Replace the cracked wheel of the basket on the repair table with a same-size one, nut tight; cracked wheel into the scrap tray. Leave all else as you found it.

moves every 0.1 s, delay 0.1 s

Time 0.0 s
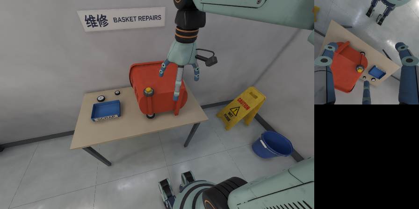C549 R519567333501600500405501469142t500418647i571541647m429541647e546507251

hold
B501501500
B503503500
B505507499
B508511498
B510514498
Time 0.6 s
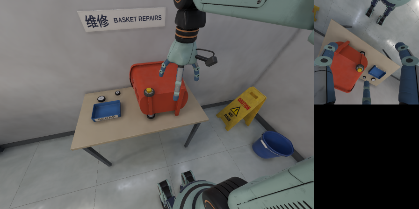C549 R519567333500600500405500469142t500418647i571541647m429541647e546507251

B512517498
B515521498
B517524497
B520526497
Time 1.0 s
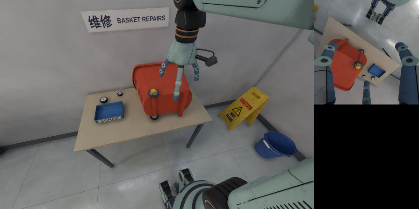C549 R519567333500600500405500469142t500418647i571541647m429541647e546507251

B521528496
B523531496
B525534496
B526536496
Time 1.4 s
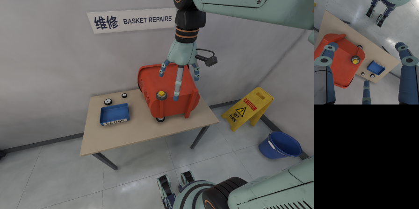C549 R519567333500600500405500469142t500418647i571541647m429541647e543507252

B527536495
B528537495
B528539495
B528539495
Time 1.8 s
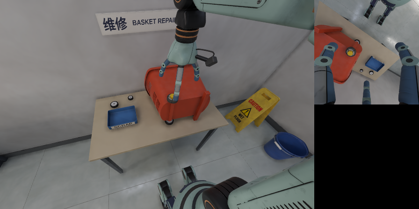C549 R519567333500600500405500469142t500418647i571541647m429541647e546507251

B528539495
B529538495
B529538495
B528538496
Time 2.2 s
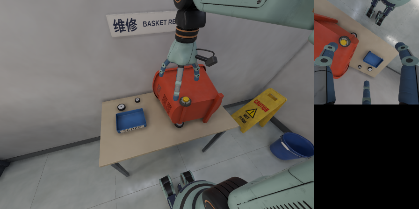C549 R519567333501600500405501469142t500418647i571541647m429541647e546507251

B527537496
B526536496
B524533495
B523531496
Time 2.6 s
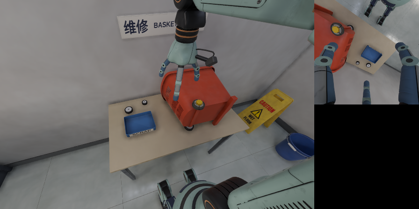C549 R519567333501600500405501469142t500418647i571541647m429541647e546507251

B521529496
B520527497
B517523497
B516521497
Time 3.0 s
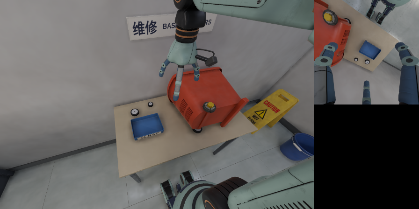C549 R519567333501600500405501469142t500418647i571541647m429541647e547507251

B513518498
B510514499
B508511499
B506508499
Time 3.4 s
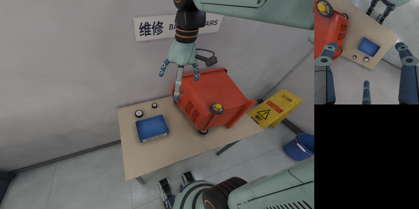C549 R519567333501600500405501469142t500418647i571541647m429541647e547507251

hold
hold
hold
hold
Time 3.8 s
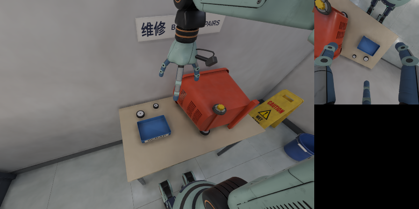C549 R519567333501600500405501469142t500418647i571541647m429541647e546507251

hold
hold
R500505500e500504500
R500512500e500512500
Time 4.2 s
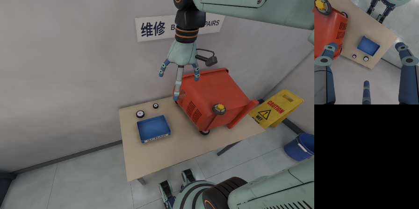C549 R519567333501600500405501469142t500418647i571541647m429541647e546507251

R500520500e500519500
R500525499e500521500
R500525500e500520500
R500523501e500520500
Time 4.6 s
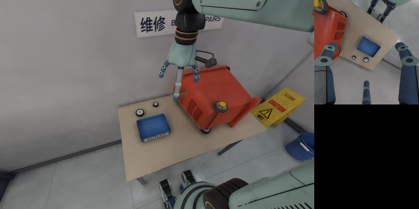C549 R519569333501600500405501469142t500418647i571541647m429541647e546508251

R500521500e500520500
R500520500e500520500
R500521500e500521501
R500517500e500521500
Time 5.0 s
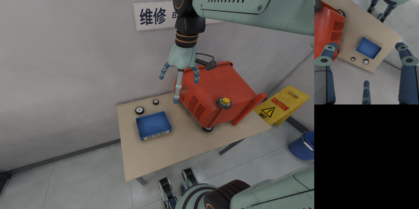C549 R519569332501600500405501469142t500418647i571541647m429541647e546507250

R500509500e500516500
hold
R500500500
hold
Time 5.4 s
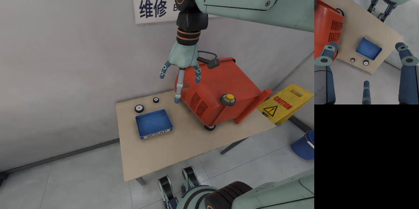C549 R520567331501600500405501469142t500418647i571541647m429541647e547507249

hold
R500501500
R505502501500504500500t500512500i490494500m510494500
R514502502500512500500
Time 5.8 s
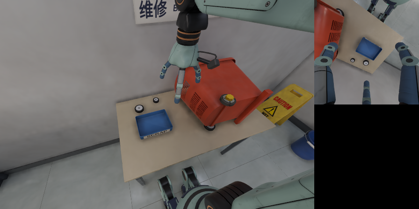C549 R520567331501600500405501470142t500419647i570541647m430541647e547507249

R524503504500517500500t500510499i491495499m509495499
R533505506500519500500t500507499i491495499m509495499
R541506507500519500500t500506500i491495500m509495500
R548507508500519500500t500505500i496498500m504498500
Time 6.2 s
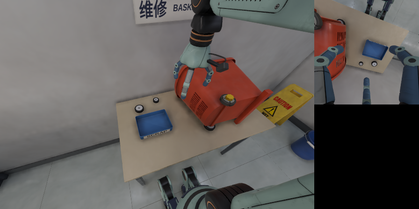C549 R534569333500600500400500498112t500434646i555532646m445532646e545507247

R552508509500518499500t500506500i497498500m503498500
R552509510500518499500t500499501i494496501m506496501
R553510510500519499500t500510501i479488499m521488499
R553511509500519499500t500502500i499499500m501499500
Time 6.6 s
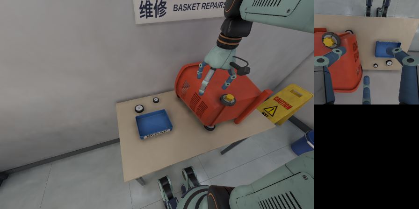C549 R553572336499600500402499522102t500437647i550529647m450529647e543507250

R553512509500519499500i505503499m495503499
R551512509500519499500i510506500m490506500
R545511508500519499500
R539510507500518499500
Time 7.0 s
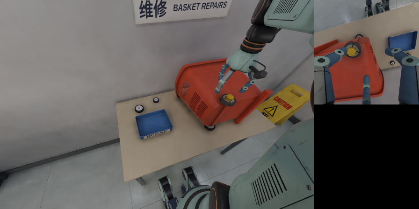C549 R576577340499600500413499549101t500440647i550529647m450529647e544508258

R529508506500518499500
R521506504500519499500
R513503502500515499500
hold
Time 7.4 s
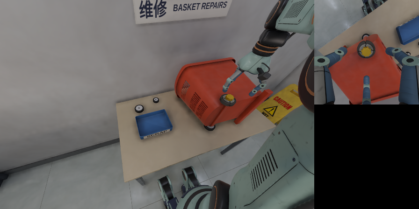C549 R587580342500600500429500571102t500440647i551529647m449529647e547510265

hold
hold
R500501500500522500500t500515500i490494500m510494500
R500501500500544500500
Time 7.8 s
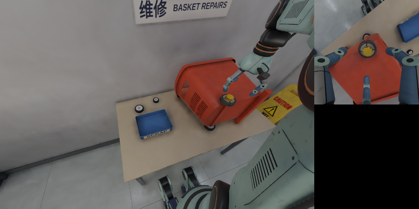C549 R588580342500600500441500581097t500443647i549528647m451528647e547510266

R500500500500552500500i490494500m510494500
R500500500500553500500i490494500m510494500
R500500500500554500500t500511500i490494500m510494500
R500500500500554501500t500511500i489494500m511494500
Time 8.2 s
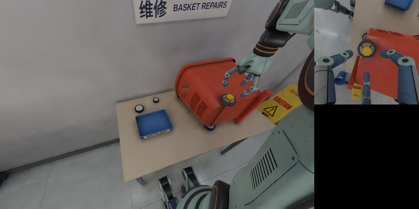C549 R588580342500600500505500600072t500455647i538522647m462522647e547510266

R500500501500553501500t500512500i490495500m510495500
R500500500500552500500t500508498i489494497m511494497
R500500500499552500500t500504500i496498500m504498500
R500500500500552500500t500510497i488493496m512493496
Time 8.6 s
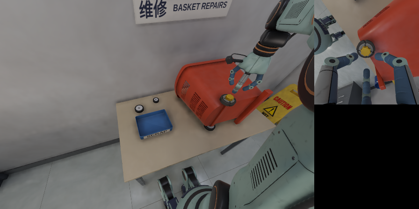C549 R588580342500600500575500567043t500469646i525515646m475515646e547510266

R500500500500554500500t500499501i501500501m499500501
R500500500500553501500t500498501i503502501m497502501
R500500500500552501500
R500500500500552500500
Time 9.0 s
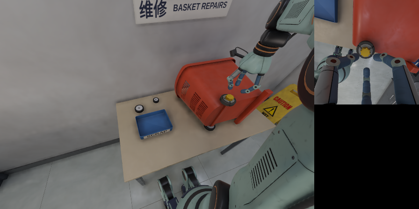C549 R588580342499600500599501484043t500470647i525515646m475515646e548510266

R500500500500553500500
R500500500500552500500
R500500500499552500500
R500502500499550500500
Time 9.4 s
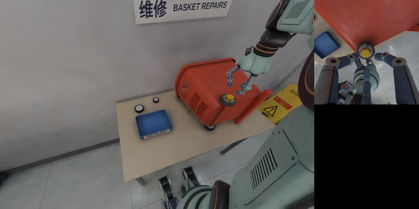C549 R588580342500600500566500425044t500470647i526515647m474515647e547510266

R499510500500540500500
R498519500500527500500
R497525500500521500500
R498527500500519500500
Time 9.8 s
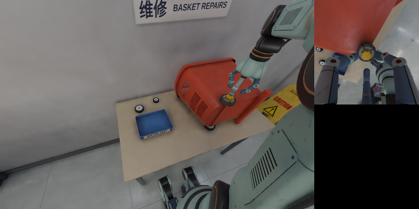C549 R587586342500600500518500402044t500470647i526515647m474515647e548510266

R499522500500519500500
R499515500500518500500
R500507500501511500500
R500502499
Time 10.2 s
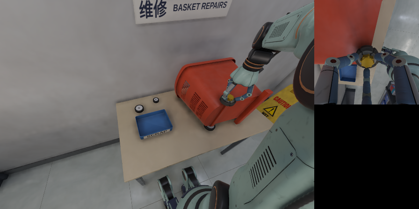C549 R587594342500600500491500400044t500470647i526515647m474515647e548510268

R500500499500500500500
R500500500
Rt500506500i496497500m504497500
hold
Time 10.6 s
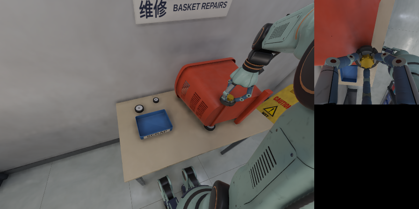C549 R587595342500600500490500400044t500470647i526515647m474515647e548510267

R501499499t500506500i496497500m504497500
Rt500506500i496497500m505498500
R500500499t500506500i496498500m505498500
Rt500501500i495498500m505498500
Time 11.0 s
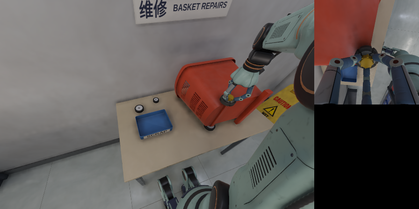C549 R587594342500600500490500400031t500477647i521512647m479512647e548510267

Rt500506497i494497497m506496497
Rt500517491i481489489m519489489
Rt500527485i470483479m530482479
Rt500530483i467481476m533481475
R500500500t500529484i469481477m532480476
R500502500500498500500
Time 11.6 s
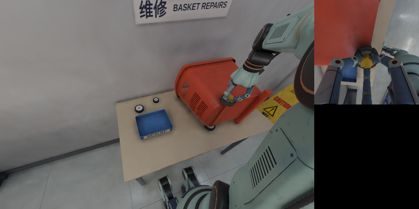C549 R587595341500600500490500400026t500479646i518511646m482512646e548510267

R500504500500495500500i469480477
R500504500500492500500
R500504500500488500500
R500504500500484500500t500528484i471478478
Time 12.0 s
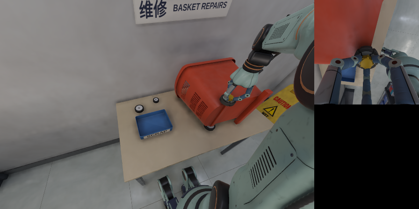C549 R587595342500600501497501400026t500480646i517512645m481511646e548510267

R499504500499483500500
R499504500499482500500i475475479m535484477
R498504500500481500500
R498504499500482500500i476474479m537486476
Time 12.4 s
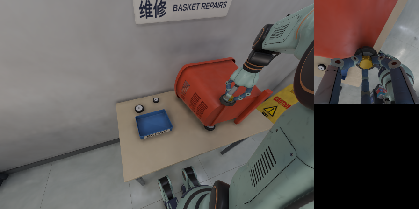C549 R587595342500600500520500402026t500479646i514514645m478508646e548510268

R498504499499483500500
R499504500499488500500
hold
R500504500i472477478m532481478
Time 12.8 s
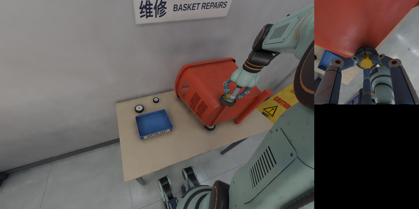C549 R587595342500600500541500409026t500479646i518511645m482512645e548510267

Ri470478477m530480478
R501503500500499500500t500526486i472480480m526480481
R501502500500492500500t500521489i477483485m520483486
R501501500499483500500t500518492i481485489m517485490
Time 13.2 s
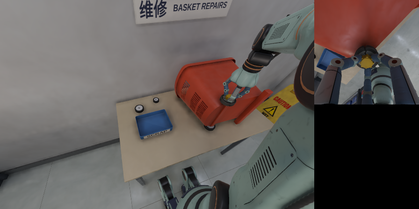C549 R587595342500600501543501410026t500479646i520509646m484513645e548510267

R501501501499468500500t500516493i484487491m514488492
R501501501500455500500t500515494i487488493m512489494
R501501500501448500500t500514495i489489494m511490494
R501501500500448499500t500513495m510491495
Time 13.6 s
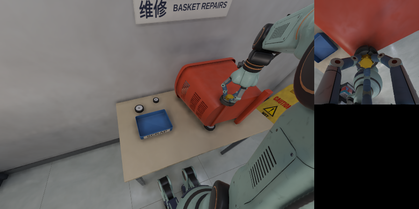C549 R587595342499600500577500436027t500478647i520509646m482511646e548510268

R500501501500448499500i490490495m509492495
R500502501500447500500t500513495i491491495
R500502500500448500500m508492496
R500502500500448500500t500512495i492492495
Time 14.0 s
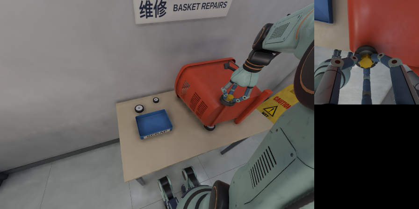C549 R587595342500600500600500508028t500477647i520509646m482511646e548510268

R500502500500447500500m507493496
R500502500500448500500
R500502500500447499500i492492496
R500501500500448499500
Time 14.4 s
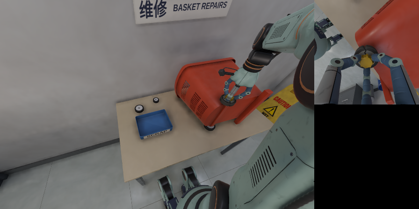C549 R587595342499600500565500576028t500478647i520510646m482511646e548510268

R501501499500447500500m506492497
R501502499500448500500
R501502499500448500500
R501502500500447500500
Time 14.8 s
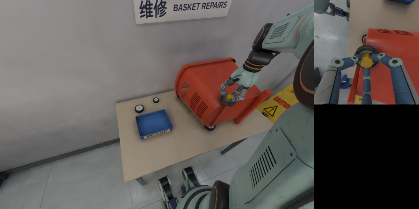C549 R587595342500600500485500599028t500478647i520510646m481512646e548510267

R501502500500447500500
R501502500500447500500
R501502500500448500500
R501502500501448499500
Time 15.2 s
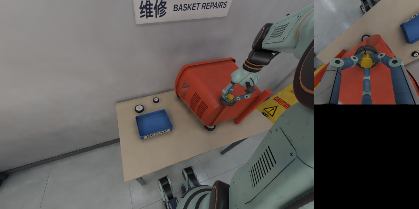C549 R587595342500600500426500567028t500478646i520510646m481512646e548510268

R501502500501448499500
R501502500500447500500
R501502500500447500500
R501502500500448500500
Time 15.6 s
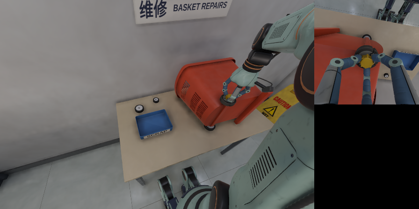C549 R587595342500600500400500496028t500478646i520511646m481512646e548510267

R501502500500447499500i492492496m506491496
R501502500500452499500
R501502500500468500500
hold
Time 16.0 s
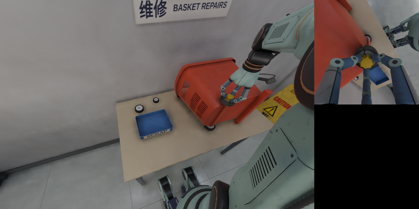C549 R587595341500600500429500429028t500478646i519511646m480511646e548510267

hold
hold
R501501501500502500500t500505498i497495498m504496498
R501500501500504500500t500501500i499500500m501500500
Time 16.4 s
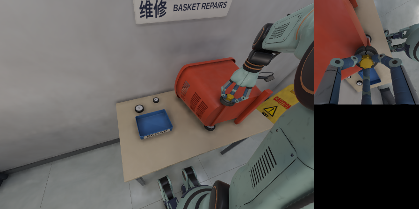C549 R587595341500600500437500423028t500478646i519511646m480511646e548510267

R501500501500509500500t500498500i502501500m498501500
R500499500500517500500t500496500i504502500m496501500
R500499500500532500500t500493500i505502500m495501500
R500500500500547500500m495502500
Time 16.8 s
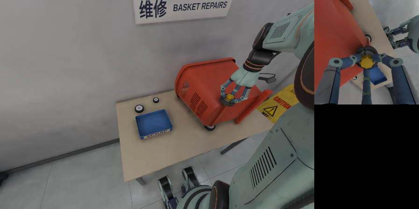C549 R587594341500600500422500437035t500475647i522513646m477513647e548510267

R500500500500553500500t500497500m498501500
R500500500500556500500m500501500
R500500500500554500500
R500500500500555501500
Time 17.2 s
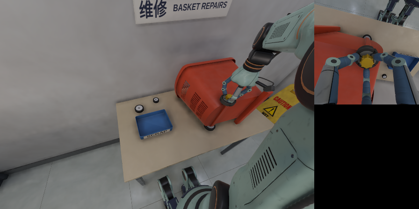C549 R587594341501600500401501511042t500471647i525514646m474515647e548510267

R500500500500556501500
R500500500499555500500
R500500500499555500500
R500500501500555500500
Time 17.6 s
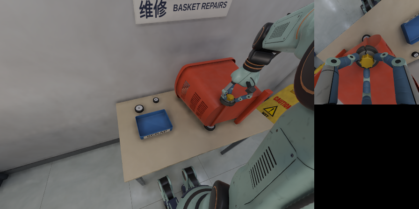C549 R587594341500600500450501586042t500471647i525514646m475515647e548510267

R500500500500555500500
R500500500500556501500
R500500500500555501500
R500500500500555500500
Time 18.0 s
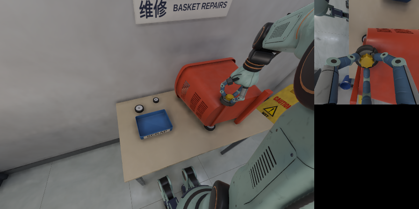C549 R587594342500600500518500598042t500471647i525514646m475515647e548510267

R500500500500556500500
R500500500500556500500
R500500500500555500500
R500500500500554500500
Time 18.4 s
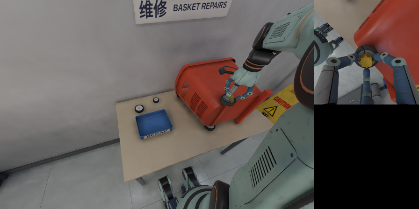C549 R587594342500600500585500552042t500471647i525514646m475515647e548510267

R500500500500554500500
R500500500500555501500
R500500500500555501500
R500500500500555500500
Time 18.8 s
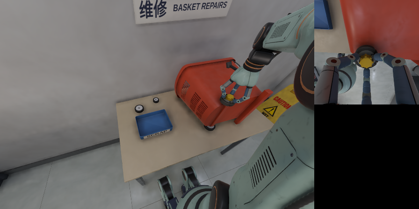C549 R587594342499600500596501473042t500471647i525514646m475515647e548510267

R500500500500554500500
R500500500500554500500
R500500500500556500500
R500500500499556500500
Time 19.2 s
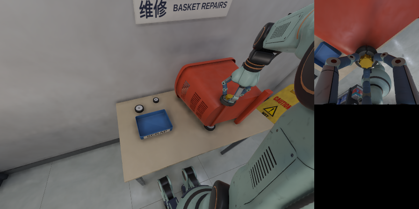C549 R587594342500600500537500407042t500471647i525514646m475515647e548510267

R500500500499555500500
R500500500500551500500
R500500500500532500500
R500500500500512500500
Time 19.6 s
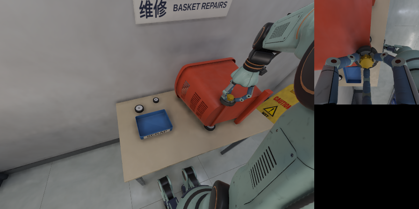C549 R587594341500600500473500404042t500471647i525514646m475515647e548510267

R500500500500502500500
hold
Rt500505500i496498500m504497500
R499500500500499500500
R499501500500498500500t500505500i496498500m504497500
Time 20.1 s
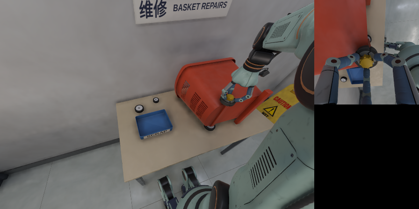C549 R587594341500600500468500405040t500472647i524514646m475514647e548510267

R499501500500497500500t500505500i496498500m504498500
R500500500500496500500t500501500i496498500m504498500
R500500499500490500500i496497500m505498500
R500501499500482500500t500504498i497498498m504498498
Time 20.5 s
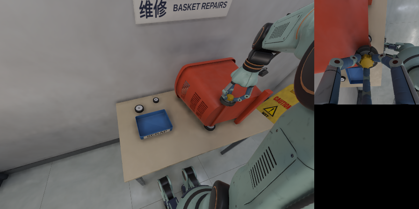C549 R587594342500600500474500403031t500476647i520512647m479511647e548510267

R500501500500467500500t500510496i493495496m509496495
R500501500500453500500t500513495i488492494m514494493
R500500500500446500500i488492494
R500500500501445500500i488491494
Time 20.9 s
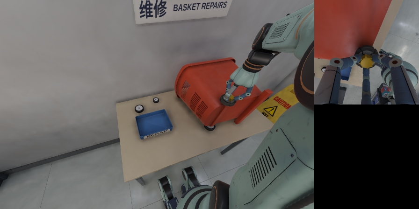C549 R587595341500600500528500404028t500478646i519512646m481510646e548510267

R500500500501445500500
R500500500500445500500
R500500500500445500500
R500500500500445500500
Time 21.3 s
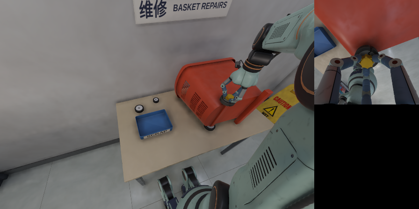C549 R587595341500600500585500447028t500478646i519512646m481510646e548510267

R500500500500445500500
R500500500500445500500
R500500500501445500500
R500500500501445500500i488490494m514495494
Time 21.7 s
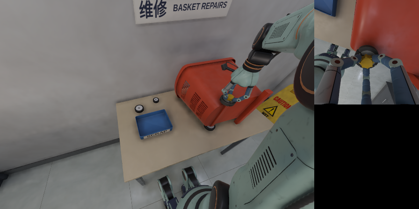C549 R587595341500600500594500535028t500478646i519512646m481510646e548510267

R500500500500444500500
R500500500500444499500
R500500500500446499500
R499500500500445500500
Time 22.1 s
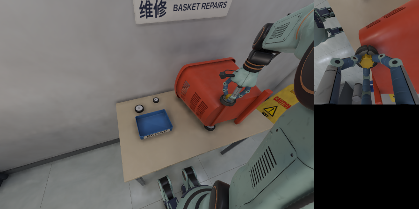C549 R587595341500600500547500588028t500478646i519512646m481510646e548510267

R499500500500444500500
R499500500500446500500
R499500500500446500500
R500500500500445500500
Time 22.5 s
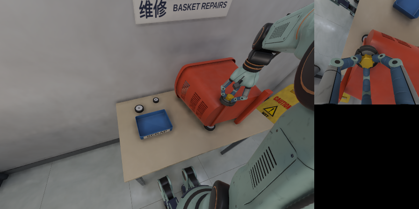C549 R587594341500600500468500595028t500478646i519512646m481511646e548510267

R500500500500445500500
R499500500500445500500
R499500499501445500500
R500500499501445500500
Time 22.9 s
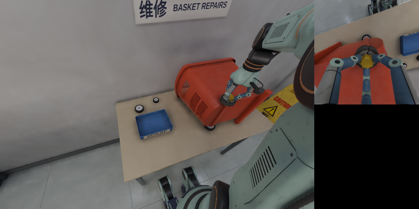C549 R587594342500600500405500531028t500478646i519512646m481510646e548510267

R500500499500445499500
R500500499500445499500
R500500499500446500500i489489493m514496494
R500501499500448500500
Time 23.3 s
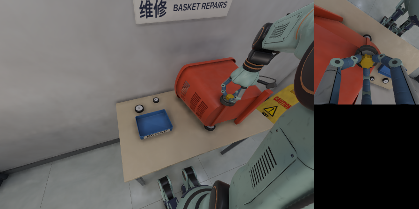C549 R587594341500600500408500461028t500478646i519512646m481510646e548510267

R500501499500468500500
R500500499500488500500
hold
hold
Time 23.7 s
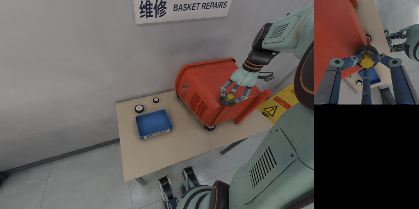C549 R587594342500600500438500422028t500478646i519511646m481511646e548510267

R501500499500503500500t500508497i491493496m510497496
R501500499500506500500t500503499i497497499m504499499
R500499499500510500500t500499500i501501500m499500500
R500499499500517500500t500497500i502502500m497501500
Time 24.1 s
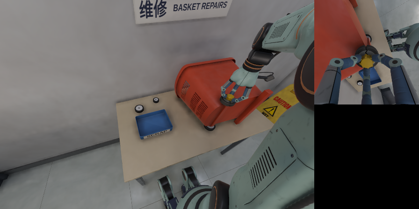C549 R587594342500600500435500424028t500478647i520511646m481511646e548510267

R501499499500533500500t500495500i504503500m496502500
R501500500500547500500t500495500i505503500m495503500
R500500500500554500500i503502500
R500500500500556500500
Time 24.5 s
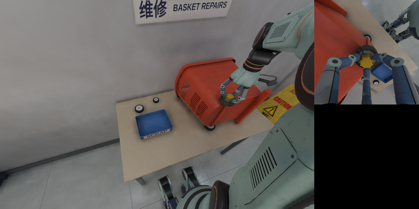C549 R587594341500600500408500460038t500472647i524514646m477513646e548510267

R500500500500555501500
R500500500500556501500
R500500500499555500500
R500500500499555500500
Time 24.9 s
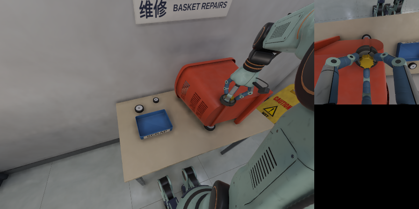C549 R587594341500600500409500541042t500471647i525515646m475514646e548510267

R500500501500555500500
R500500500500554500500
R500500500500555500500
R500500500500555501500
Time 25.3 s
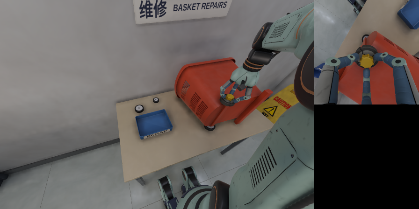C549 R587594341500600500468500595042t500471647i525515646m475514646e548510267

R500500500500556501500
R500500500500556500500
R500500500500555500500
R500500500500555500500
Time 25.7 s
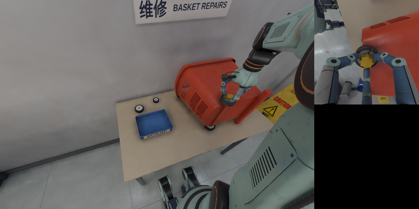C549 R587594341500600500548500588042t500471647i525515646m475514646e548510267

R500500500500555500500
R500500500500555500500
R500500500500555501500
R500500500500554501500
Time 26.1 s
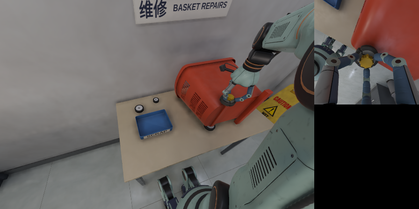C549 R587594341500600500597500524042t500471647i525515646m475514646e548510267

R500500500500554500500
R500500500500555500500
R500500500500555500500
R500500500500555500500
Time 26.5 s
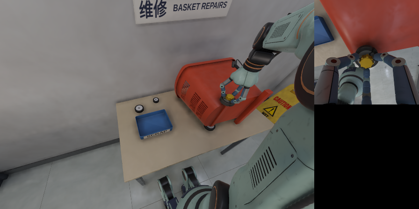C549 R587594341500600500578500437042t500471647i525515646m475514646e548510267

R500500500500556500500
R500500500500555500500
R500500500499554501500
R500500500500551501500
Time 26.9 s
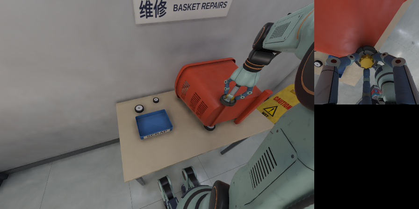C549 R587594341500600500506500400042t500471647i525515646m475514646e548510267

R500500500500532500500
hold
hold
hold
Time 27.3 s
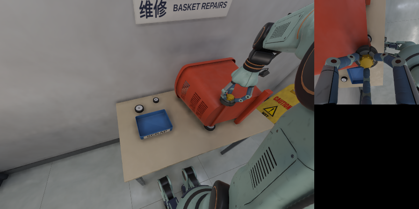C549 R587594341500600500467500405042t500471647i525515646m475514646e548510267

R500500500500499500500t500506499i497498500m504498500
R500500500500498500500t500506499
R500500500500497500500t500505500i497498500m504498500
R500500500500496500500t500504500i496498500m504498500
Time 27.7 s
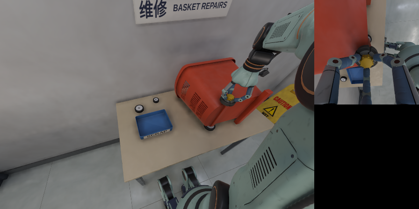C549 R587594341500600500469500405035t500476646i523513646m478513646e548510267

R500500500500490500500t500504500i497498500m504498500
R500500500500482500500t500499500i496498500m504498500
R500500500500467500500t500502499i498498499m503499499
R500501500500453500500t500507497i493495496m508496496
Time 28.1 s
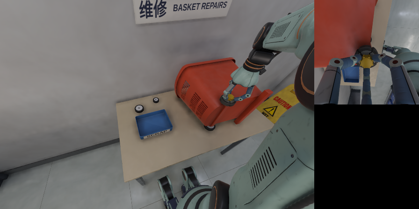C549 R587594341500600500490500400031t500476647i520512647m480511647e548510267

R500501500500446500500t500509497i492494496m510495496
R500500500500445500500t500510497i491494496m511495495
R500500500501445500500t500510496i490493495m512494494
R500500499501444500500t500511496i488493495m513493494
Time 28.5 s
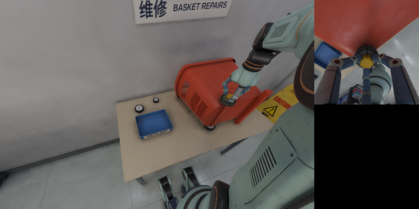C549 R587594342500600500564500423028t500478646i519511646m481511646e548510267

R500500499500445499500
R500500500500445499500
R500500500500445500500
R501500500500445500500
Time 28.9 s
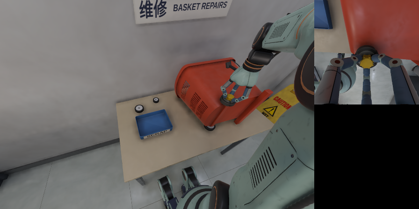C549 R587594341500600500600500505028t500478646i519512646m481511646e548510267

R501500500500445500500
R500500500500444500500
R500500500500446500500
R500500500500445500500
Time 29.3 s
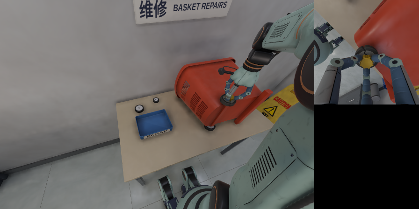C549 R587594341500600500565500576028t500478646i519511646m481511646e548510267

R501500500501444500500
R501500500501444500500
R500500500500445499500
R500500501500445499500
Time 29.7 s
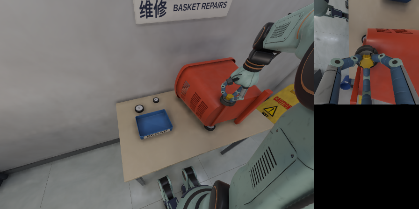C549 R587594341500600500498500600028t500478646i519511646m481511646e548510267

R500500501500445500500i489492494
R500501500500444500500
R500501500500445500500
R500500500500445500500
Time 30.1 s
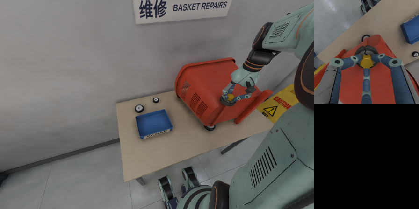C549 R587594341500600500419500558028t500478646i519511646m481511646e548510267

R500500500500445500500
R500501500501444500500
R500501500501445500500
R500500500500446500500
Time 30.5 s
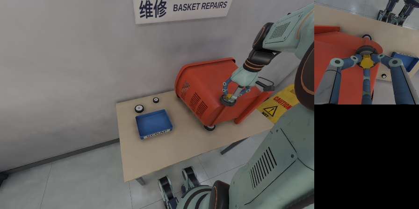C549 R587594341500600500400500491028t500478646i519511646m481511646e548510267

R500500500500444500500
R499501500500448500500
R499501500500467500500
R500501500500488500500
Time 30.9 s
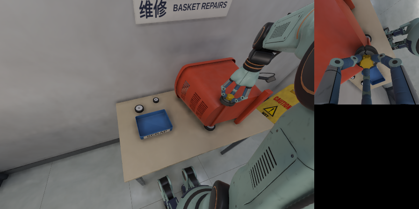C549 R587594341500600500434500425028t500478646i519511646m481511646e548510267

hold
hold
R500500500500503500500t500508497i492495497m509494496
R499500500500505500500t500503499i497498499m503498499
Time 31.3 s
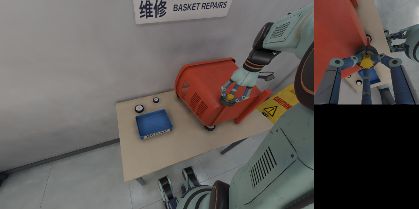C549 R587594341500600500438500422028t500478646i519511646m481511646e548510267

R499499500500510500500t500499500i501501500m499500500
R500499500500517500500t500497500i502502500m497501500
R500499500500532500500t500495500i503503500m495502500
R500500500500547500500t500494500i504504500m495503500
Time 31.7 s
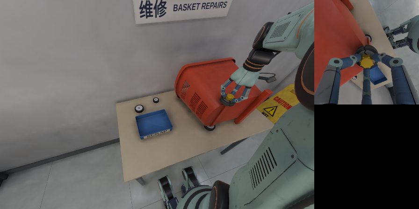C549 R587594341500600500418500443034t500475647i522512646m478512646e548510267

R500500500500554500500t500496500i503502500
R500500500500555501500
R500500500500556501500
R500500500499555500500
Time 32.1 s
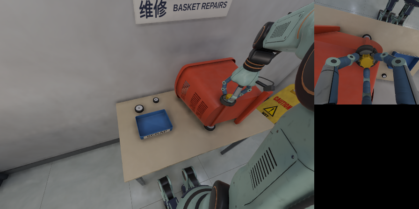C549 R587594341500600501401500511042t500471647i525514646m475515646e548510267

R500500500499555500500
R500500500500555500500
R500500500500555500500
R500500500500555501500
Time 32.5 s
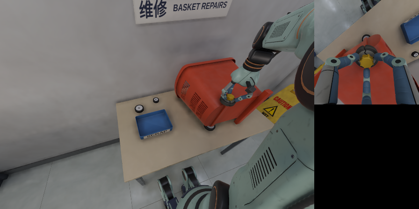C549 R587594341501600500440500580042t500471647i525514646m475515646e548510267

R500500500500555501500
R500500500500555500500
R500500500500555500500
R500500500500555500500
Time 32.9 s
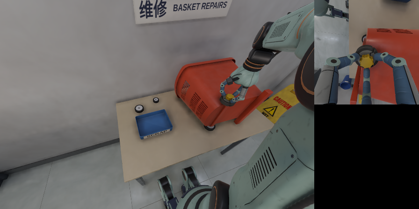C549 R587594341500600500519500598042t500471647i525514646m475515646e548510267

R500500500500555501500
R500500500500555501500
R500500500500554500500
R500500500500556500500
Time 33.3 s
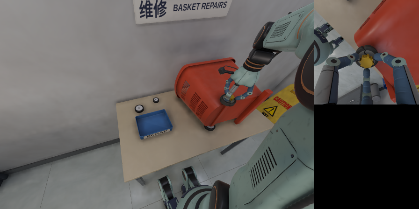C549 R587594341500600500585500553042t500471647i525514646m475515646e548510267

R500500500500556500500
R500500500500554500500
R500500500500554501500
R500500500500556501500
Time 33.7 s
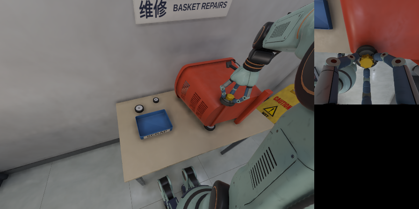C549 R587594341500600500597500474042t500471647i525514646m475515646e548510267

R500500500499556500500
R500500500499555500500
R500500500500555500500
R500500500500556500500
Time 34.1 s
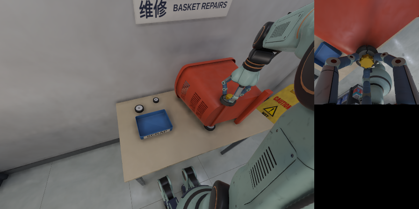C549 R587594341500600500545500411042t500471647i525514646m475515646e548510267

R500500500500555500500
R500500500500551500500
R500500500500532500500
hold
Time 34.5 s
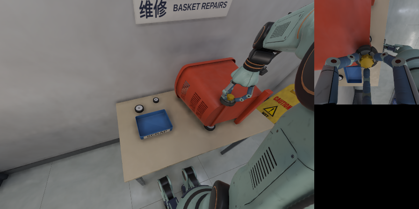C549 R587594341500600500472500404042t500471647i525514646m475515646e548510267

hold
hold
R500500500500499500500t500505500i496498500m504497500
R500499500500498500500
R500499500500497500500t500505500i496498500m504498500
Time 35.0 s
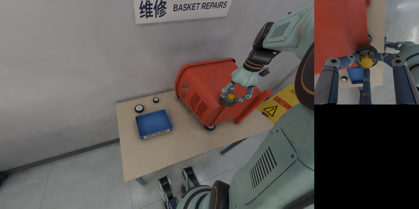C549 R587594341500600500468500405041t500472647i525514646m475514646e548510267

R500500500500496500500t500505500i496498500m504498500
R500501500500490500500t500505500i496498500m504498500
R500501499500482500500t500501500i496498500m501500500
R500501499500467500500t500504498i496497498m505497498
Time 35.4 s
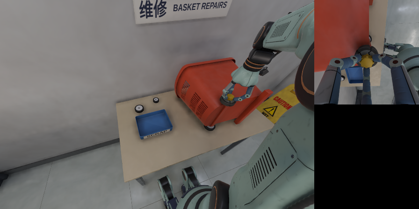C549 R587594341500600500480500402030t500478647i520513647m479512647e548510267

R500500500500453500500t500508496i492493495m510495495
R500500500500447500500t500511495i491492494m512493494
R500500500500444500500t500509496i492493496m509495496
R500500500500444500500t500510496i491492496m510494496
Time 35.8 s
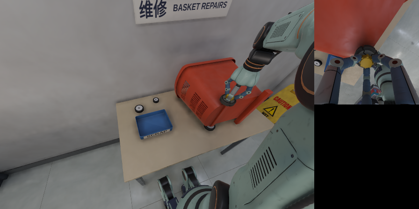C549 R587594341500600500537500407028t500478646i518512646m481511646e548510267

R500500500501444500500t500511496i490491495m511493495
R500500500501445500500t500511495m512492494
R500500500500445500500
R500500500500445499500
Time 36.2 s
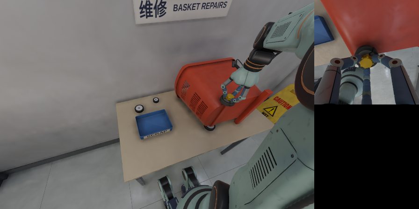C549 R587594341500600500593501464028t500478646i518512646m481511646e548510267

R500500500500446500500
R500500499500445500500
R500500500500445500500
R500500499500444500500
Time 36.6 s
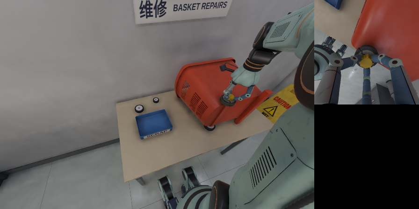C549 R587594341500600500585500553027t500478646i519512646m481511646e548510267

R500500499500445500500
R500500499500444500500i490490494m510492495
R500500500500444500500
R500500500500444500500
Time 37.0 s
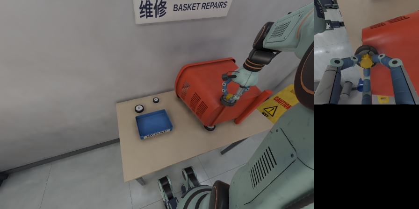C549 R587594341500600500529500596028t500478646i519512646m481512646e548510267

R500500499501444500500
R500500499501444500500
R501500499500445499500
R501500500500445499500
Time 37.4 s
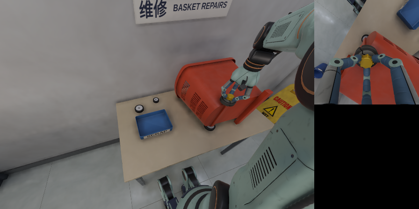C549 R587594341500600500449500586028t500478646i519511646m481511646e548510267

R500500500500446500500
R500500500500444500500
R501500500500444500500t500511496i490489495m510491495
R501500500501445500500
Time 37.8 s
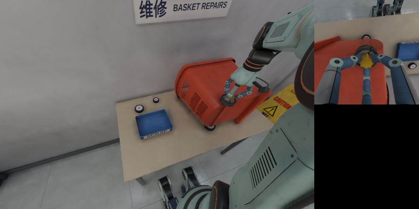C549 R587594341500600500402500521027t500478646i519511646m481511646e548510267

R501500500501445500500
R500500500500445499500
R500501501500449499500
R501501501500468500500
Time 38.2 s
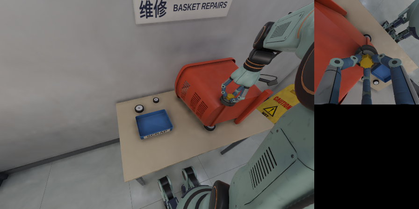C549 R587594341500600500418500443028t500478646i518511646m481511646e548510267

hold
R500501501501498500500
hold
hold
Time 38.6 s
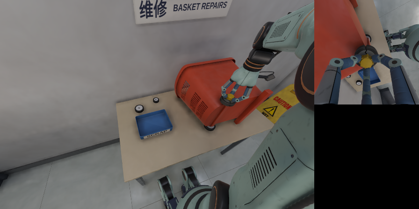C549 R587594341500600500438500422028t500478646i519511646m481511646e548510267

R500500501500502500500t500509497i493492496m507493497
R501500501500505500500t500503499i498497499m503498499
R501499501500510500500t500499500i501501500m499500500
R500499501500517500500t500497500i503502500m497501500
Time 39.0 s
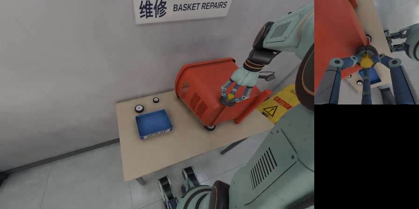C549 R587594341500600500436501423028t500477647i519511646m481512646e548510267

R500500500500531500500t500495500i504502500m495501500
R500500500500544501500t500495500i505503500m495502500
R500500500500551501500
R500500500499551500500i502501500m498501500
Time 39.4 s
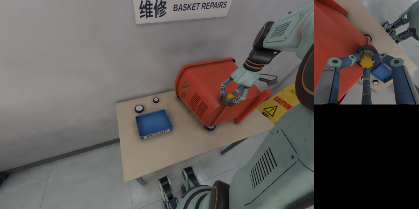C549 R587593341500600500406500467040t500472647i524514646m476514647e548510267

R500500500499552500500
R500500500500551500500
R500500500500552500500
R500500500500552500500
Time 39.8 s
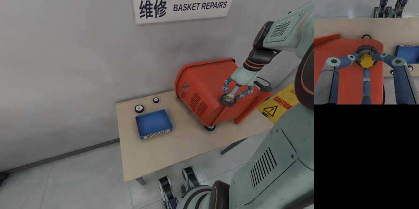C549 R587593341500600500405500533042t500471647i525515646m475514647e548510267

R500500500500551501500
R500500500500551501500
R500500500500552500500
R500500500500551500500
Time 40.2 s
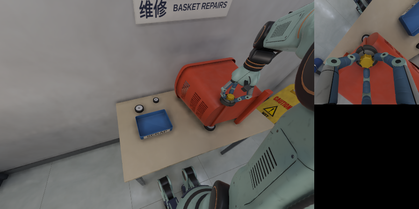C549 R587593341500600500455500589042t500471647i525515646m475514647e548510267

R500500500500550500500
R500500500500552501500
R500500500500552501500
R500500500499548500500
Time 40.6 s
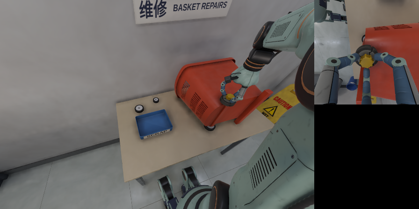C549 R587593341500600500530500596042t500471647i525515646m475514647e548510267

R500500500499531500500
hold
hold
hold
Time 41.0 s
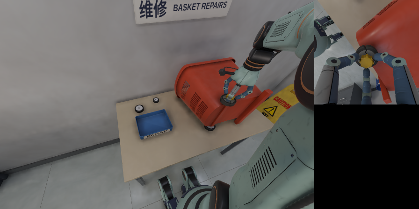C549 R587593341500600499569501572042t500471647i525515646m475514647e548510267

R500500500501499500500t500505500i496498500m504498500
R501500500501498500500
R501500500500497500500t500505500i496498500m504498500
R500500500500495500500t500505500i496497500m504498500
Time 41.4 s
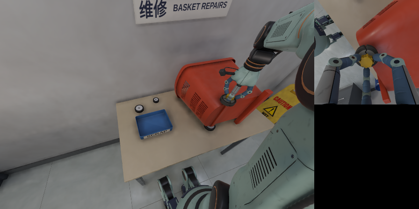C549 R587593341500600500567500574034t500476647i522513646m478513647e548510267

R500500500500490500500t500505500i496497500m504498500
R500500500500483500500t500500499i499499500m504497500
R500501500500469500500t500503499i497498499m503498499
R500501500500456500500t500508497i492494496m507496496
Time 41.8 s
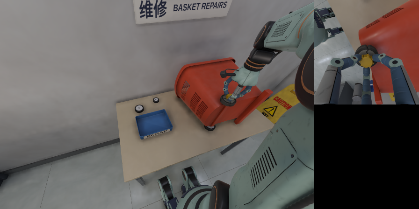C549 R587593341500600500552500586030t500477647i520513647m480511647e548510267

R500500500500449499500t500510496i490492495m510496495
R500500500500449499500t500510496i489491495m511495495
R500500500500448500500t500511496i488491494m512494495
R500500500500449500500t500512495i487490493m513493494
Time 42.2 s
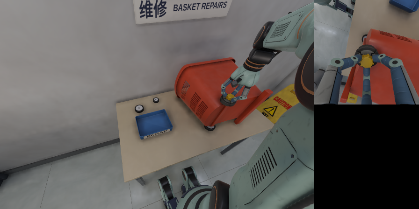C549 R587594341500600500480500598028t500478646i519513646m481511646e548510267

R500500500500449500500
R500500500500449500500i487489493
R500500500500448500500
R500500500501450500500
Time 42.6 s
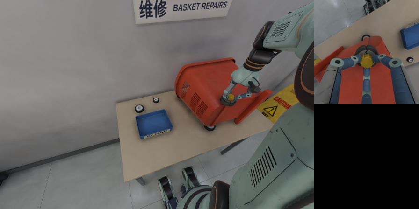C549 R587594341500600500418500557028t500479646i519513646m481511646e548510267

R500500500501449500500
R500500500500448499500
R500500500500449499500
R500500500500450500500
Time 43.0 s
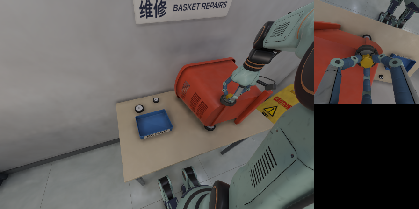C549 R587594341500600500401500485028t500479646i519512646m482511646e548510267

R500500500500448500500
R501500500501452500500
R501499500501471500500
R500497500500489500500
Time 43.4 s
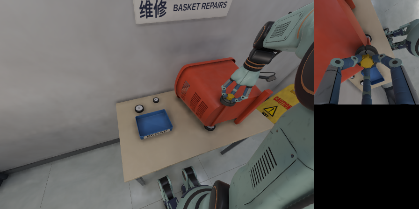C549 R587593341500600500435500424028t500479646i519512646m482512646e548510267

R500496500
R501496500t500509496i490490494m510493495
Rt500508497i492491496m507494496
R500499500
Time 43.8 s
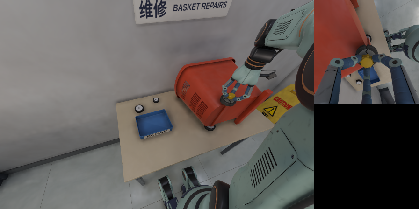C549 R587592341500600500438500421028t500478647i520511646m482511646e548510267

Ri491493496
Rm507495497
R499499500
R498494499
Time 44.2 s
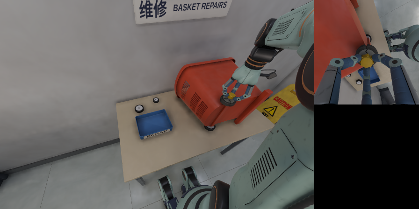C549 R587592341500600500438500421028t500478647i520511646m482511646e548510267

R495489498
R486488494
R476489489
R466490485
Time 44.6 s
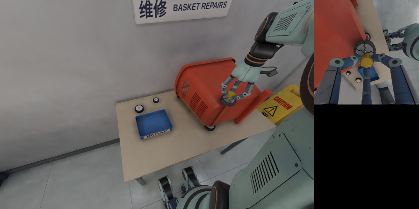C549 R583588340500600500438500421028t500478647i520511646m482511646e546509264

R458491482m506494497
R454494479t500510496i490492495m507494497
R453499479t500511496i489491494m508493496
R455510480t500512495i487491493m510492495
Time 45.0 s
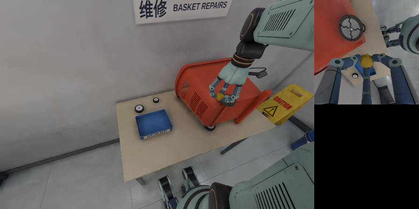C549 R562585331501600501438501421028t500478647i520511646m482511646e541507248

R458522482t500513495i487490493
R467535486
R477544490t500512495
R486549494
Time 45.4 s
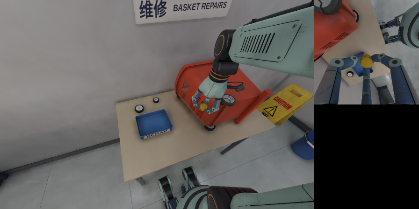C549 R549596325501600500438501421028t500478647i519511646m481510646e543507242

R492551496
R495553497
R496552498
R496551499
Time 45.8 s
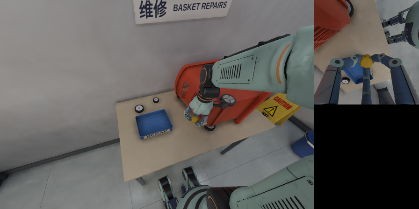C549 R545618323500600500438500421028t500478647i519511646m481510646e544507250

R496552498
R496551498
R497552498
R498547499
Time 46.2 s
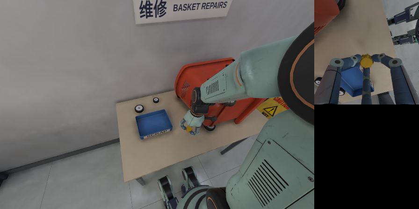C549 R543641323500600500438500421028t500478647i519511646m481510646e543510266

R498543499
R499535499
R500526500
R500514500
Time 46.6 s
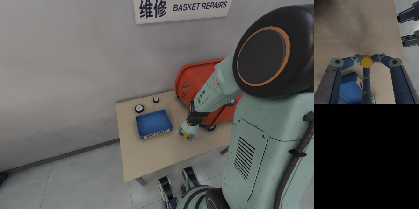C549 R543658322500600500438500421028t500478647i519511646m481510646e542517283

R500504499500501500500t500509496i492492496m505495497
R500500500
Rt500510496
R500501500
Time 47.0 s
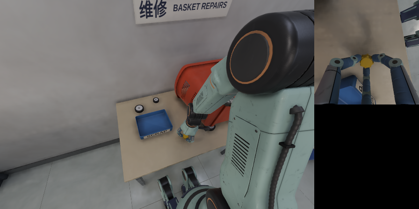C549 R543661322500600500438500422028t500477647i520511646m481510646e542519287

R500510500
R499519501
R499517501
R500511500
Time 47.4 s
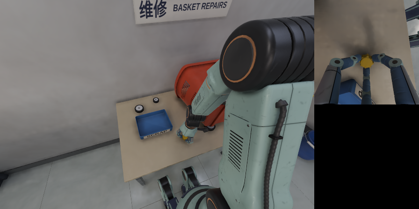C549 R542666322500600500438500422028t500477647i520511646m481510646e541522291

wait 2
Rt500511496i490491495m508494497
R500502500t501512495i489490494m510493496
Rt500510497i491492496m508494497
R500501500t500503499i497497499m502498499
R500500500t500499500i501501500m499501500
Rt500497500i503501500m497502500
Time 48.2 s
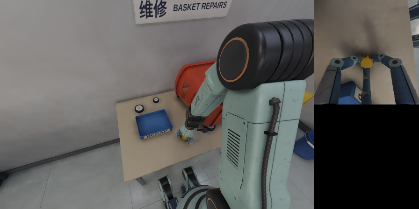C549 R542667323500600500438500422029t500477647i520512646m481511646e541523293

R500500500t500495500i504502500m495502500
R500499500t500482500i515508500m485509500
R500496500t500474499i521512500m479512500
R500491500t500481499i517510500m483510500
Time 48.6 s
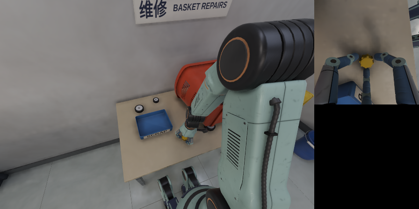C549 R542667323500600500438500422061t500460647i533519647m468519646e541523292

R500484500t500491500
R500474500
R501466500
R502456501500503500500
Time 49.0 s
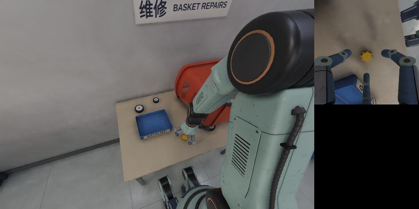C549 R543656322500600500438500422081t500451647i542524646m458524646e542516282

R503450501500506500500
R503446501500506500500
R503444502499507500500
R504445502499507500500
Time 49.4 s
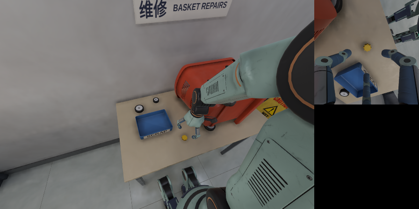C549 R544636323500600501432501427081t500451647i542524646m458524646e543510266

R504446502499507500500
R504445502500507500500
R504445503500507500500
R506446504499507500500
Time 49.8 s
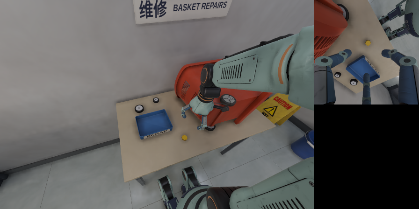C549 R546612324500600501424501435081t500451647i542524646m458524646e544507249

R510448505499506500500
R519452509499506500500
R528458513499507500500
R538471518500507500500
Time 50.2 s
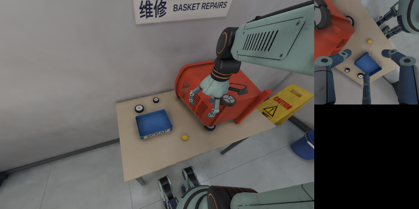C549 R552590326500600500418500443081t500451647i542524646m458524646e542507242

R545484521500507500500
R550494522500507500500
R551502522500507499500
R546505520500507499500
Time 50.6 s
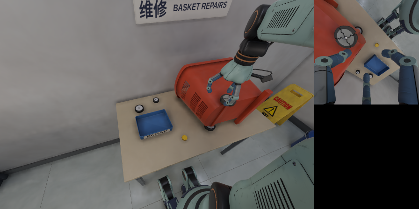C549 R571583335499600500412499452081t500451647i542524646m458524646e541508252

R537506517500507499500
R526508512500507499500
R517509507500506499500
R508506503
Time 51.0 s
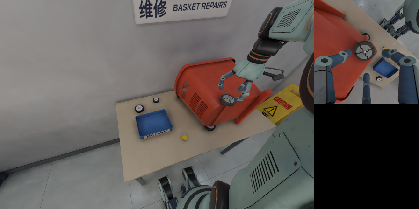C549 R586586341500600500408500461081t500451647i542524646m458524646e546510264

hold
R500501501500501500500
hold
R500500500
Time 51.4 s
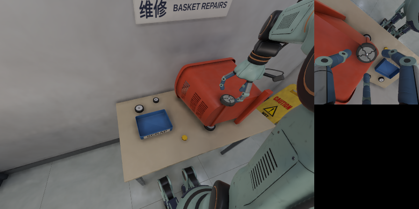C549 R587587341500600500407500464081t500451647i542524646m458524646e547510266

R500501500
R500509500
R499518500
R499522499
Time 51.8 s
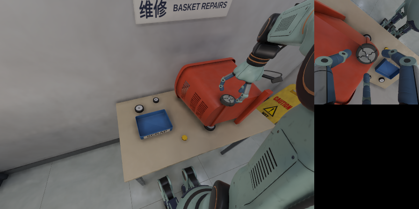C549 R587591341500600500407500464081t500451647i542524646m458524646e548510267

R500522499
R500517500
R500512500
R500506500
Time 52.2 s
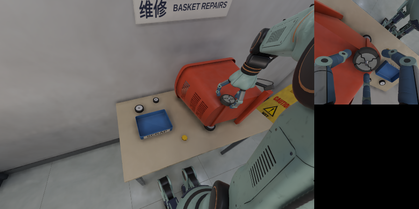C549 R587598341500600500407500463081t500451647i542524646m458524646e548511268

hold
hold
Rt500505499i496497500m505498500
Rt500505499
Rt500505500i496497500m504498500
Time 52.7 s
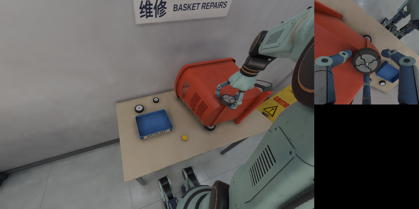C549 R587599341500600500407500463075t500454646i540523646m461523646e548511268

Rt500505500i496498500m504497500
Ri496498500m504497500
Rt500505500i496498500
Rt500500501i496498500m499500500
Rt500502500m504498500
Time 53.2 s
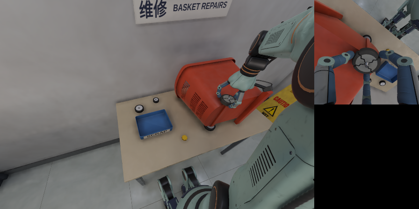C549 R587599341500600500407500463067t500458647i535520647m463521646e548511268

Rt500508499i490494498m511494498
Rt500514496i484491495m518490495
Rt500514496i483490495m518490495
R500495500m517490495
R499488500
R496479500
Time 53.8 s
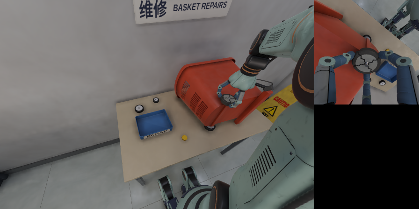C549 R587598341500600500407500463063t500460646i534520646m465520646e548511268

R490473501
R476473502
R462476503
R452481503
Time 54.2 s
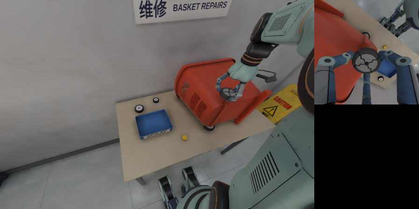C549 R580587342500600500407500464063t500460646i535519646m466520646e546510264

R448487503
R446493503
R446501504
R448514504
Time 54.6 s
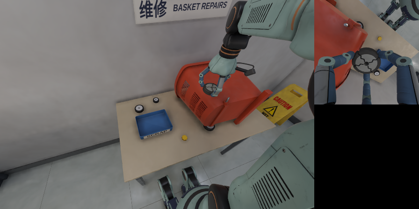C549 R557583343501600500407501464063t500460646i535519646m466520646e544508259

R452525503
R455533502
R458536502
R460538503
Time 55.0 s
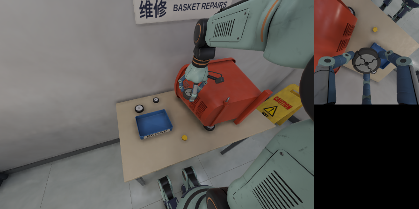C549 R535596345501600500407501464063t500460646i535519646m466520646e543509262

R461539503
R461540502
R460540502
R461539502
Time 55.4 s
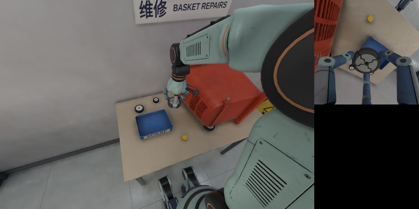C549 R520610346501600500407501463063t500460646i535519646m466520646e541511269

R460540503
R462540503t500513497i483491495m515490495
R463540503
R467538502
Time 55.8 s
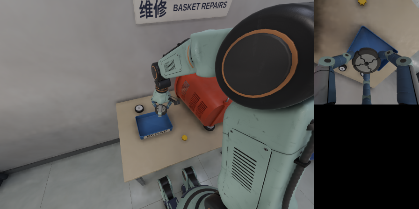C549 R503628347501600500407501463063t500460646i535519646m466520646e534517280

R472535501
R481532501
R490525501
R496514500
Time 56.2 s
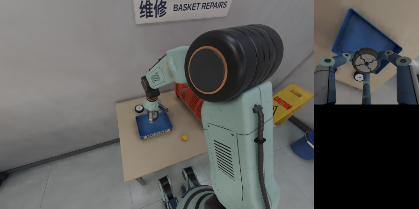C549 R492642348501600500407500463063t500460646i534520646m465519646e526524290

hold
R500500500
hold
R501501500
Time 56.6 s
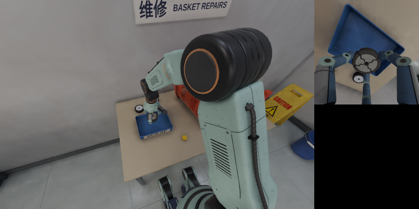C549 R492645348500600500407500463063t500460646i534520646m465519646e525525291

R504510499
R506520498
R506531498
R504538499
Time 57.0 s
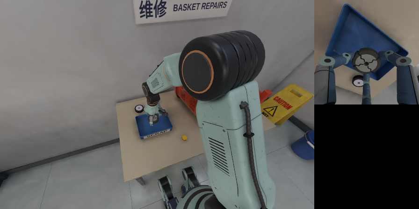C549 R493651348500600500407500463063t500460646i534520646m465519646e524527293

R502535500
R501527500
R501518499
R500510499
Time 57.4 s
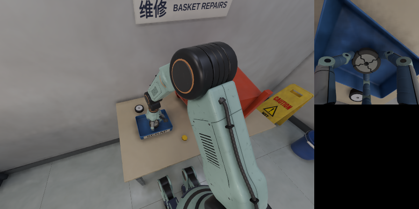C549 R494664347500600500407500463063t500460646i534520646m465519646e521533300

R500505500
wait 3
R500501499t500507499i492495499m508495499
Rt500501500i500500501m501500500
R500500500t500498500i502501500m498501500
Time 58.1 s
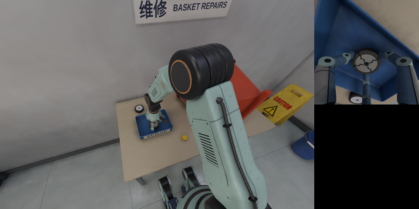C549 R494665347500600500407500463066t500459646i535520647m464520646e521534301

Rt500496500i503502500m497502500
R500499500t500492500i507504500m493504500
R500497500t500492500i507504500
R500492500t500496500i505503500
R500486500
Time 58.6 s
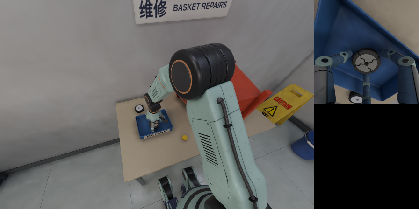C549 R494665347500600500407500463079t500452646i541524647m459523646e521534301

R499477501500502500500
R496471504500503500500
R489469512500503500500
R482469522500503500500
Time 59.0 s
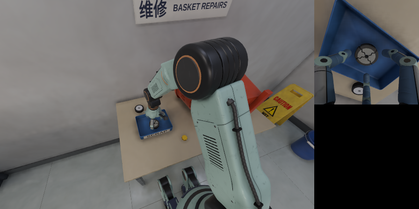C549 R493654349500600500406500466082t500451646i543525647m457524646e523529296

R476476529500504500500
R472483534500504500500
R470490536500503500500
R469494537500503500500
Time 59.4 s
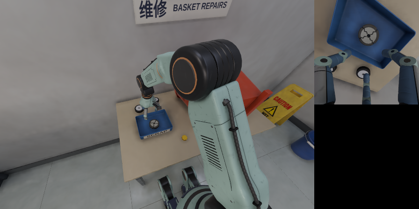C549 R484645360500600500404500471082t500451646i543525647m457524646e520533299

R469498536500504500500
R469501536500504500500
R473508533500503501500
R478516527501503501500
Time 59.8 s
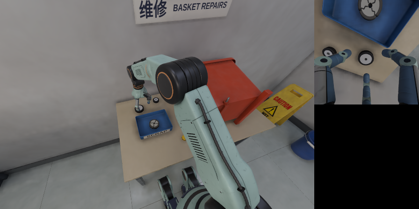C549 R471644375501600499403501476082t500451646i543525647m457524646e512547308

R487521516501504501500
R494521506501504500500
R499513502
hold
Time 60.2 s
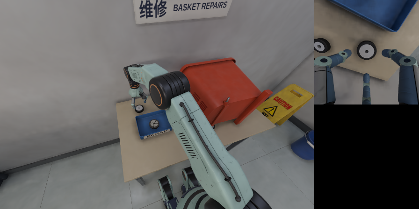C549 R465652383501600499402501481082t500451646i543525647m457524646e507560314

hold
hold
R501511499
R502521497
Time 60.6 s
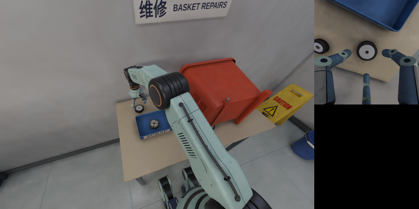C549 R465653383501600500402501482082t500451646i543525647m457524646e507560314

R502527497
R501526499
R501521499
R500514499
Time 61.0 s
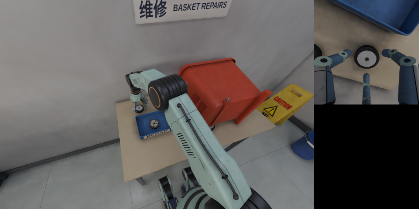C549 R465663382501600500402501482082t500451646i543525647m457524646e506564316

R500506500
hold
hold
hold
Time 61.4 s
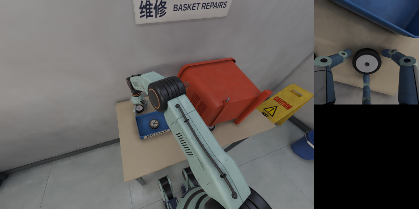C549 R465667382501600500402501482082t500451646i543525647m457524646e506566316

Rt500505500i496497500m505498500
hold
Rt500505500i496498500
Rt500505500i496498500m504497500
Rt500505500i495498500m504497500
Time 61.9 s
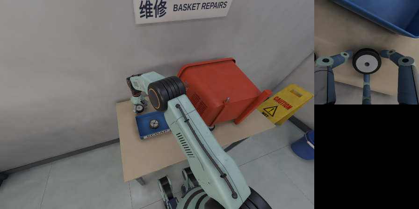C549 R465666382501600500402501482071t500457646i539522647m462522646e506565316

Rt500505500i496498500m504497500
Rt500505500i496497500m500501500
Rt500502500m503498500
Rt500507499i490494498m510494498
Rt500512497i484491495m517489495
R500496500t500513497i482490495m518489495
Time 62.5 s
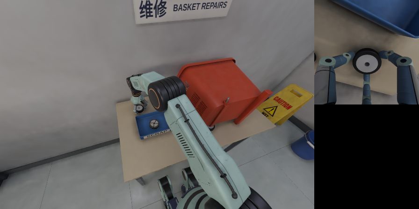C549 R465666382501600500402501482065t500460647i535521647m464521647e506565316

R500489500t500513496m517490495
R502480500i484491495
R506472499
R513466496t500513497i484490495
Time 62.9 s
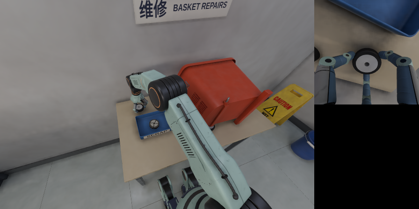C549 R466662382501600500402501482064t500461646i534520646m465520646e507563315

R521461493
R528459492500499500500
R532459491
R534461490499499500500
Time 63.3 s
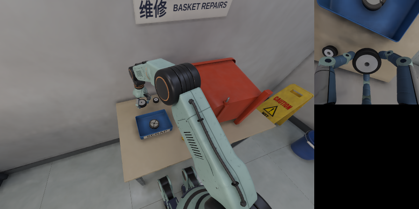C549 R476644379500600501402500481064t500461646i535520646m465520646e516545308

R536461489
R536462489500499500500
R536463489
R536462489499499499500
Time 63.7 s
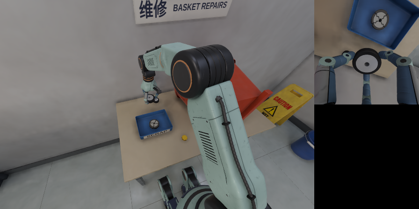C549 R489629375500600501402500480064t500461646i535520646m465520646e523534302

R536463490499499499500
R536463490
R536462489500499500500
R535463490500498500500
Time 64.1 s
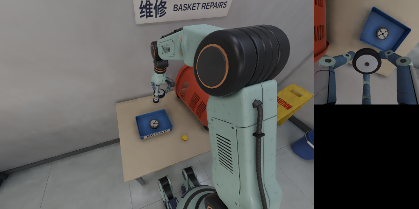C549 R505613370500600500402500479064t500461646i535520646m465520646e532524292

R535464490
R537465489499499499500
R539466488
R540470488500499499500
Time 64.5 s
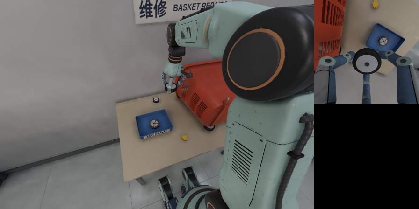C549 R521597365500600500403500477064t500461646i535520646m465520646e539517282

R543473488
R546478487500499500500
R547483486
R549488486499499499500
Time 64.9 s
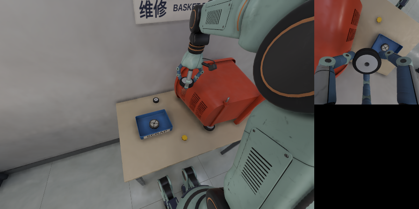C549 R542585359499600501403499475063t500461646i535520646m465520646e544512271

R551493485
R550496485500499499500
R550499485500499499500
R546500487500499499500
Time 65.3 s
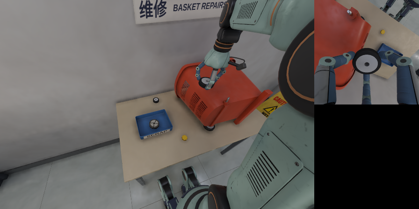C549 R561582353499600500403499474063t500461646i535520646m465520646e545511268

R539500489500499499500
R530500492500499499500
R523500494500499499500
R515500496
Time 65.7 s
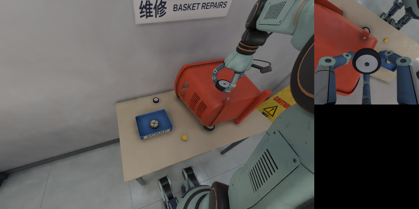C549 R579582347500600500404500472063t500461646i535520646m465520646e547510267

R506500498
hold
hold
hold
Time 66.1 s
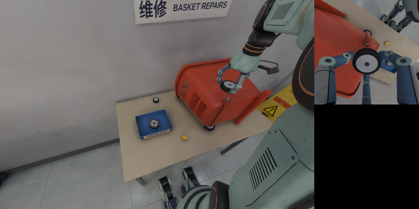C549 R582582346500600500404500472063t500461646i535520646m465520646e547510267

R505503495
R509507490
R511513488
R511518489
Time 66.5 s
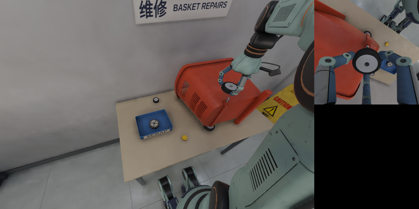C549 R583583344500600500404500472063t500461646i535520646m465520646e547510266

R507520493
R502517497
R500513499
R500508500
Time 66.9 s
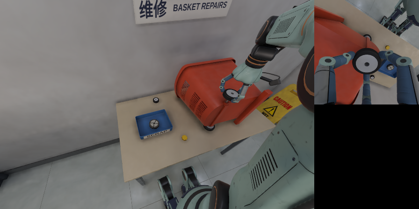C549 R586592341500600500404500472063t500461646i535520646m465520646e547510266

R500504500
hold
hold
hold
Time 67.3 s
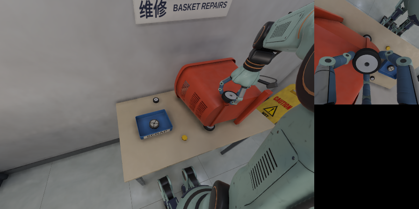C549 R586593341500600500404500472063t500461646i535520646m465520646e547510266

R500509500
R500518500
R500517500
R500511500
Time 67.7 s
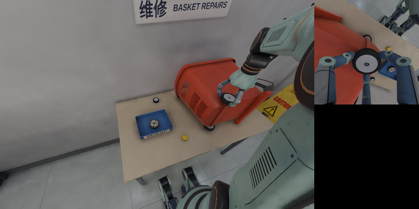C549 R586598341500600500404500472063t500461646i534520646m465520646e548510267

R500505500
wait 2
Rt500507498i492495498m509495498
R500500500t500501500i500500501m501500500
R500499500t500498500i502501500m498501500
Rt500496500i503502500m497502500
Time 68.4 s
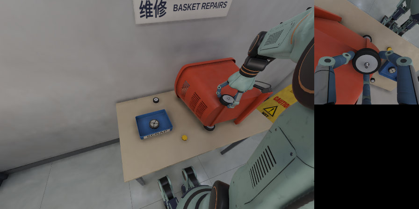C549 R586600341500600500404500472066t500459646i535521647m464520646e548510268

R500499499t500495500i505503500m496503500
R500497499t500495500
R500490500t500497500
R499483500t500499500i501500500
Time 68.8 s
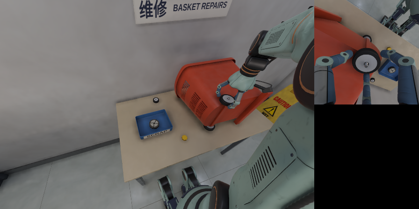C549 R586598341500600500404500472077t500454646i540523647m460523646e548510267

R495476498
R488471495
R475471489500502500500
R462475484500506500500
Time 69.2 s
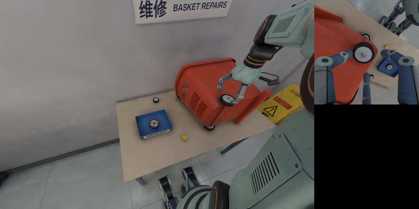C549 R581586339500600501404501473077t500453646i541523647m460523646e544509261

R455487480499507500500
R454501480499507501500
R459521483499508501500
R469538486500508501500
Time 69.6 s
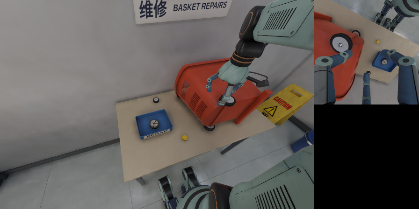C549 R562586331501600500401501484077t500453646i541523647m460523646e541507248

R475548489500507501500
R480550491500507501500
R483551493500507501500
R484552494500508500500
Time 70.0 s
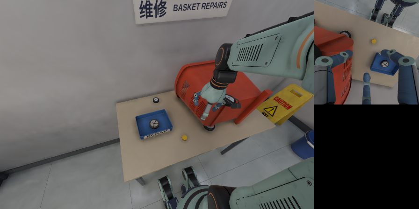C549 R553605327500600500400500494077t500453646i541523647m460523646e542507248

R485551494500508500500
R486553493500507500500
R487552494500507501500
R487552494500508501500
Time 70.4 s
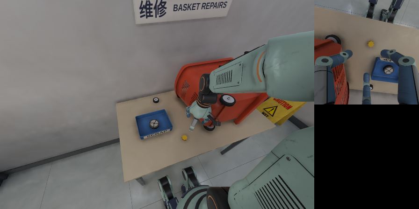C549 R547628324501600500400501505077t500453646i541523647m460523646e544508258

R489549495501508500500
R492545496501507500500
R495537497500507500500
R498527499500507500500
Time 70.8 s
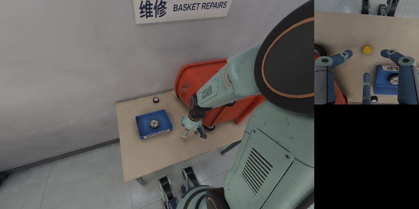C549 R543649322500600500401500516077t500453646i541523647m460523646e543513274

R500515500
R501505500
hold
hold
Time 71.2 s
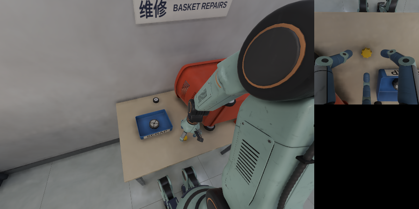C549 R543654322500600500402500521077t500453646i541523647m460523646e542516281

R500509501t500506500i495497500m505497500
R500519501t500512500i489494500m510494500
R500524500t500512500i489494500m510494500
R500524500t500502500i497499499m503498500
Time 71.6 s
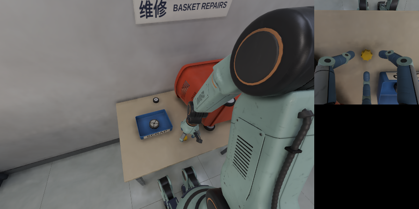C549 R543661322500600500402500521058t500464646i532518647m467519646e542519287

R500518500t500506499i491495498m509495498
R500512500t500502500i497498500m502499500
R500506500t500507499i491495498m508496498
Rt500501500i498499500m502499500
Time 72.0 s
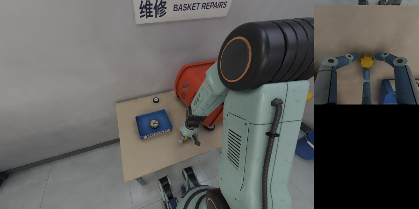C549 R543667322500600500402500521048t500467646i527516646m472516646e541522292

Rt500499501i502501501m499501501
Rt500498501
Rt500504501i497498501m502499501
Rt500505500i496498500
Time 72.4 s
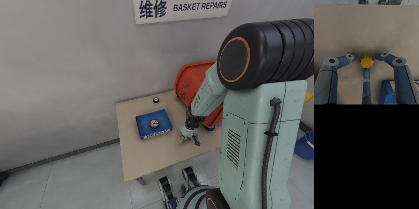C549 R543667322500600500402500521048t500467647i527516647m472516646e541523293

Rt500506500i495497500m504497500
Rt500506500i495497500m504497500
Rt500505500m504497500
Rt500506500i495497500m504498500
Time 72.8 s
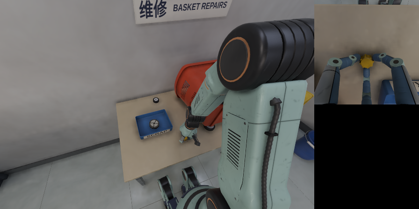C549 R543667322500600500402500521034t500475647i521512647m477513647e541523293

Rt500506500i495497500m504498500
Rt500501499i498499499m501500499
Rt500504498i494496497m506497498
Rt500507496i490494494m510494495
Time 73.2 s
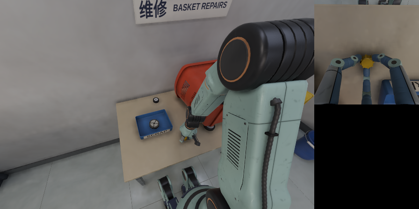C549 R543667322500600500402500521030t500478647i519512647m479512647e541523293

R500499500t500509496i488493494m512493495
R500493500
R500485500
R501475500i489493495
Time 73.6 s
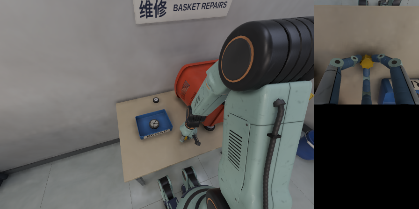C549 R543665322500600500402500521028t500478646i519511646m480511646e541522292

R501467500500499500500
R502458501500495500500
R502451502500490500500
R503447502500487500500
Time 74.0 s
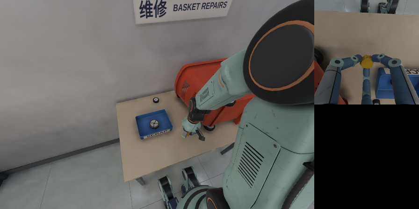C549 R543646323500600500401500514028t500478646i519511646m480511646e543512273

R503447501500486500500
R504447501499486500500
R504447502499487500500
R503446502499487500500
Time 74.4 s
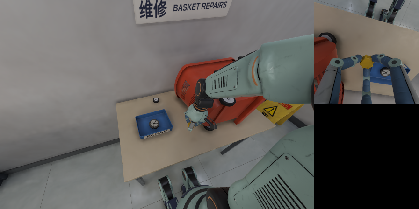C549 R545623323500600500400500493028t500478646i519511646m480511646e544508254

R504447502500486500500
R505447503500486500500
R507449504499487500500
R514451507499487500500
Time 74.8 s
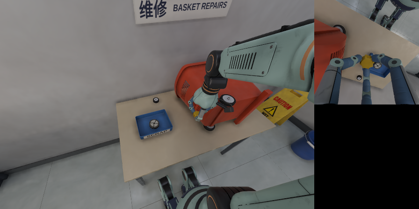C549 R547600324500600500404500474028t500478646i519511646m480511646e543507243

R522455511500487500500
R532463515500486500500
R540474518500486500500
R546487521500487499500
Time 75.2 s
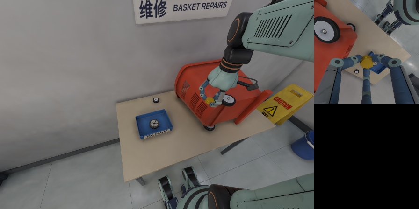C549 R558584329500600500410500457028t500478646i519511646m480511646e541507244

R550496522500487499500
R547504521500487499500
R543509519500487499500
R533513515500487499500
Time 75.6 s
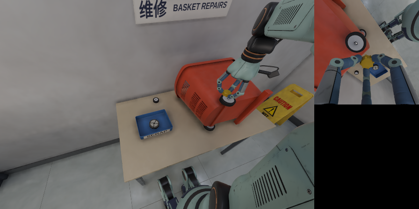C549 R578583337500600500420500440028t500478646i519511646m480511646e543508257

R523517510501487499500
R512516505501487499500m511495496
R504513502500487500500
R500508501500492500500
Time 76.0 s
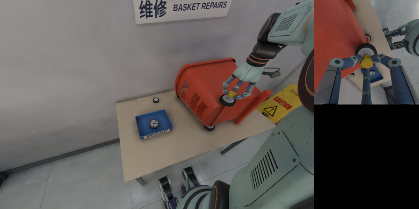C549 R587589341500600500433500426028t500478646i519511646m480511646e547510265

hold
hold
hold
R500502500
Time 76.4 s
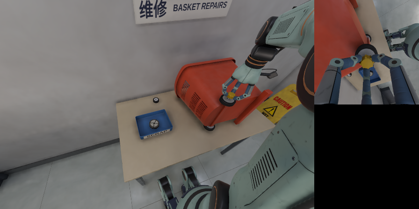C549 R587591341500600500437500423028t500479646i519511646m480511646e547510266

R500503500
R500504500
R500505500
R500505501
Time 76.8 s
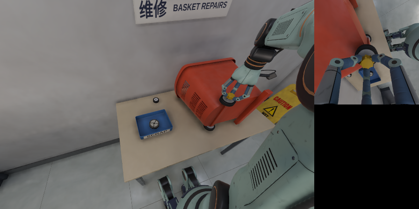C549 R587592341500600500437500423028t500479646i519511646m480511646e547510266

R500504501
R500503500
R500504500
hold
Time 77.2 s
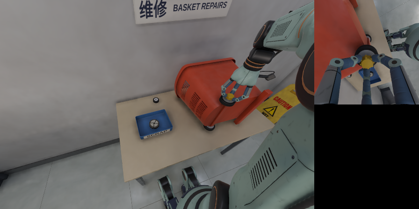C549 R587593341500600500437500423028t500479646i519511646m480512646e548510267

R500504500
hold
hold
R500501500
R500498500
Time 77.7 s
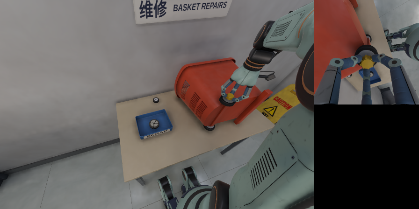C549 R587593341500600501437500423028t500479646i519511646m480512646e548510267

hold
R500499500
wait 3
R500500501
R500502501t500507498m512494495
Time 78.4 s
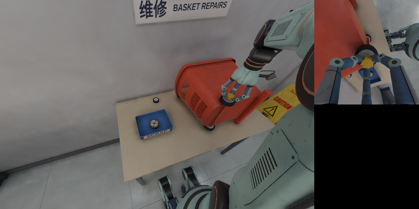C549 R586592341500600500437500423028t500479646i519511646m480512646e548510266

R500503501
R500503500
R500503500
hold
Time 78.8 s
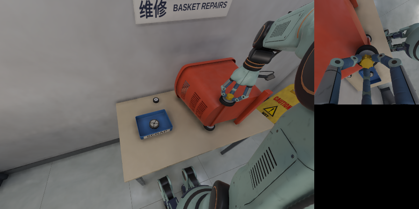C549 R586593342500600500437500423028t500478647i519510646m480511646e548510267

hold
R500501500500507500500
R500501500500516500500
R500501500500526500500
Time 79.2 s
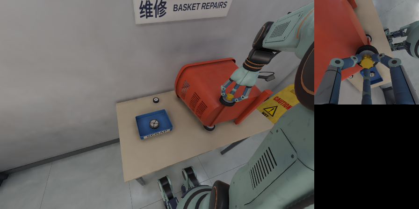C549 R587594342500600500431500427028t500478647i520510646m481512646e548510267

R500501500500535500500t500509497i488495495m510494495
R500501500500543500500
R500502500499550500500
R500502500499553501500
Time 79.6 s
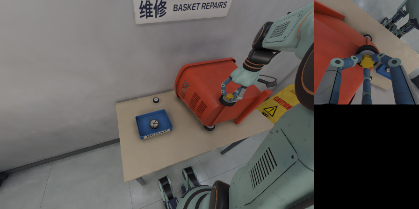C549 R587594342501600500403501474028t500478647i520510646m481512646e548510267

R500501500500553501500
R500501500500554500500m509493496
R500501500500554500500
R500501501500554500500
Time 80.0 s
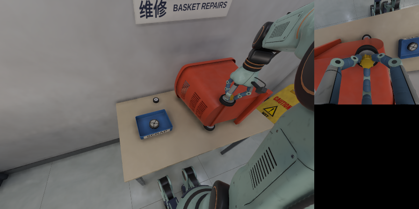C549 R587594341500600500414500550028t500478647i520510646m481512646e548510267

R500502501500553501500
R500502501500553501500i487496495
R500501501500552500500
R500501501500553500500
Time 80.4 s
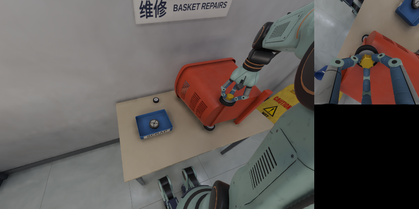C549 R586594341500600500483500599028t500478647i520510646m481511646e548510267

R501502501500554500500
R501502501500554500500
R501501501500553500500
R501501501500554501500
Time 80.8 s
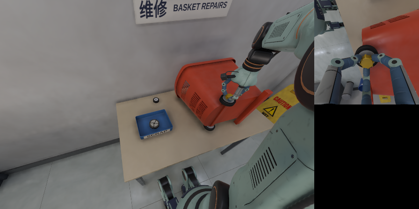C549 R586594341500600500558500581028t500478647i519510646m481511646e548510267

R501502501500553501500
R501502501500553500500
R501501501500554500500
R502501500500553500500
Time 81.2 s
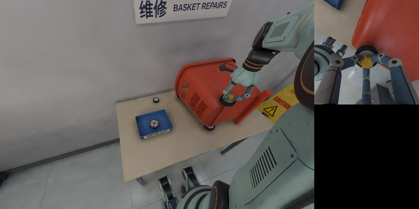C549 R586594342500600500597500526028t500478647i519510646m480511646e548510267

R502502500500554500500
R501502500499554500500
R501501500499553500500
R501502500500552500500
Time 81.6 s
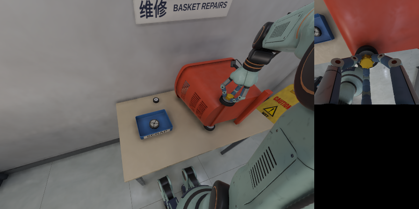C549 R586594342499600500586500449028t500478647i519511646m480510646e548510267

R501502500500553500500
R501501500500554500500
R501502500499553500500
R501502499499553500500
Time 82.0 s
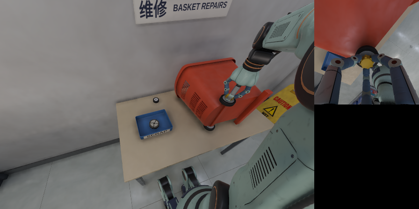C549 R587594342500600500516500401028t500478647i519511646m480511646e548510267

R500502499500550500500
R500502500500531500500
hold
hold
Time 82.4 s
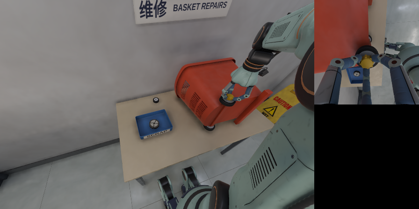C549 R587594342500600501469501405028t500478647i519511646m480511646e548510267

hold
R500501500500498500500t500505498i494497498m505497498
R500500500500496500500t500501500i499500500m501500500
R500500500500491500500t500498500i502501500m498501500
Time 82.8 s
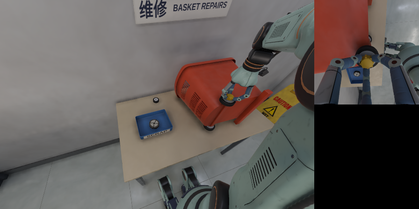C549 R587594342500600501471501404029t500478647i519511647m479511646e548510267

R500499499500483500500t500496500i504502500m497502500
R500499499500468500500t500492500i506503500m495504500
R500500500500454500500t500494500i505502500m495504500
R500500501500446500500m498502500
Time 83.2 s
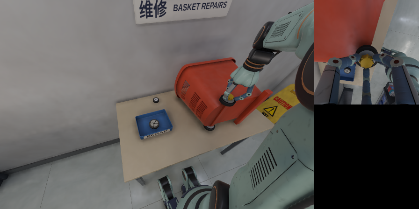C549 R587594341500600500506500400040t500472647i523514647m475514646e548510267

R500500500500444500500t500500499
R500500500500444499500m501500500
R500500500501444500500
R500500500500446500500
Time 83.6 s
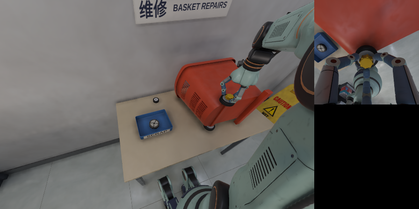C549 R586594342500600500578500437043t500471646i525515647m474515646e548510267

R501500500500445500500
R500500500500445500500
R500500500500445500500
R500500500500445500500
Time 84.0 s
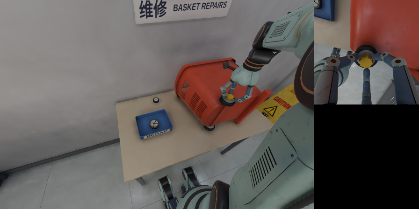C549 R587594342500600500597500524043t500471646i526515647m474515646e548510267

R500500500500445500500
R500500500501445500500
R500500500501445500500
R500500500500445500500
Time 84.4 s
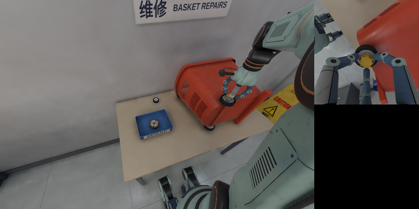C549 R587594342500600500548500588043t500471646i526515647m474515646e548510267

R500500500500445500500
R500500500500445500500
R500500500500445499500
R500500500500444499500
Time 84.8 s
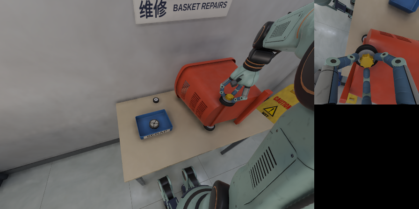C549 R587594342500600500469500595043t500471646i526515647m474515646e548510267

R500500500500445500500
R500500500500444500500
R500500500500445500500
R500500500500445500500
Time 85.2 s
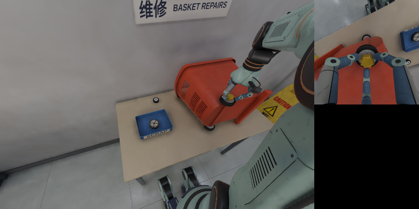C549 R587594342500600500409500542043t500471646i526515647m474515646e548510267

R500500500501444500500
R500500500501445500500
R500500500500445499500
R500500500500444499500
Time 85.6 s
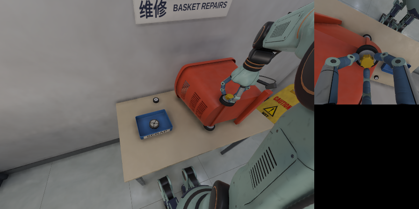C549 R587594342500600500408500461043t500471646i526515647m474515646e548510267

R500500500500448500500
R500500500500467500500
R500500500
R500500500500498500500
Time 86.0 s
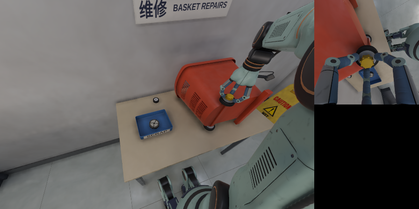C549 R587594342500600500437500422043t500471646i526515647m474515646e548510267

hold
hold
R499500499500502500500t500504500i495497500m504498500
hold
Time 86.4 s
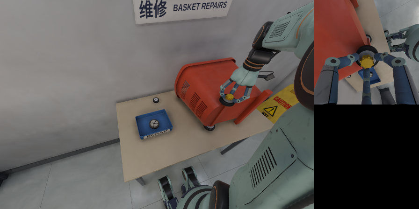C549 R587594342500600500438500422042t500471646i525515647m474515646e548510267

R499500499500503500500t500504500i495497500m504498500
R500500499500505500500t500504500i495497500m504498500
R500501500500510500500t500504500i495497500m504498500
R500501500500518500500t500499500i499500499m504497500
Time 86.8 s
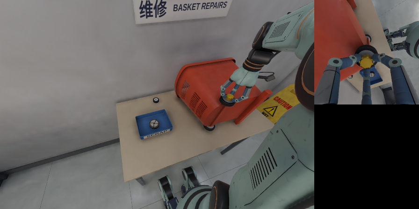C549 R586594341500600500433500426031t500476646i520511647m479512647e548510266

R500501500500533500500t500501499i496498498m502498499
R500501500500547500500t500506498i491496496m506495497
R500501500500553500500t500510497i489494495m509492495
R501501500500555500500t500509497
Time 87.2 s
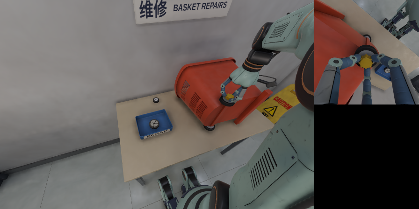C549 R586594341500600500404500472029t500477646i518510646m481513646e548510266

R501500500500555500500t500509497i489493495m510491495
R501500500500556501500t500510496i488492494m511490494
R501500500500556501500m512489493
R501500500499555500500
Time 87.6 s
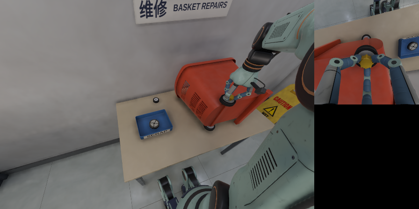C549 R586594341500600500414500552028t500478646i518511646m481513646e548510266

R501500500499555500500
R501500500500555500500
R501500499500555500500
R501500499500556500500m511489494
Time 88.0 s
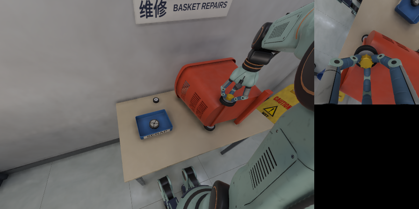C549 R586594341500600500489500599027t500478646i518511646m481513646e548510267

R501500499500555501500
R500500499500556501500
R500500499500556500500
R500500499500556500500m510488494
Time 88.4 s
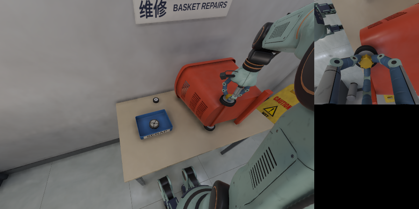C549 R586594341500600500557500582027t500478646i518511646m481513646e548510267

R500500499500556500500
R500500499500554501500
R499500499500554501500
R499500499499555500500
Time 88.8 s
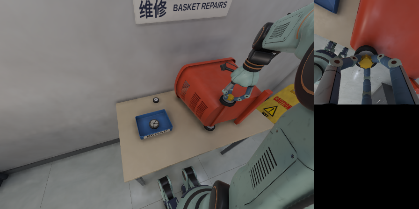C549 R587594341500600500599500514027t500477646i518511646m481512646e548510267

R499500499499556500500
R499500499500555500500
R499500499500555500500
R499500500500554500500
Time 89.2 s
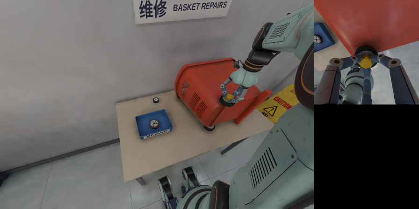C549 R587594341500600500577500437027t500477646i518510646m481512646e548510267

R499500500500555500500
R499500500500556500500
R499500501500556501500t500511496i489492495m510487494
R499500501500552501500
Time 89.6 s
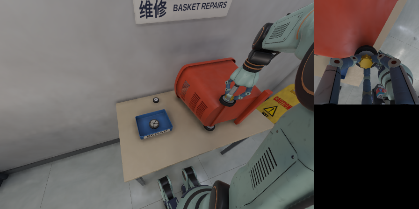C549 R587594341500600500507500400027t500477646i518511646m481512646e548510267

R499500501500532500500
R499500501500512500500
hold
R500501501500500500500
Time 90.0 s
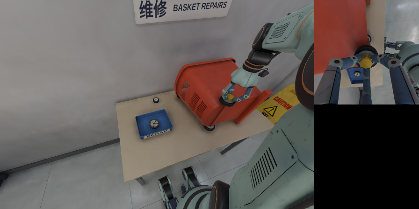C549 R586594341500600500468500405027t500477646i518510646m481512646e548510267

hold
Rt500509496i492494496m508492495
R500500501500498500500t500503499i497498499m503497499
R499500501500495500500t500499500i501501500m499501500
R499499501500490500500t500497500i503501500m497501500
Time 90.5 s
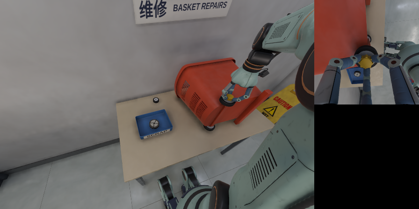C549 R586594341500600500468500405028t500477646i518511646m480512646e548510267

R500499501500483500500t500495500i504502500m496502500
R500500501500467500500t500494500i507503500m495502500
R500500500500453500500t500497500i507502499
R500500500500447500500i504501500m498501500
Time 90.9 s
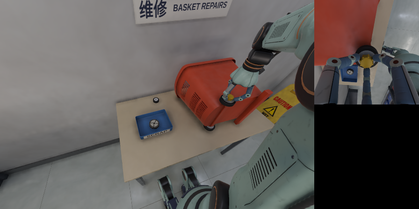C549 R586594341500600500497500400038t500472647i522514647m477514646e548510267

R500500500501445500500i501500500
R500500500501445500500
R500500500500445500500
R500500500500444500500
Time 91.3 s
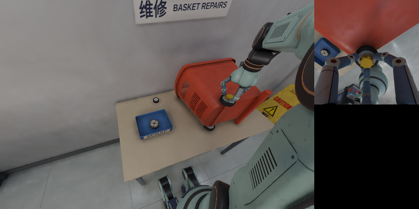C549 R586594341500600500570500429042t500471647i526515646m475515646e548510267

R500500500500446500500
R500500500500444500500
R500500500500444500500
R500500500500445500500
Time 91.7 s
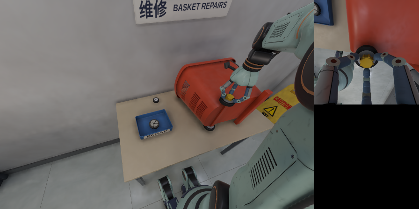C549 R586594341500600500599500515042t500471647i526514646m475515646e548510267

R500500500501446500500
R500500500501446500500
R500500500500445500500
R500500500500445499500
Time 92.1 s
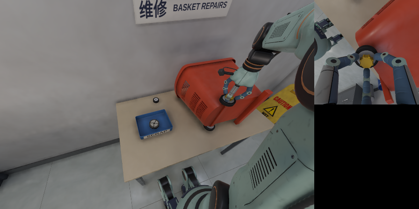C549 R586594341500600500565500576042t500471647i526514646m475515646e548510267

R500500500500445499500
R500500500500445500500
R500500500500444500500
R500500500500444500500
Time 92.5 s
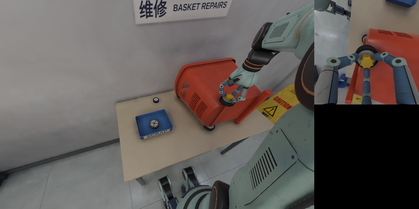C549 R586594341500600500489500599042t500471647i526514646m475515646e548510267

R500500500500445500500
R500500500500444500500
R500500500500446500500
R500500500501445500500
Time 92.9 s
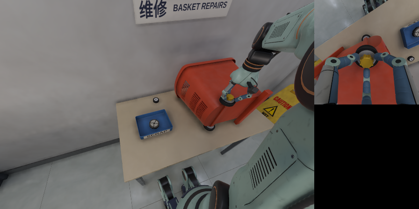C549 R586594341500600500419500558042t500471647i526514646m475515646e548510267

R500500500501445500500
R500500500500446499500
R500500500500446499500
R500500500500444500500
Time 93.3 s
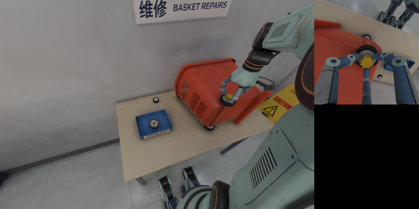C549 R586594341500600500402500481042t500471647i526514646m475515646e548510267

R500500500500449500500
R500500500501467500500
hold
hold
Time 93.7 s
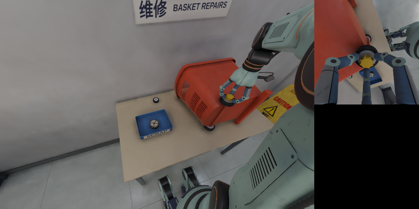C549 R586594341500600500437500422042t500471647i526514646m475515646e548510267

hold
R501500500500501500500t500505500i496498500m504498500
R501499499500502500500
R500499499500503500500t500505500i496498500m504498500
R500500500500505500500t500505500i496498500m504497500
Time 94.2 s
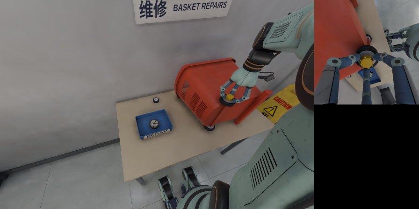C549 R587594341500600501437500422036t500474647i523513646m477513646e548510266

R500501500499510500500t500501500i496498500m504497500
R500502500499518500500t500499500i496498500m500499500
R500501500500533500500i496498500m499500500
R500501500500547500500t500504498i496498498m505497498
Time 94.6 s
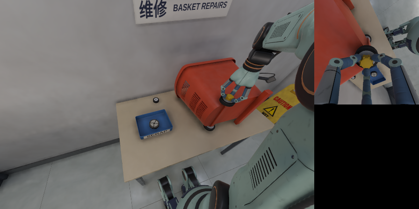C549 R586594341500600500421500438031t500476647i520511647m479512647e548510267

R500500500500553500500t500509497i491496496m510494496
R500500501500554500500t500512496i487494493m515490493
R500500500500555500500t500511496i486493493m515489493
R500500500500555500500m513489493
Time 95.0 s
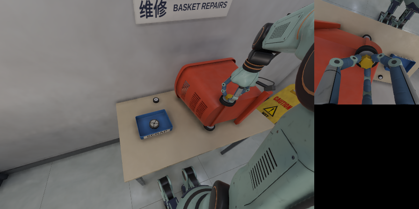C549 R586594341500600500401500512028t500478646i519510646m481514647e547510266

R501500500500555500500
R501500500500556501500
R501500500500555501500
R501500500499556501500
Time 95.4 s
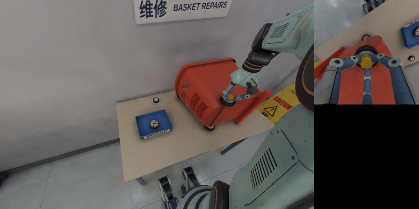C549 R586594341500600500433500574028t500478646i519510646m481514647e548510266

R501500500499555500500
R501500500500554500500
R501500499500556500500
R501500499500555500500
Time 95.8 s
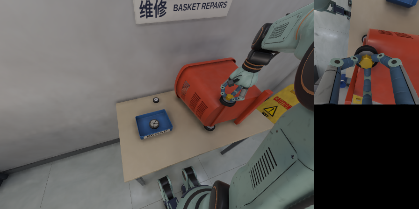C549 R586594341500600500520500598028t500478646i519510646m481514646e548510267

R501500500500555501500
R501500499500554501500
R501500499500555500500
R500500499500555500500
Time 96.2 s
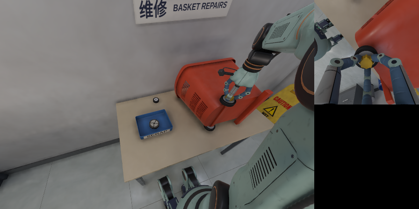C549 R586594341500600500579500561028t500478646i519509646m482514646e548510267

R500500499500555500500i486495494m512488494
R500500499500555500500
R500500499500556500500
R500500499500555501500
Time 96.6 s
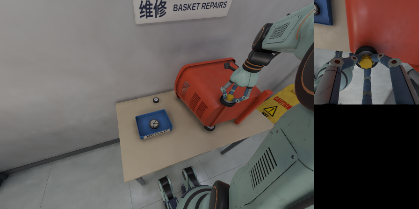C549 R587595341500600500599500483028t500478646i519510646m481513646e548510266

R499500499500555501500
R499500499499556500500
R499500499499555500500
R499500500500554500500
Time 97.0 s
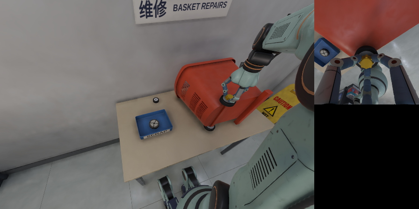C549 R587595341500600500546500411028t500478646i519510646m481513647e548510267

R499500500500556500500
R499500500500552500500
R499500500500532500500
R499500500500511500500
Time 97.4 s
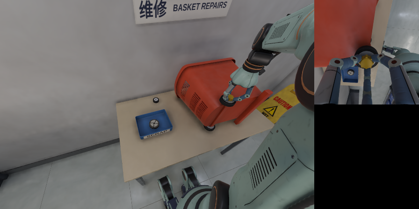C549 R587595341500600500472500404028t500478646i519510646m481513647e548510267

hold
hold
R499500500500498500500t500506498i493497497m506494497
R499499500500495500500t500500501i499500500m501500500
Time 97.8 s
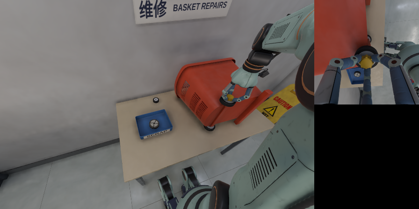C549 R587595341500600500468500405028t500478646i519510646m481513647e548510267

R499499500500490500500t500498500i502501500m498501500
R499499501500483500500t500496500i503502500m497502500
R500499500500468500500t500494499i505503499m495503499
R500500500500453500500i505503500m495502500
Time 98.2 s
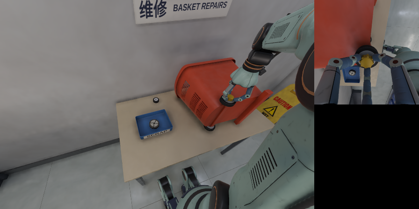C549 R586594341500600500488500401035t500475647i522512647m479514647e548510266

R500500500500445500500i504502500m497500500
R500500500500445500500i502501500
R500500500500444500500
R500500500500445500500
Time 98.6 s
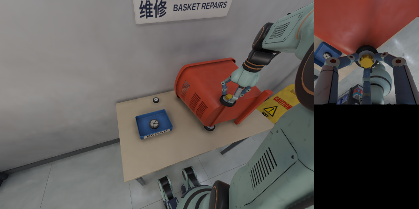C549 R586594341500600500563500422043t500471646i526515646m475515647e548510267

R500500500501445500500i499500500
R500500500501446500500
R500500500500444500500
R500500500500444500500
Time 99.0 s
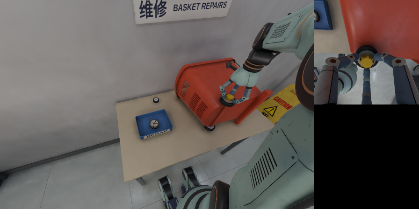C549 R586594341500600500600500493042t500471646i525515646m475515647e548510266

R500500500500445500500
R500500500500445500500
R500500500500445500500
R500500500500445500500
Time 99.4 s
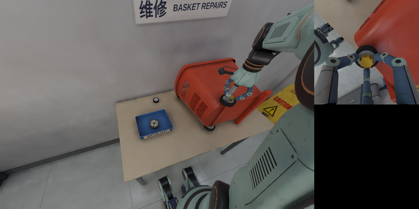C549 R586594341500600500565500576042t500471646i525515646m475515647e548510267

R500500500500445500500
R500500500500444500500
R500500500501444500500
R500500500501445500500
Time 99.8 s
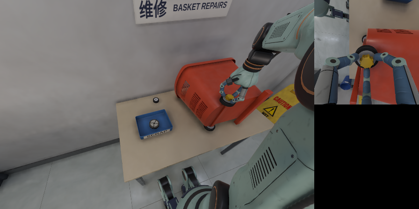C549 R586594341500600499499501600042t500471646i525515646m475515647e548510267

R500500500500444499500
R500500500500445499500
R500500500500444500500
R500500500500444500500
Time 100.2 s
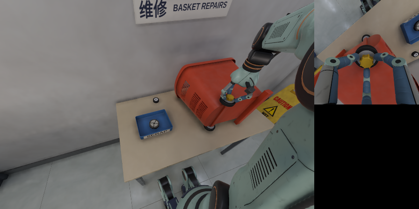C549 R586594341500600500426500567042t500471646i525515646m475515647e548510267

R500500500500445500500
R500500500501445500500
R500500500501445500500
R500500500500446499500
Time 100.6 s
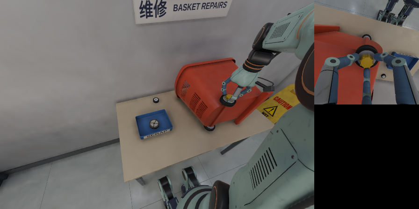C549 R586594341500600500400500491042t500471646i525515646m475515647e548510267

R500500500500444499500
R500500500500449500500
R500500500500467500500
hold
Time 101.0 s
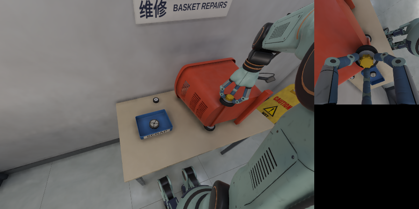C549 R586594341500600500436500423042t500471646i525515646m475515647e548510267

R500500500500498500500
hold
hold
R500500500500501500500t500504500i496498500m504497500
R500500499500502500500
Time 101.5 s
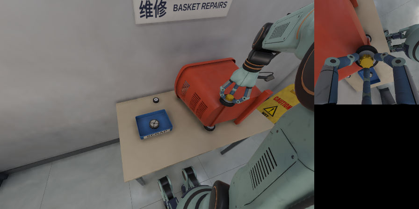C549 R586594341500600500437500422040t500471646i524514646m476514647e548510267

R500500499500503500500t500504500i496498500m504497500
R500500500500505500500t500504500i496498500m504497500
R500501500500510500500t500504500i496498500m504498500
R500501500500518500500t500499500i496498500m505498500
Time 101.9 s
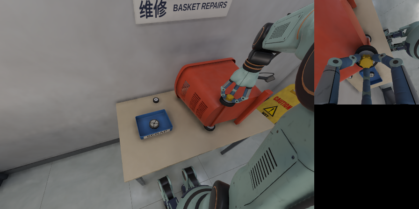C549 R586594341500600500431500428031t500476646i520512647m480512647e548510266

R500501500500533500500t500502499i497498498m504498498
R500501500500547500500t500506497i492496496m508494495
R501501501500553500500t500510496i487493494m512490493
R501500501500555500500t500510496i488493494m512490493
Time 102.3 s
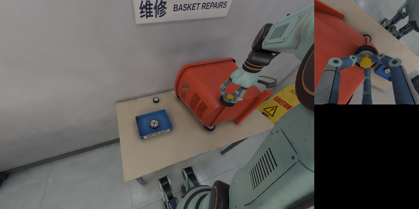C549 R586595341500600500404500472028t500477646i519510646m482513646e548510266

R501500500500555500500t500509497
R501500500500555500500
R501500500500554500500
R501500500500555501500m511489494
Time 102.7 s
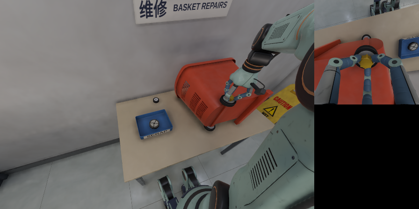C549 R586595341501600500420500560027t500477646i518510646m483513646e548510266

R501500499500555501500
R501500499499555500500
R501500499499554500500
R501500500500556500500
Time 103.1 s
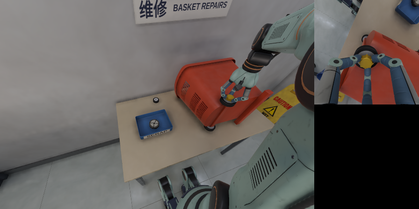C549 R586595341500600500479500598027t500477646i518510646m483513646e548510267

R500500499500554500500
R500500499500555500500
R500500499500555501500
R500500499500556501500
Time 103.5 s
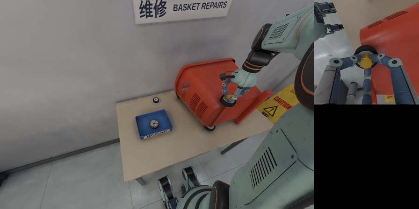C549 R587595341500600500565500576027t500477646i519510646m483513646e548510267

R499500499500556500500
R499500499500555500500t500509496i488494494
R499500499500556500500
R499500500500555500500
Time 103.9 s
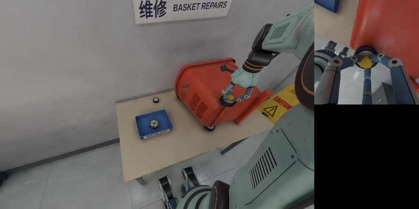C549 R587595341500600500599500514027t500477646i518510646m483513646e548510267

R499500500500555501500
R499500500500555501500i488494495m510488495
R499500500500555500500
R499500500500555500500
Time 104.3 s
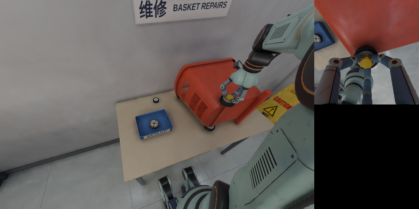C549 R587595341500600500577500437027t500477645i518511646m483513646e548510267

R499500500500554500500
R499500501500555500500
R499500501500556500500
R499500501500551500500
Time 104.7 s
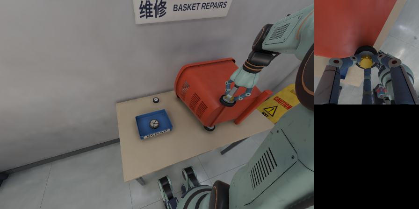C549 R587595341500600500506500400027t500477646i518511646m482513647e548510267

R500500501500532500500
R500500501500512500500
hold
hold
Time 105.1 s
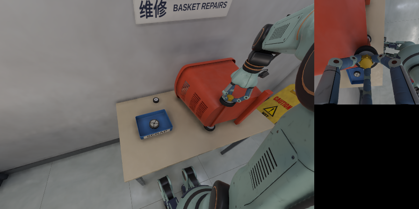C549 R587595341500600500468500405027t500477646i518511646m482513647e548510267

R500500502500497500500t500507497i491495496m508491495
R500499502500495500500t500502499i497498499m503497499
R500499501501490500500t500499500i501500500m499500500
R500499501501483500500t500497500i503501500m498501500
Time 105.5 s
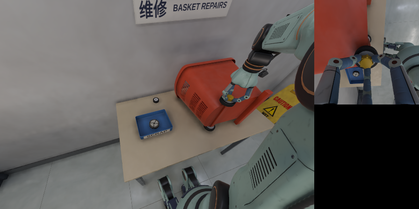C549 R587595341500600500472500404029t500477646i518512646m482513647e548510267

R500499501500469500500t500495500i504501500m496502500
R500500501500455500500
R500500500500449500500t500499500i503501500m497502500
R500500500500448500500t500500501m497501500
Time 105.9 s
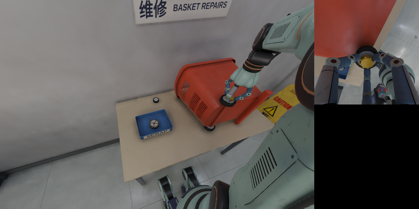C549 R586595341500600500523500403037t500472646i522513646m478515647e548510267

R500500500501447500500t500499501i502501500
R500500500501448500500i502501500m498500500
R500500500500448500500m499499500
R500500500500447499500
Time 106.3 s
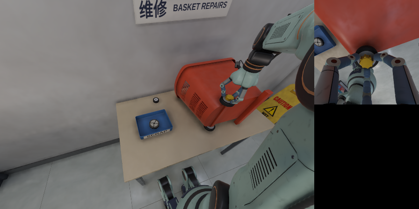C549 R586594341500600500586500448041t500471647i525514646m475515647e548510267

R500500500500448500500
R500500500500449500500
R500500500500448500500
R500500500500448500500
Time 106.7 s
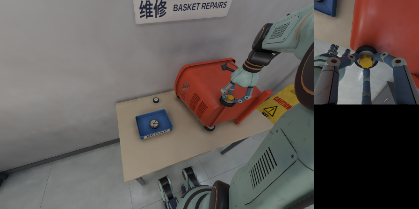C549 R587595341500600500597500523042t500471647i525515646m475515647e548510267

R500500500500448500500
R500500500500449500500
R500500500500447500500
R500500500500447500500
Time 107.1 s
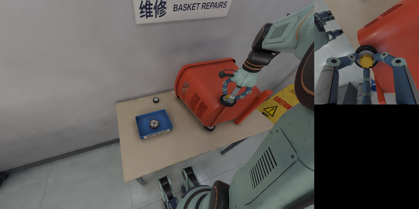C549 R586595341500600500553500585042t500471647i525515646m475515647e548510267

R500500500500447500500
R500500500500447500500
R500500500501447500500
R500500500501452500500
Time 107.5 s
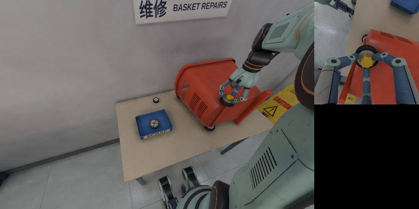C549 R586595341500600500477500597042t500471647i525515646m475515647e548510267

R500500500500470500500
R500500500
hold
R500500500500500500500
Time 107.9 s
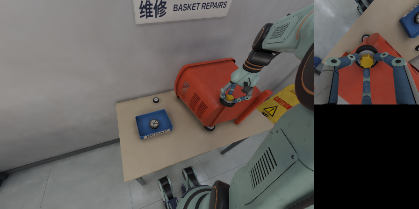C549 R586595341500600500444500583042t500471647i525515646m475515647e548510267

hold
Rt500505500i496498500m505497500
R500500500500501500500
R500500500500502500500t500505500i496498500m505497500
R500500500500503500500t500505500i496498500m505497499
R500500500500504500500t500505500i496497500m505497500
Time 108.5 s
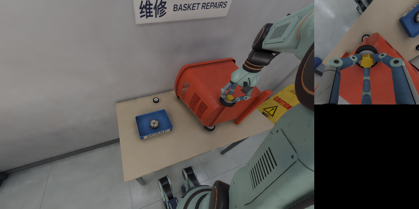C549 R586595341500600500445500584032t500476647i522513647m480512647e548510267

R500501500500510500500t500502499i498499499m503498499
R500501500500518500500t500505497i493496496m508495496
R500501500500532500500t500509495i487493494m512492493
R500501500500544500500t500511496i486493494m513491493
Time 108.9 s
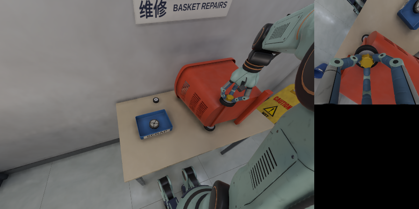C549 R587595341500600500464500593029t500478646i521512646m482511647e548510267

R500500500500550500500t500511496
R500500500500552500500
R500501500500553501500
R500500500500553501500
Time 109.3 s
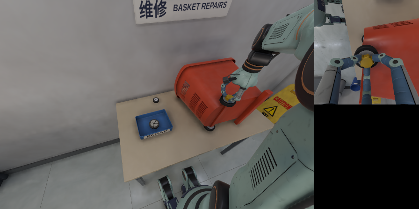C549 R587595341500600500536500593028t500478646i520511646m482511646e548510267

R500500500500552500500
R499501500500551500500
R500500500500552500500
R500500501500547500500
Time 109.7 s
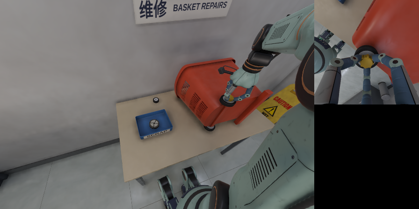C549 R586595341500600500592500540028t500478646i520512646m482511646e548510267

R500501501500529500500
R500500501500511500500m512490494
R500500501
hold
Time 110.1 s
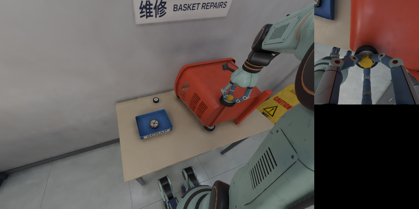C549 R586595341500600500600500505028t500478646i520511646m482511646e548510267

R500501501500501500500t500513494i484492492m515488491
R500502501500504500500t500521489i475487485m524483483
R500503501500507500500t500525486i471485481m528480479
R500503501500511500500
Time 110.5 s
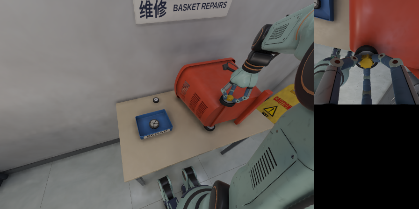C549 R587595341500600500600500501026t500479646i519511645m483511646e548510267

R500503501500515500500t500524487
R500503501500517500500m527479480
R500502501500518500500
R500502501500517500500
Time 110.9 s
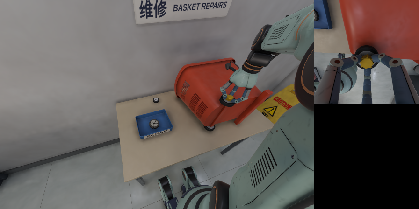C549 R586595341500600500598500479026t500479646i520510645m484512646e548510267

R501503501500517500500
R501502501500517500500i470487481m525477480
R501502502500517500500
R501502502500517500500i469488482m523476481
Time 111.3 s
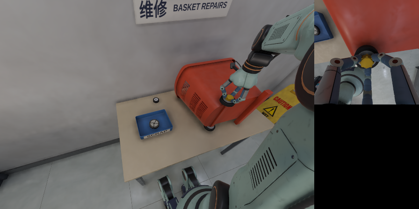C549 R586595341500600500590500456026t500479646i520509645m485513645e548510267

R501502501500517500500
R501502501500511500500i468490482m522474481
hold
Ri466492482m520471481
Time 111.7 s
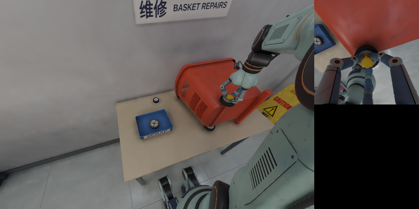C549 R586595341500600500581500441026t500479646i521507645m486514645e548510267

hold
R501502501500502500500i466493482m519470481
R501502501500505500500
R501503501500509500500t501524487i466494482m519469480
R501503501500513500500
R501502501500515500500t501525487i465496482m518468480
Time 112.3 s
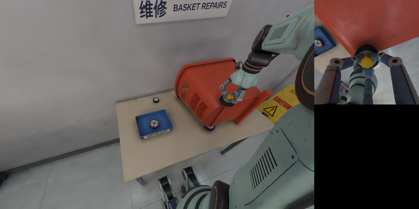C549 R586595341500600500577500436026t500478646i521507645m487514645e548510267

R501502501500511500500t501525487m516467480
R501502501500506500500
Rt501525487i464498482m516466480
Rt501524487i462496480m521479483
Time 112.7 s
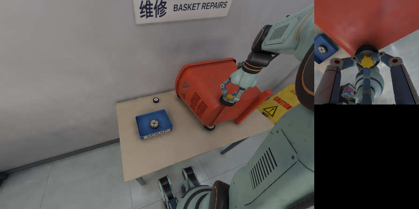C549 R586595341500600501569501427026t500479646i523508646m482504645e548510266

Rt501518491i470494485m518487489
R502501500t500506498i490498497m506495497
R502500500t500499500i501500500m499500500
R503498500t500497500i502502500m497501500
R502496500t500496500i503503500m495502500
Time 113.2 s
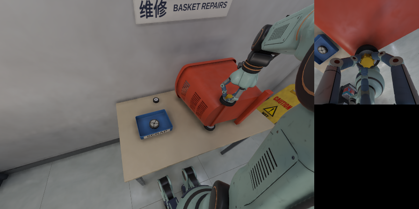C549 R586595341500600501568501427030t500477646i525507646m481504645e548510266

R501493500t500483499i513511500m484513500
R501490500t500478500i512511501m482516501
R501484499t500484500i509509500m487513501
R500477498t500495500i504505500
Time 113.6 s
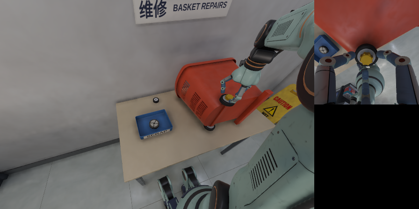C549 R587590341500600501567500426067t500456646i536519647m464518646e547510265

R501469495t500501500
R503464492m500502500
R503465490i500501500
R503470490
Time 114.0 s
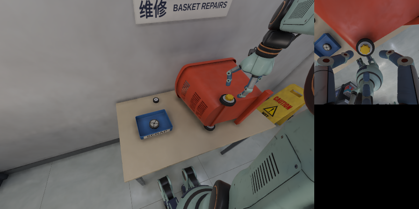C549 R587578338500600501567501426070t500456646i537521646m463521646e546509263

R503476492
R503484494
R502492497
R500498499
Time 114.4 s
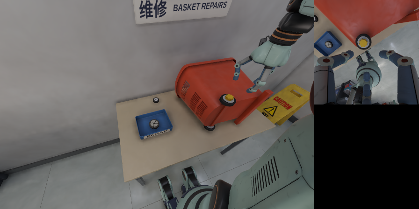C549 R588569335500600501567501426070t500457646i537521646m463522646e544509260

hold
R500500500
hold
hold
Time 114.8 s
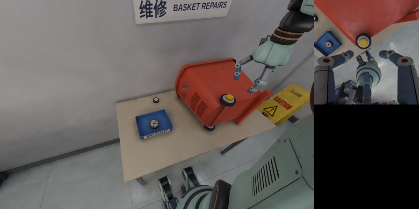C549 R588568335500600500567500426070t500457646i537521646m463522646e544509260

hold
hold
hold
hold
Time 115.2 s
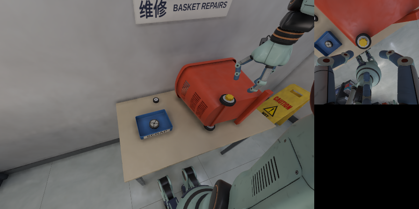C549 R588568335500600500567500426070t500457646i537521646m463522646e544509260

done
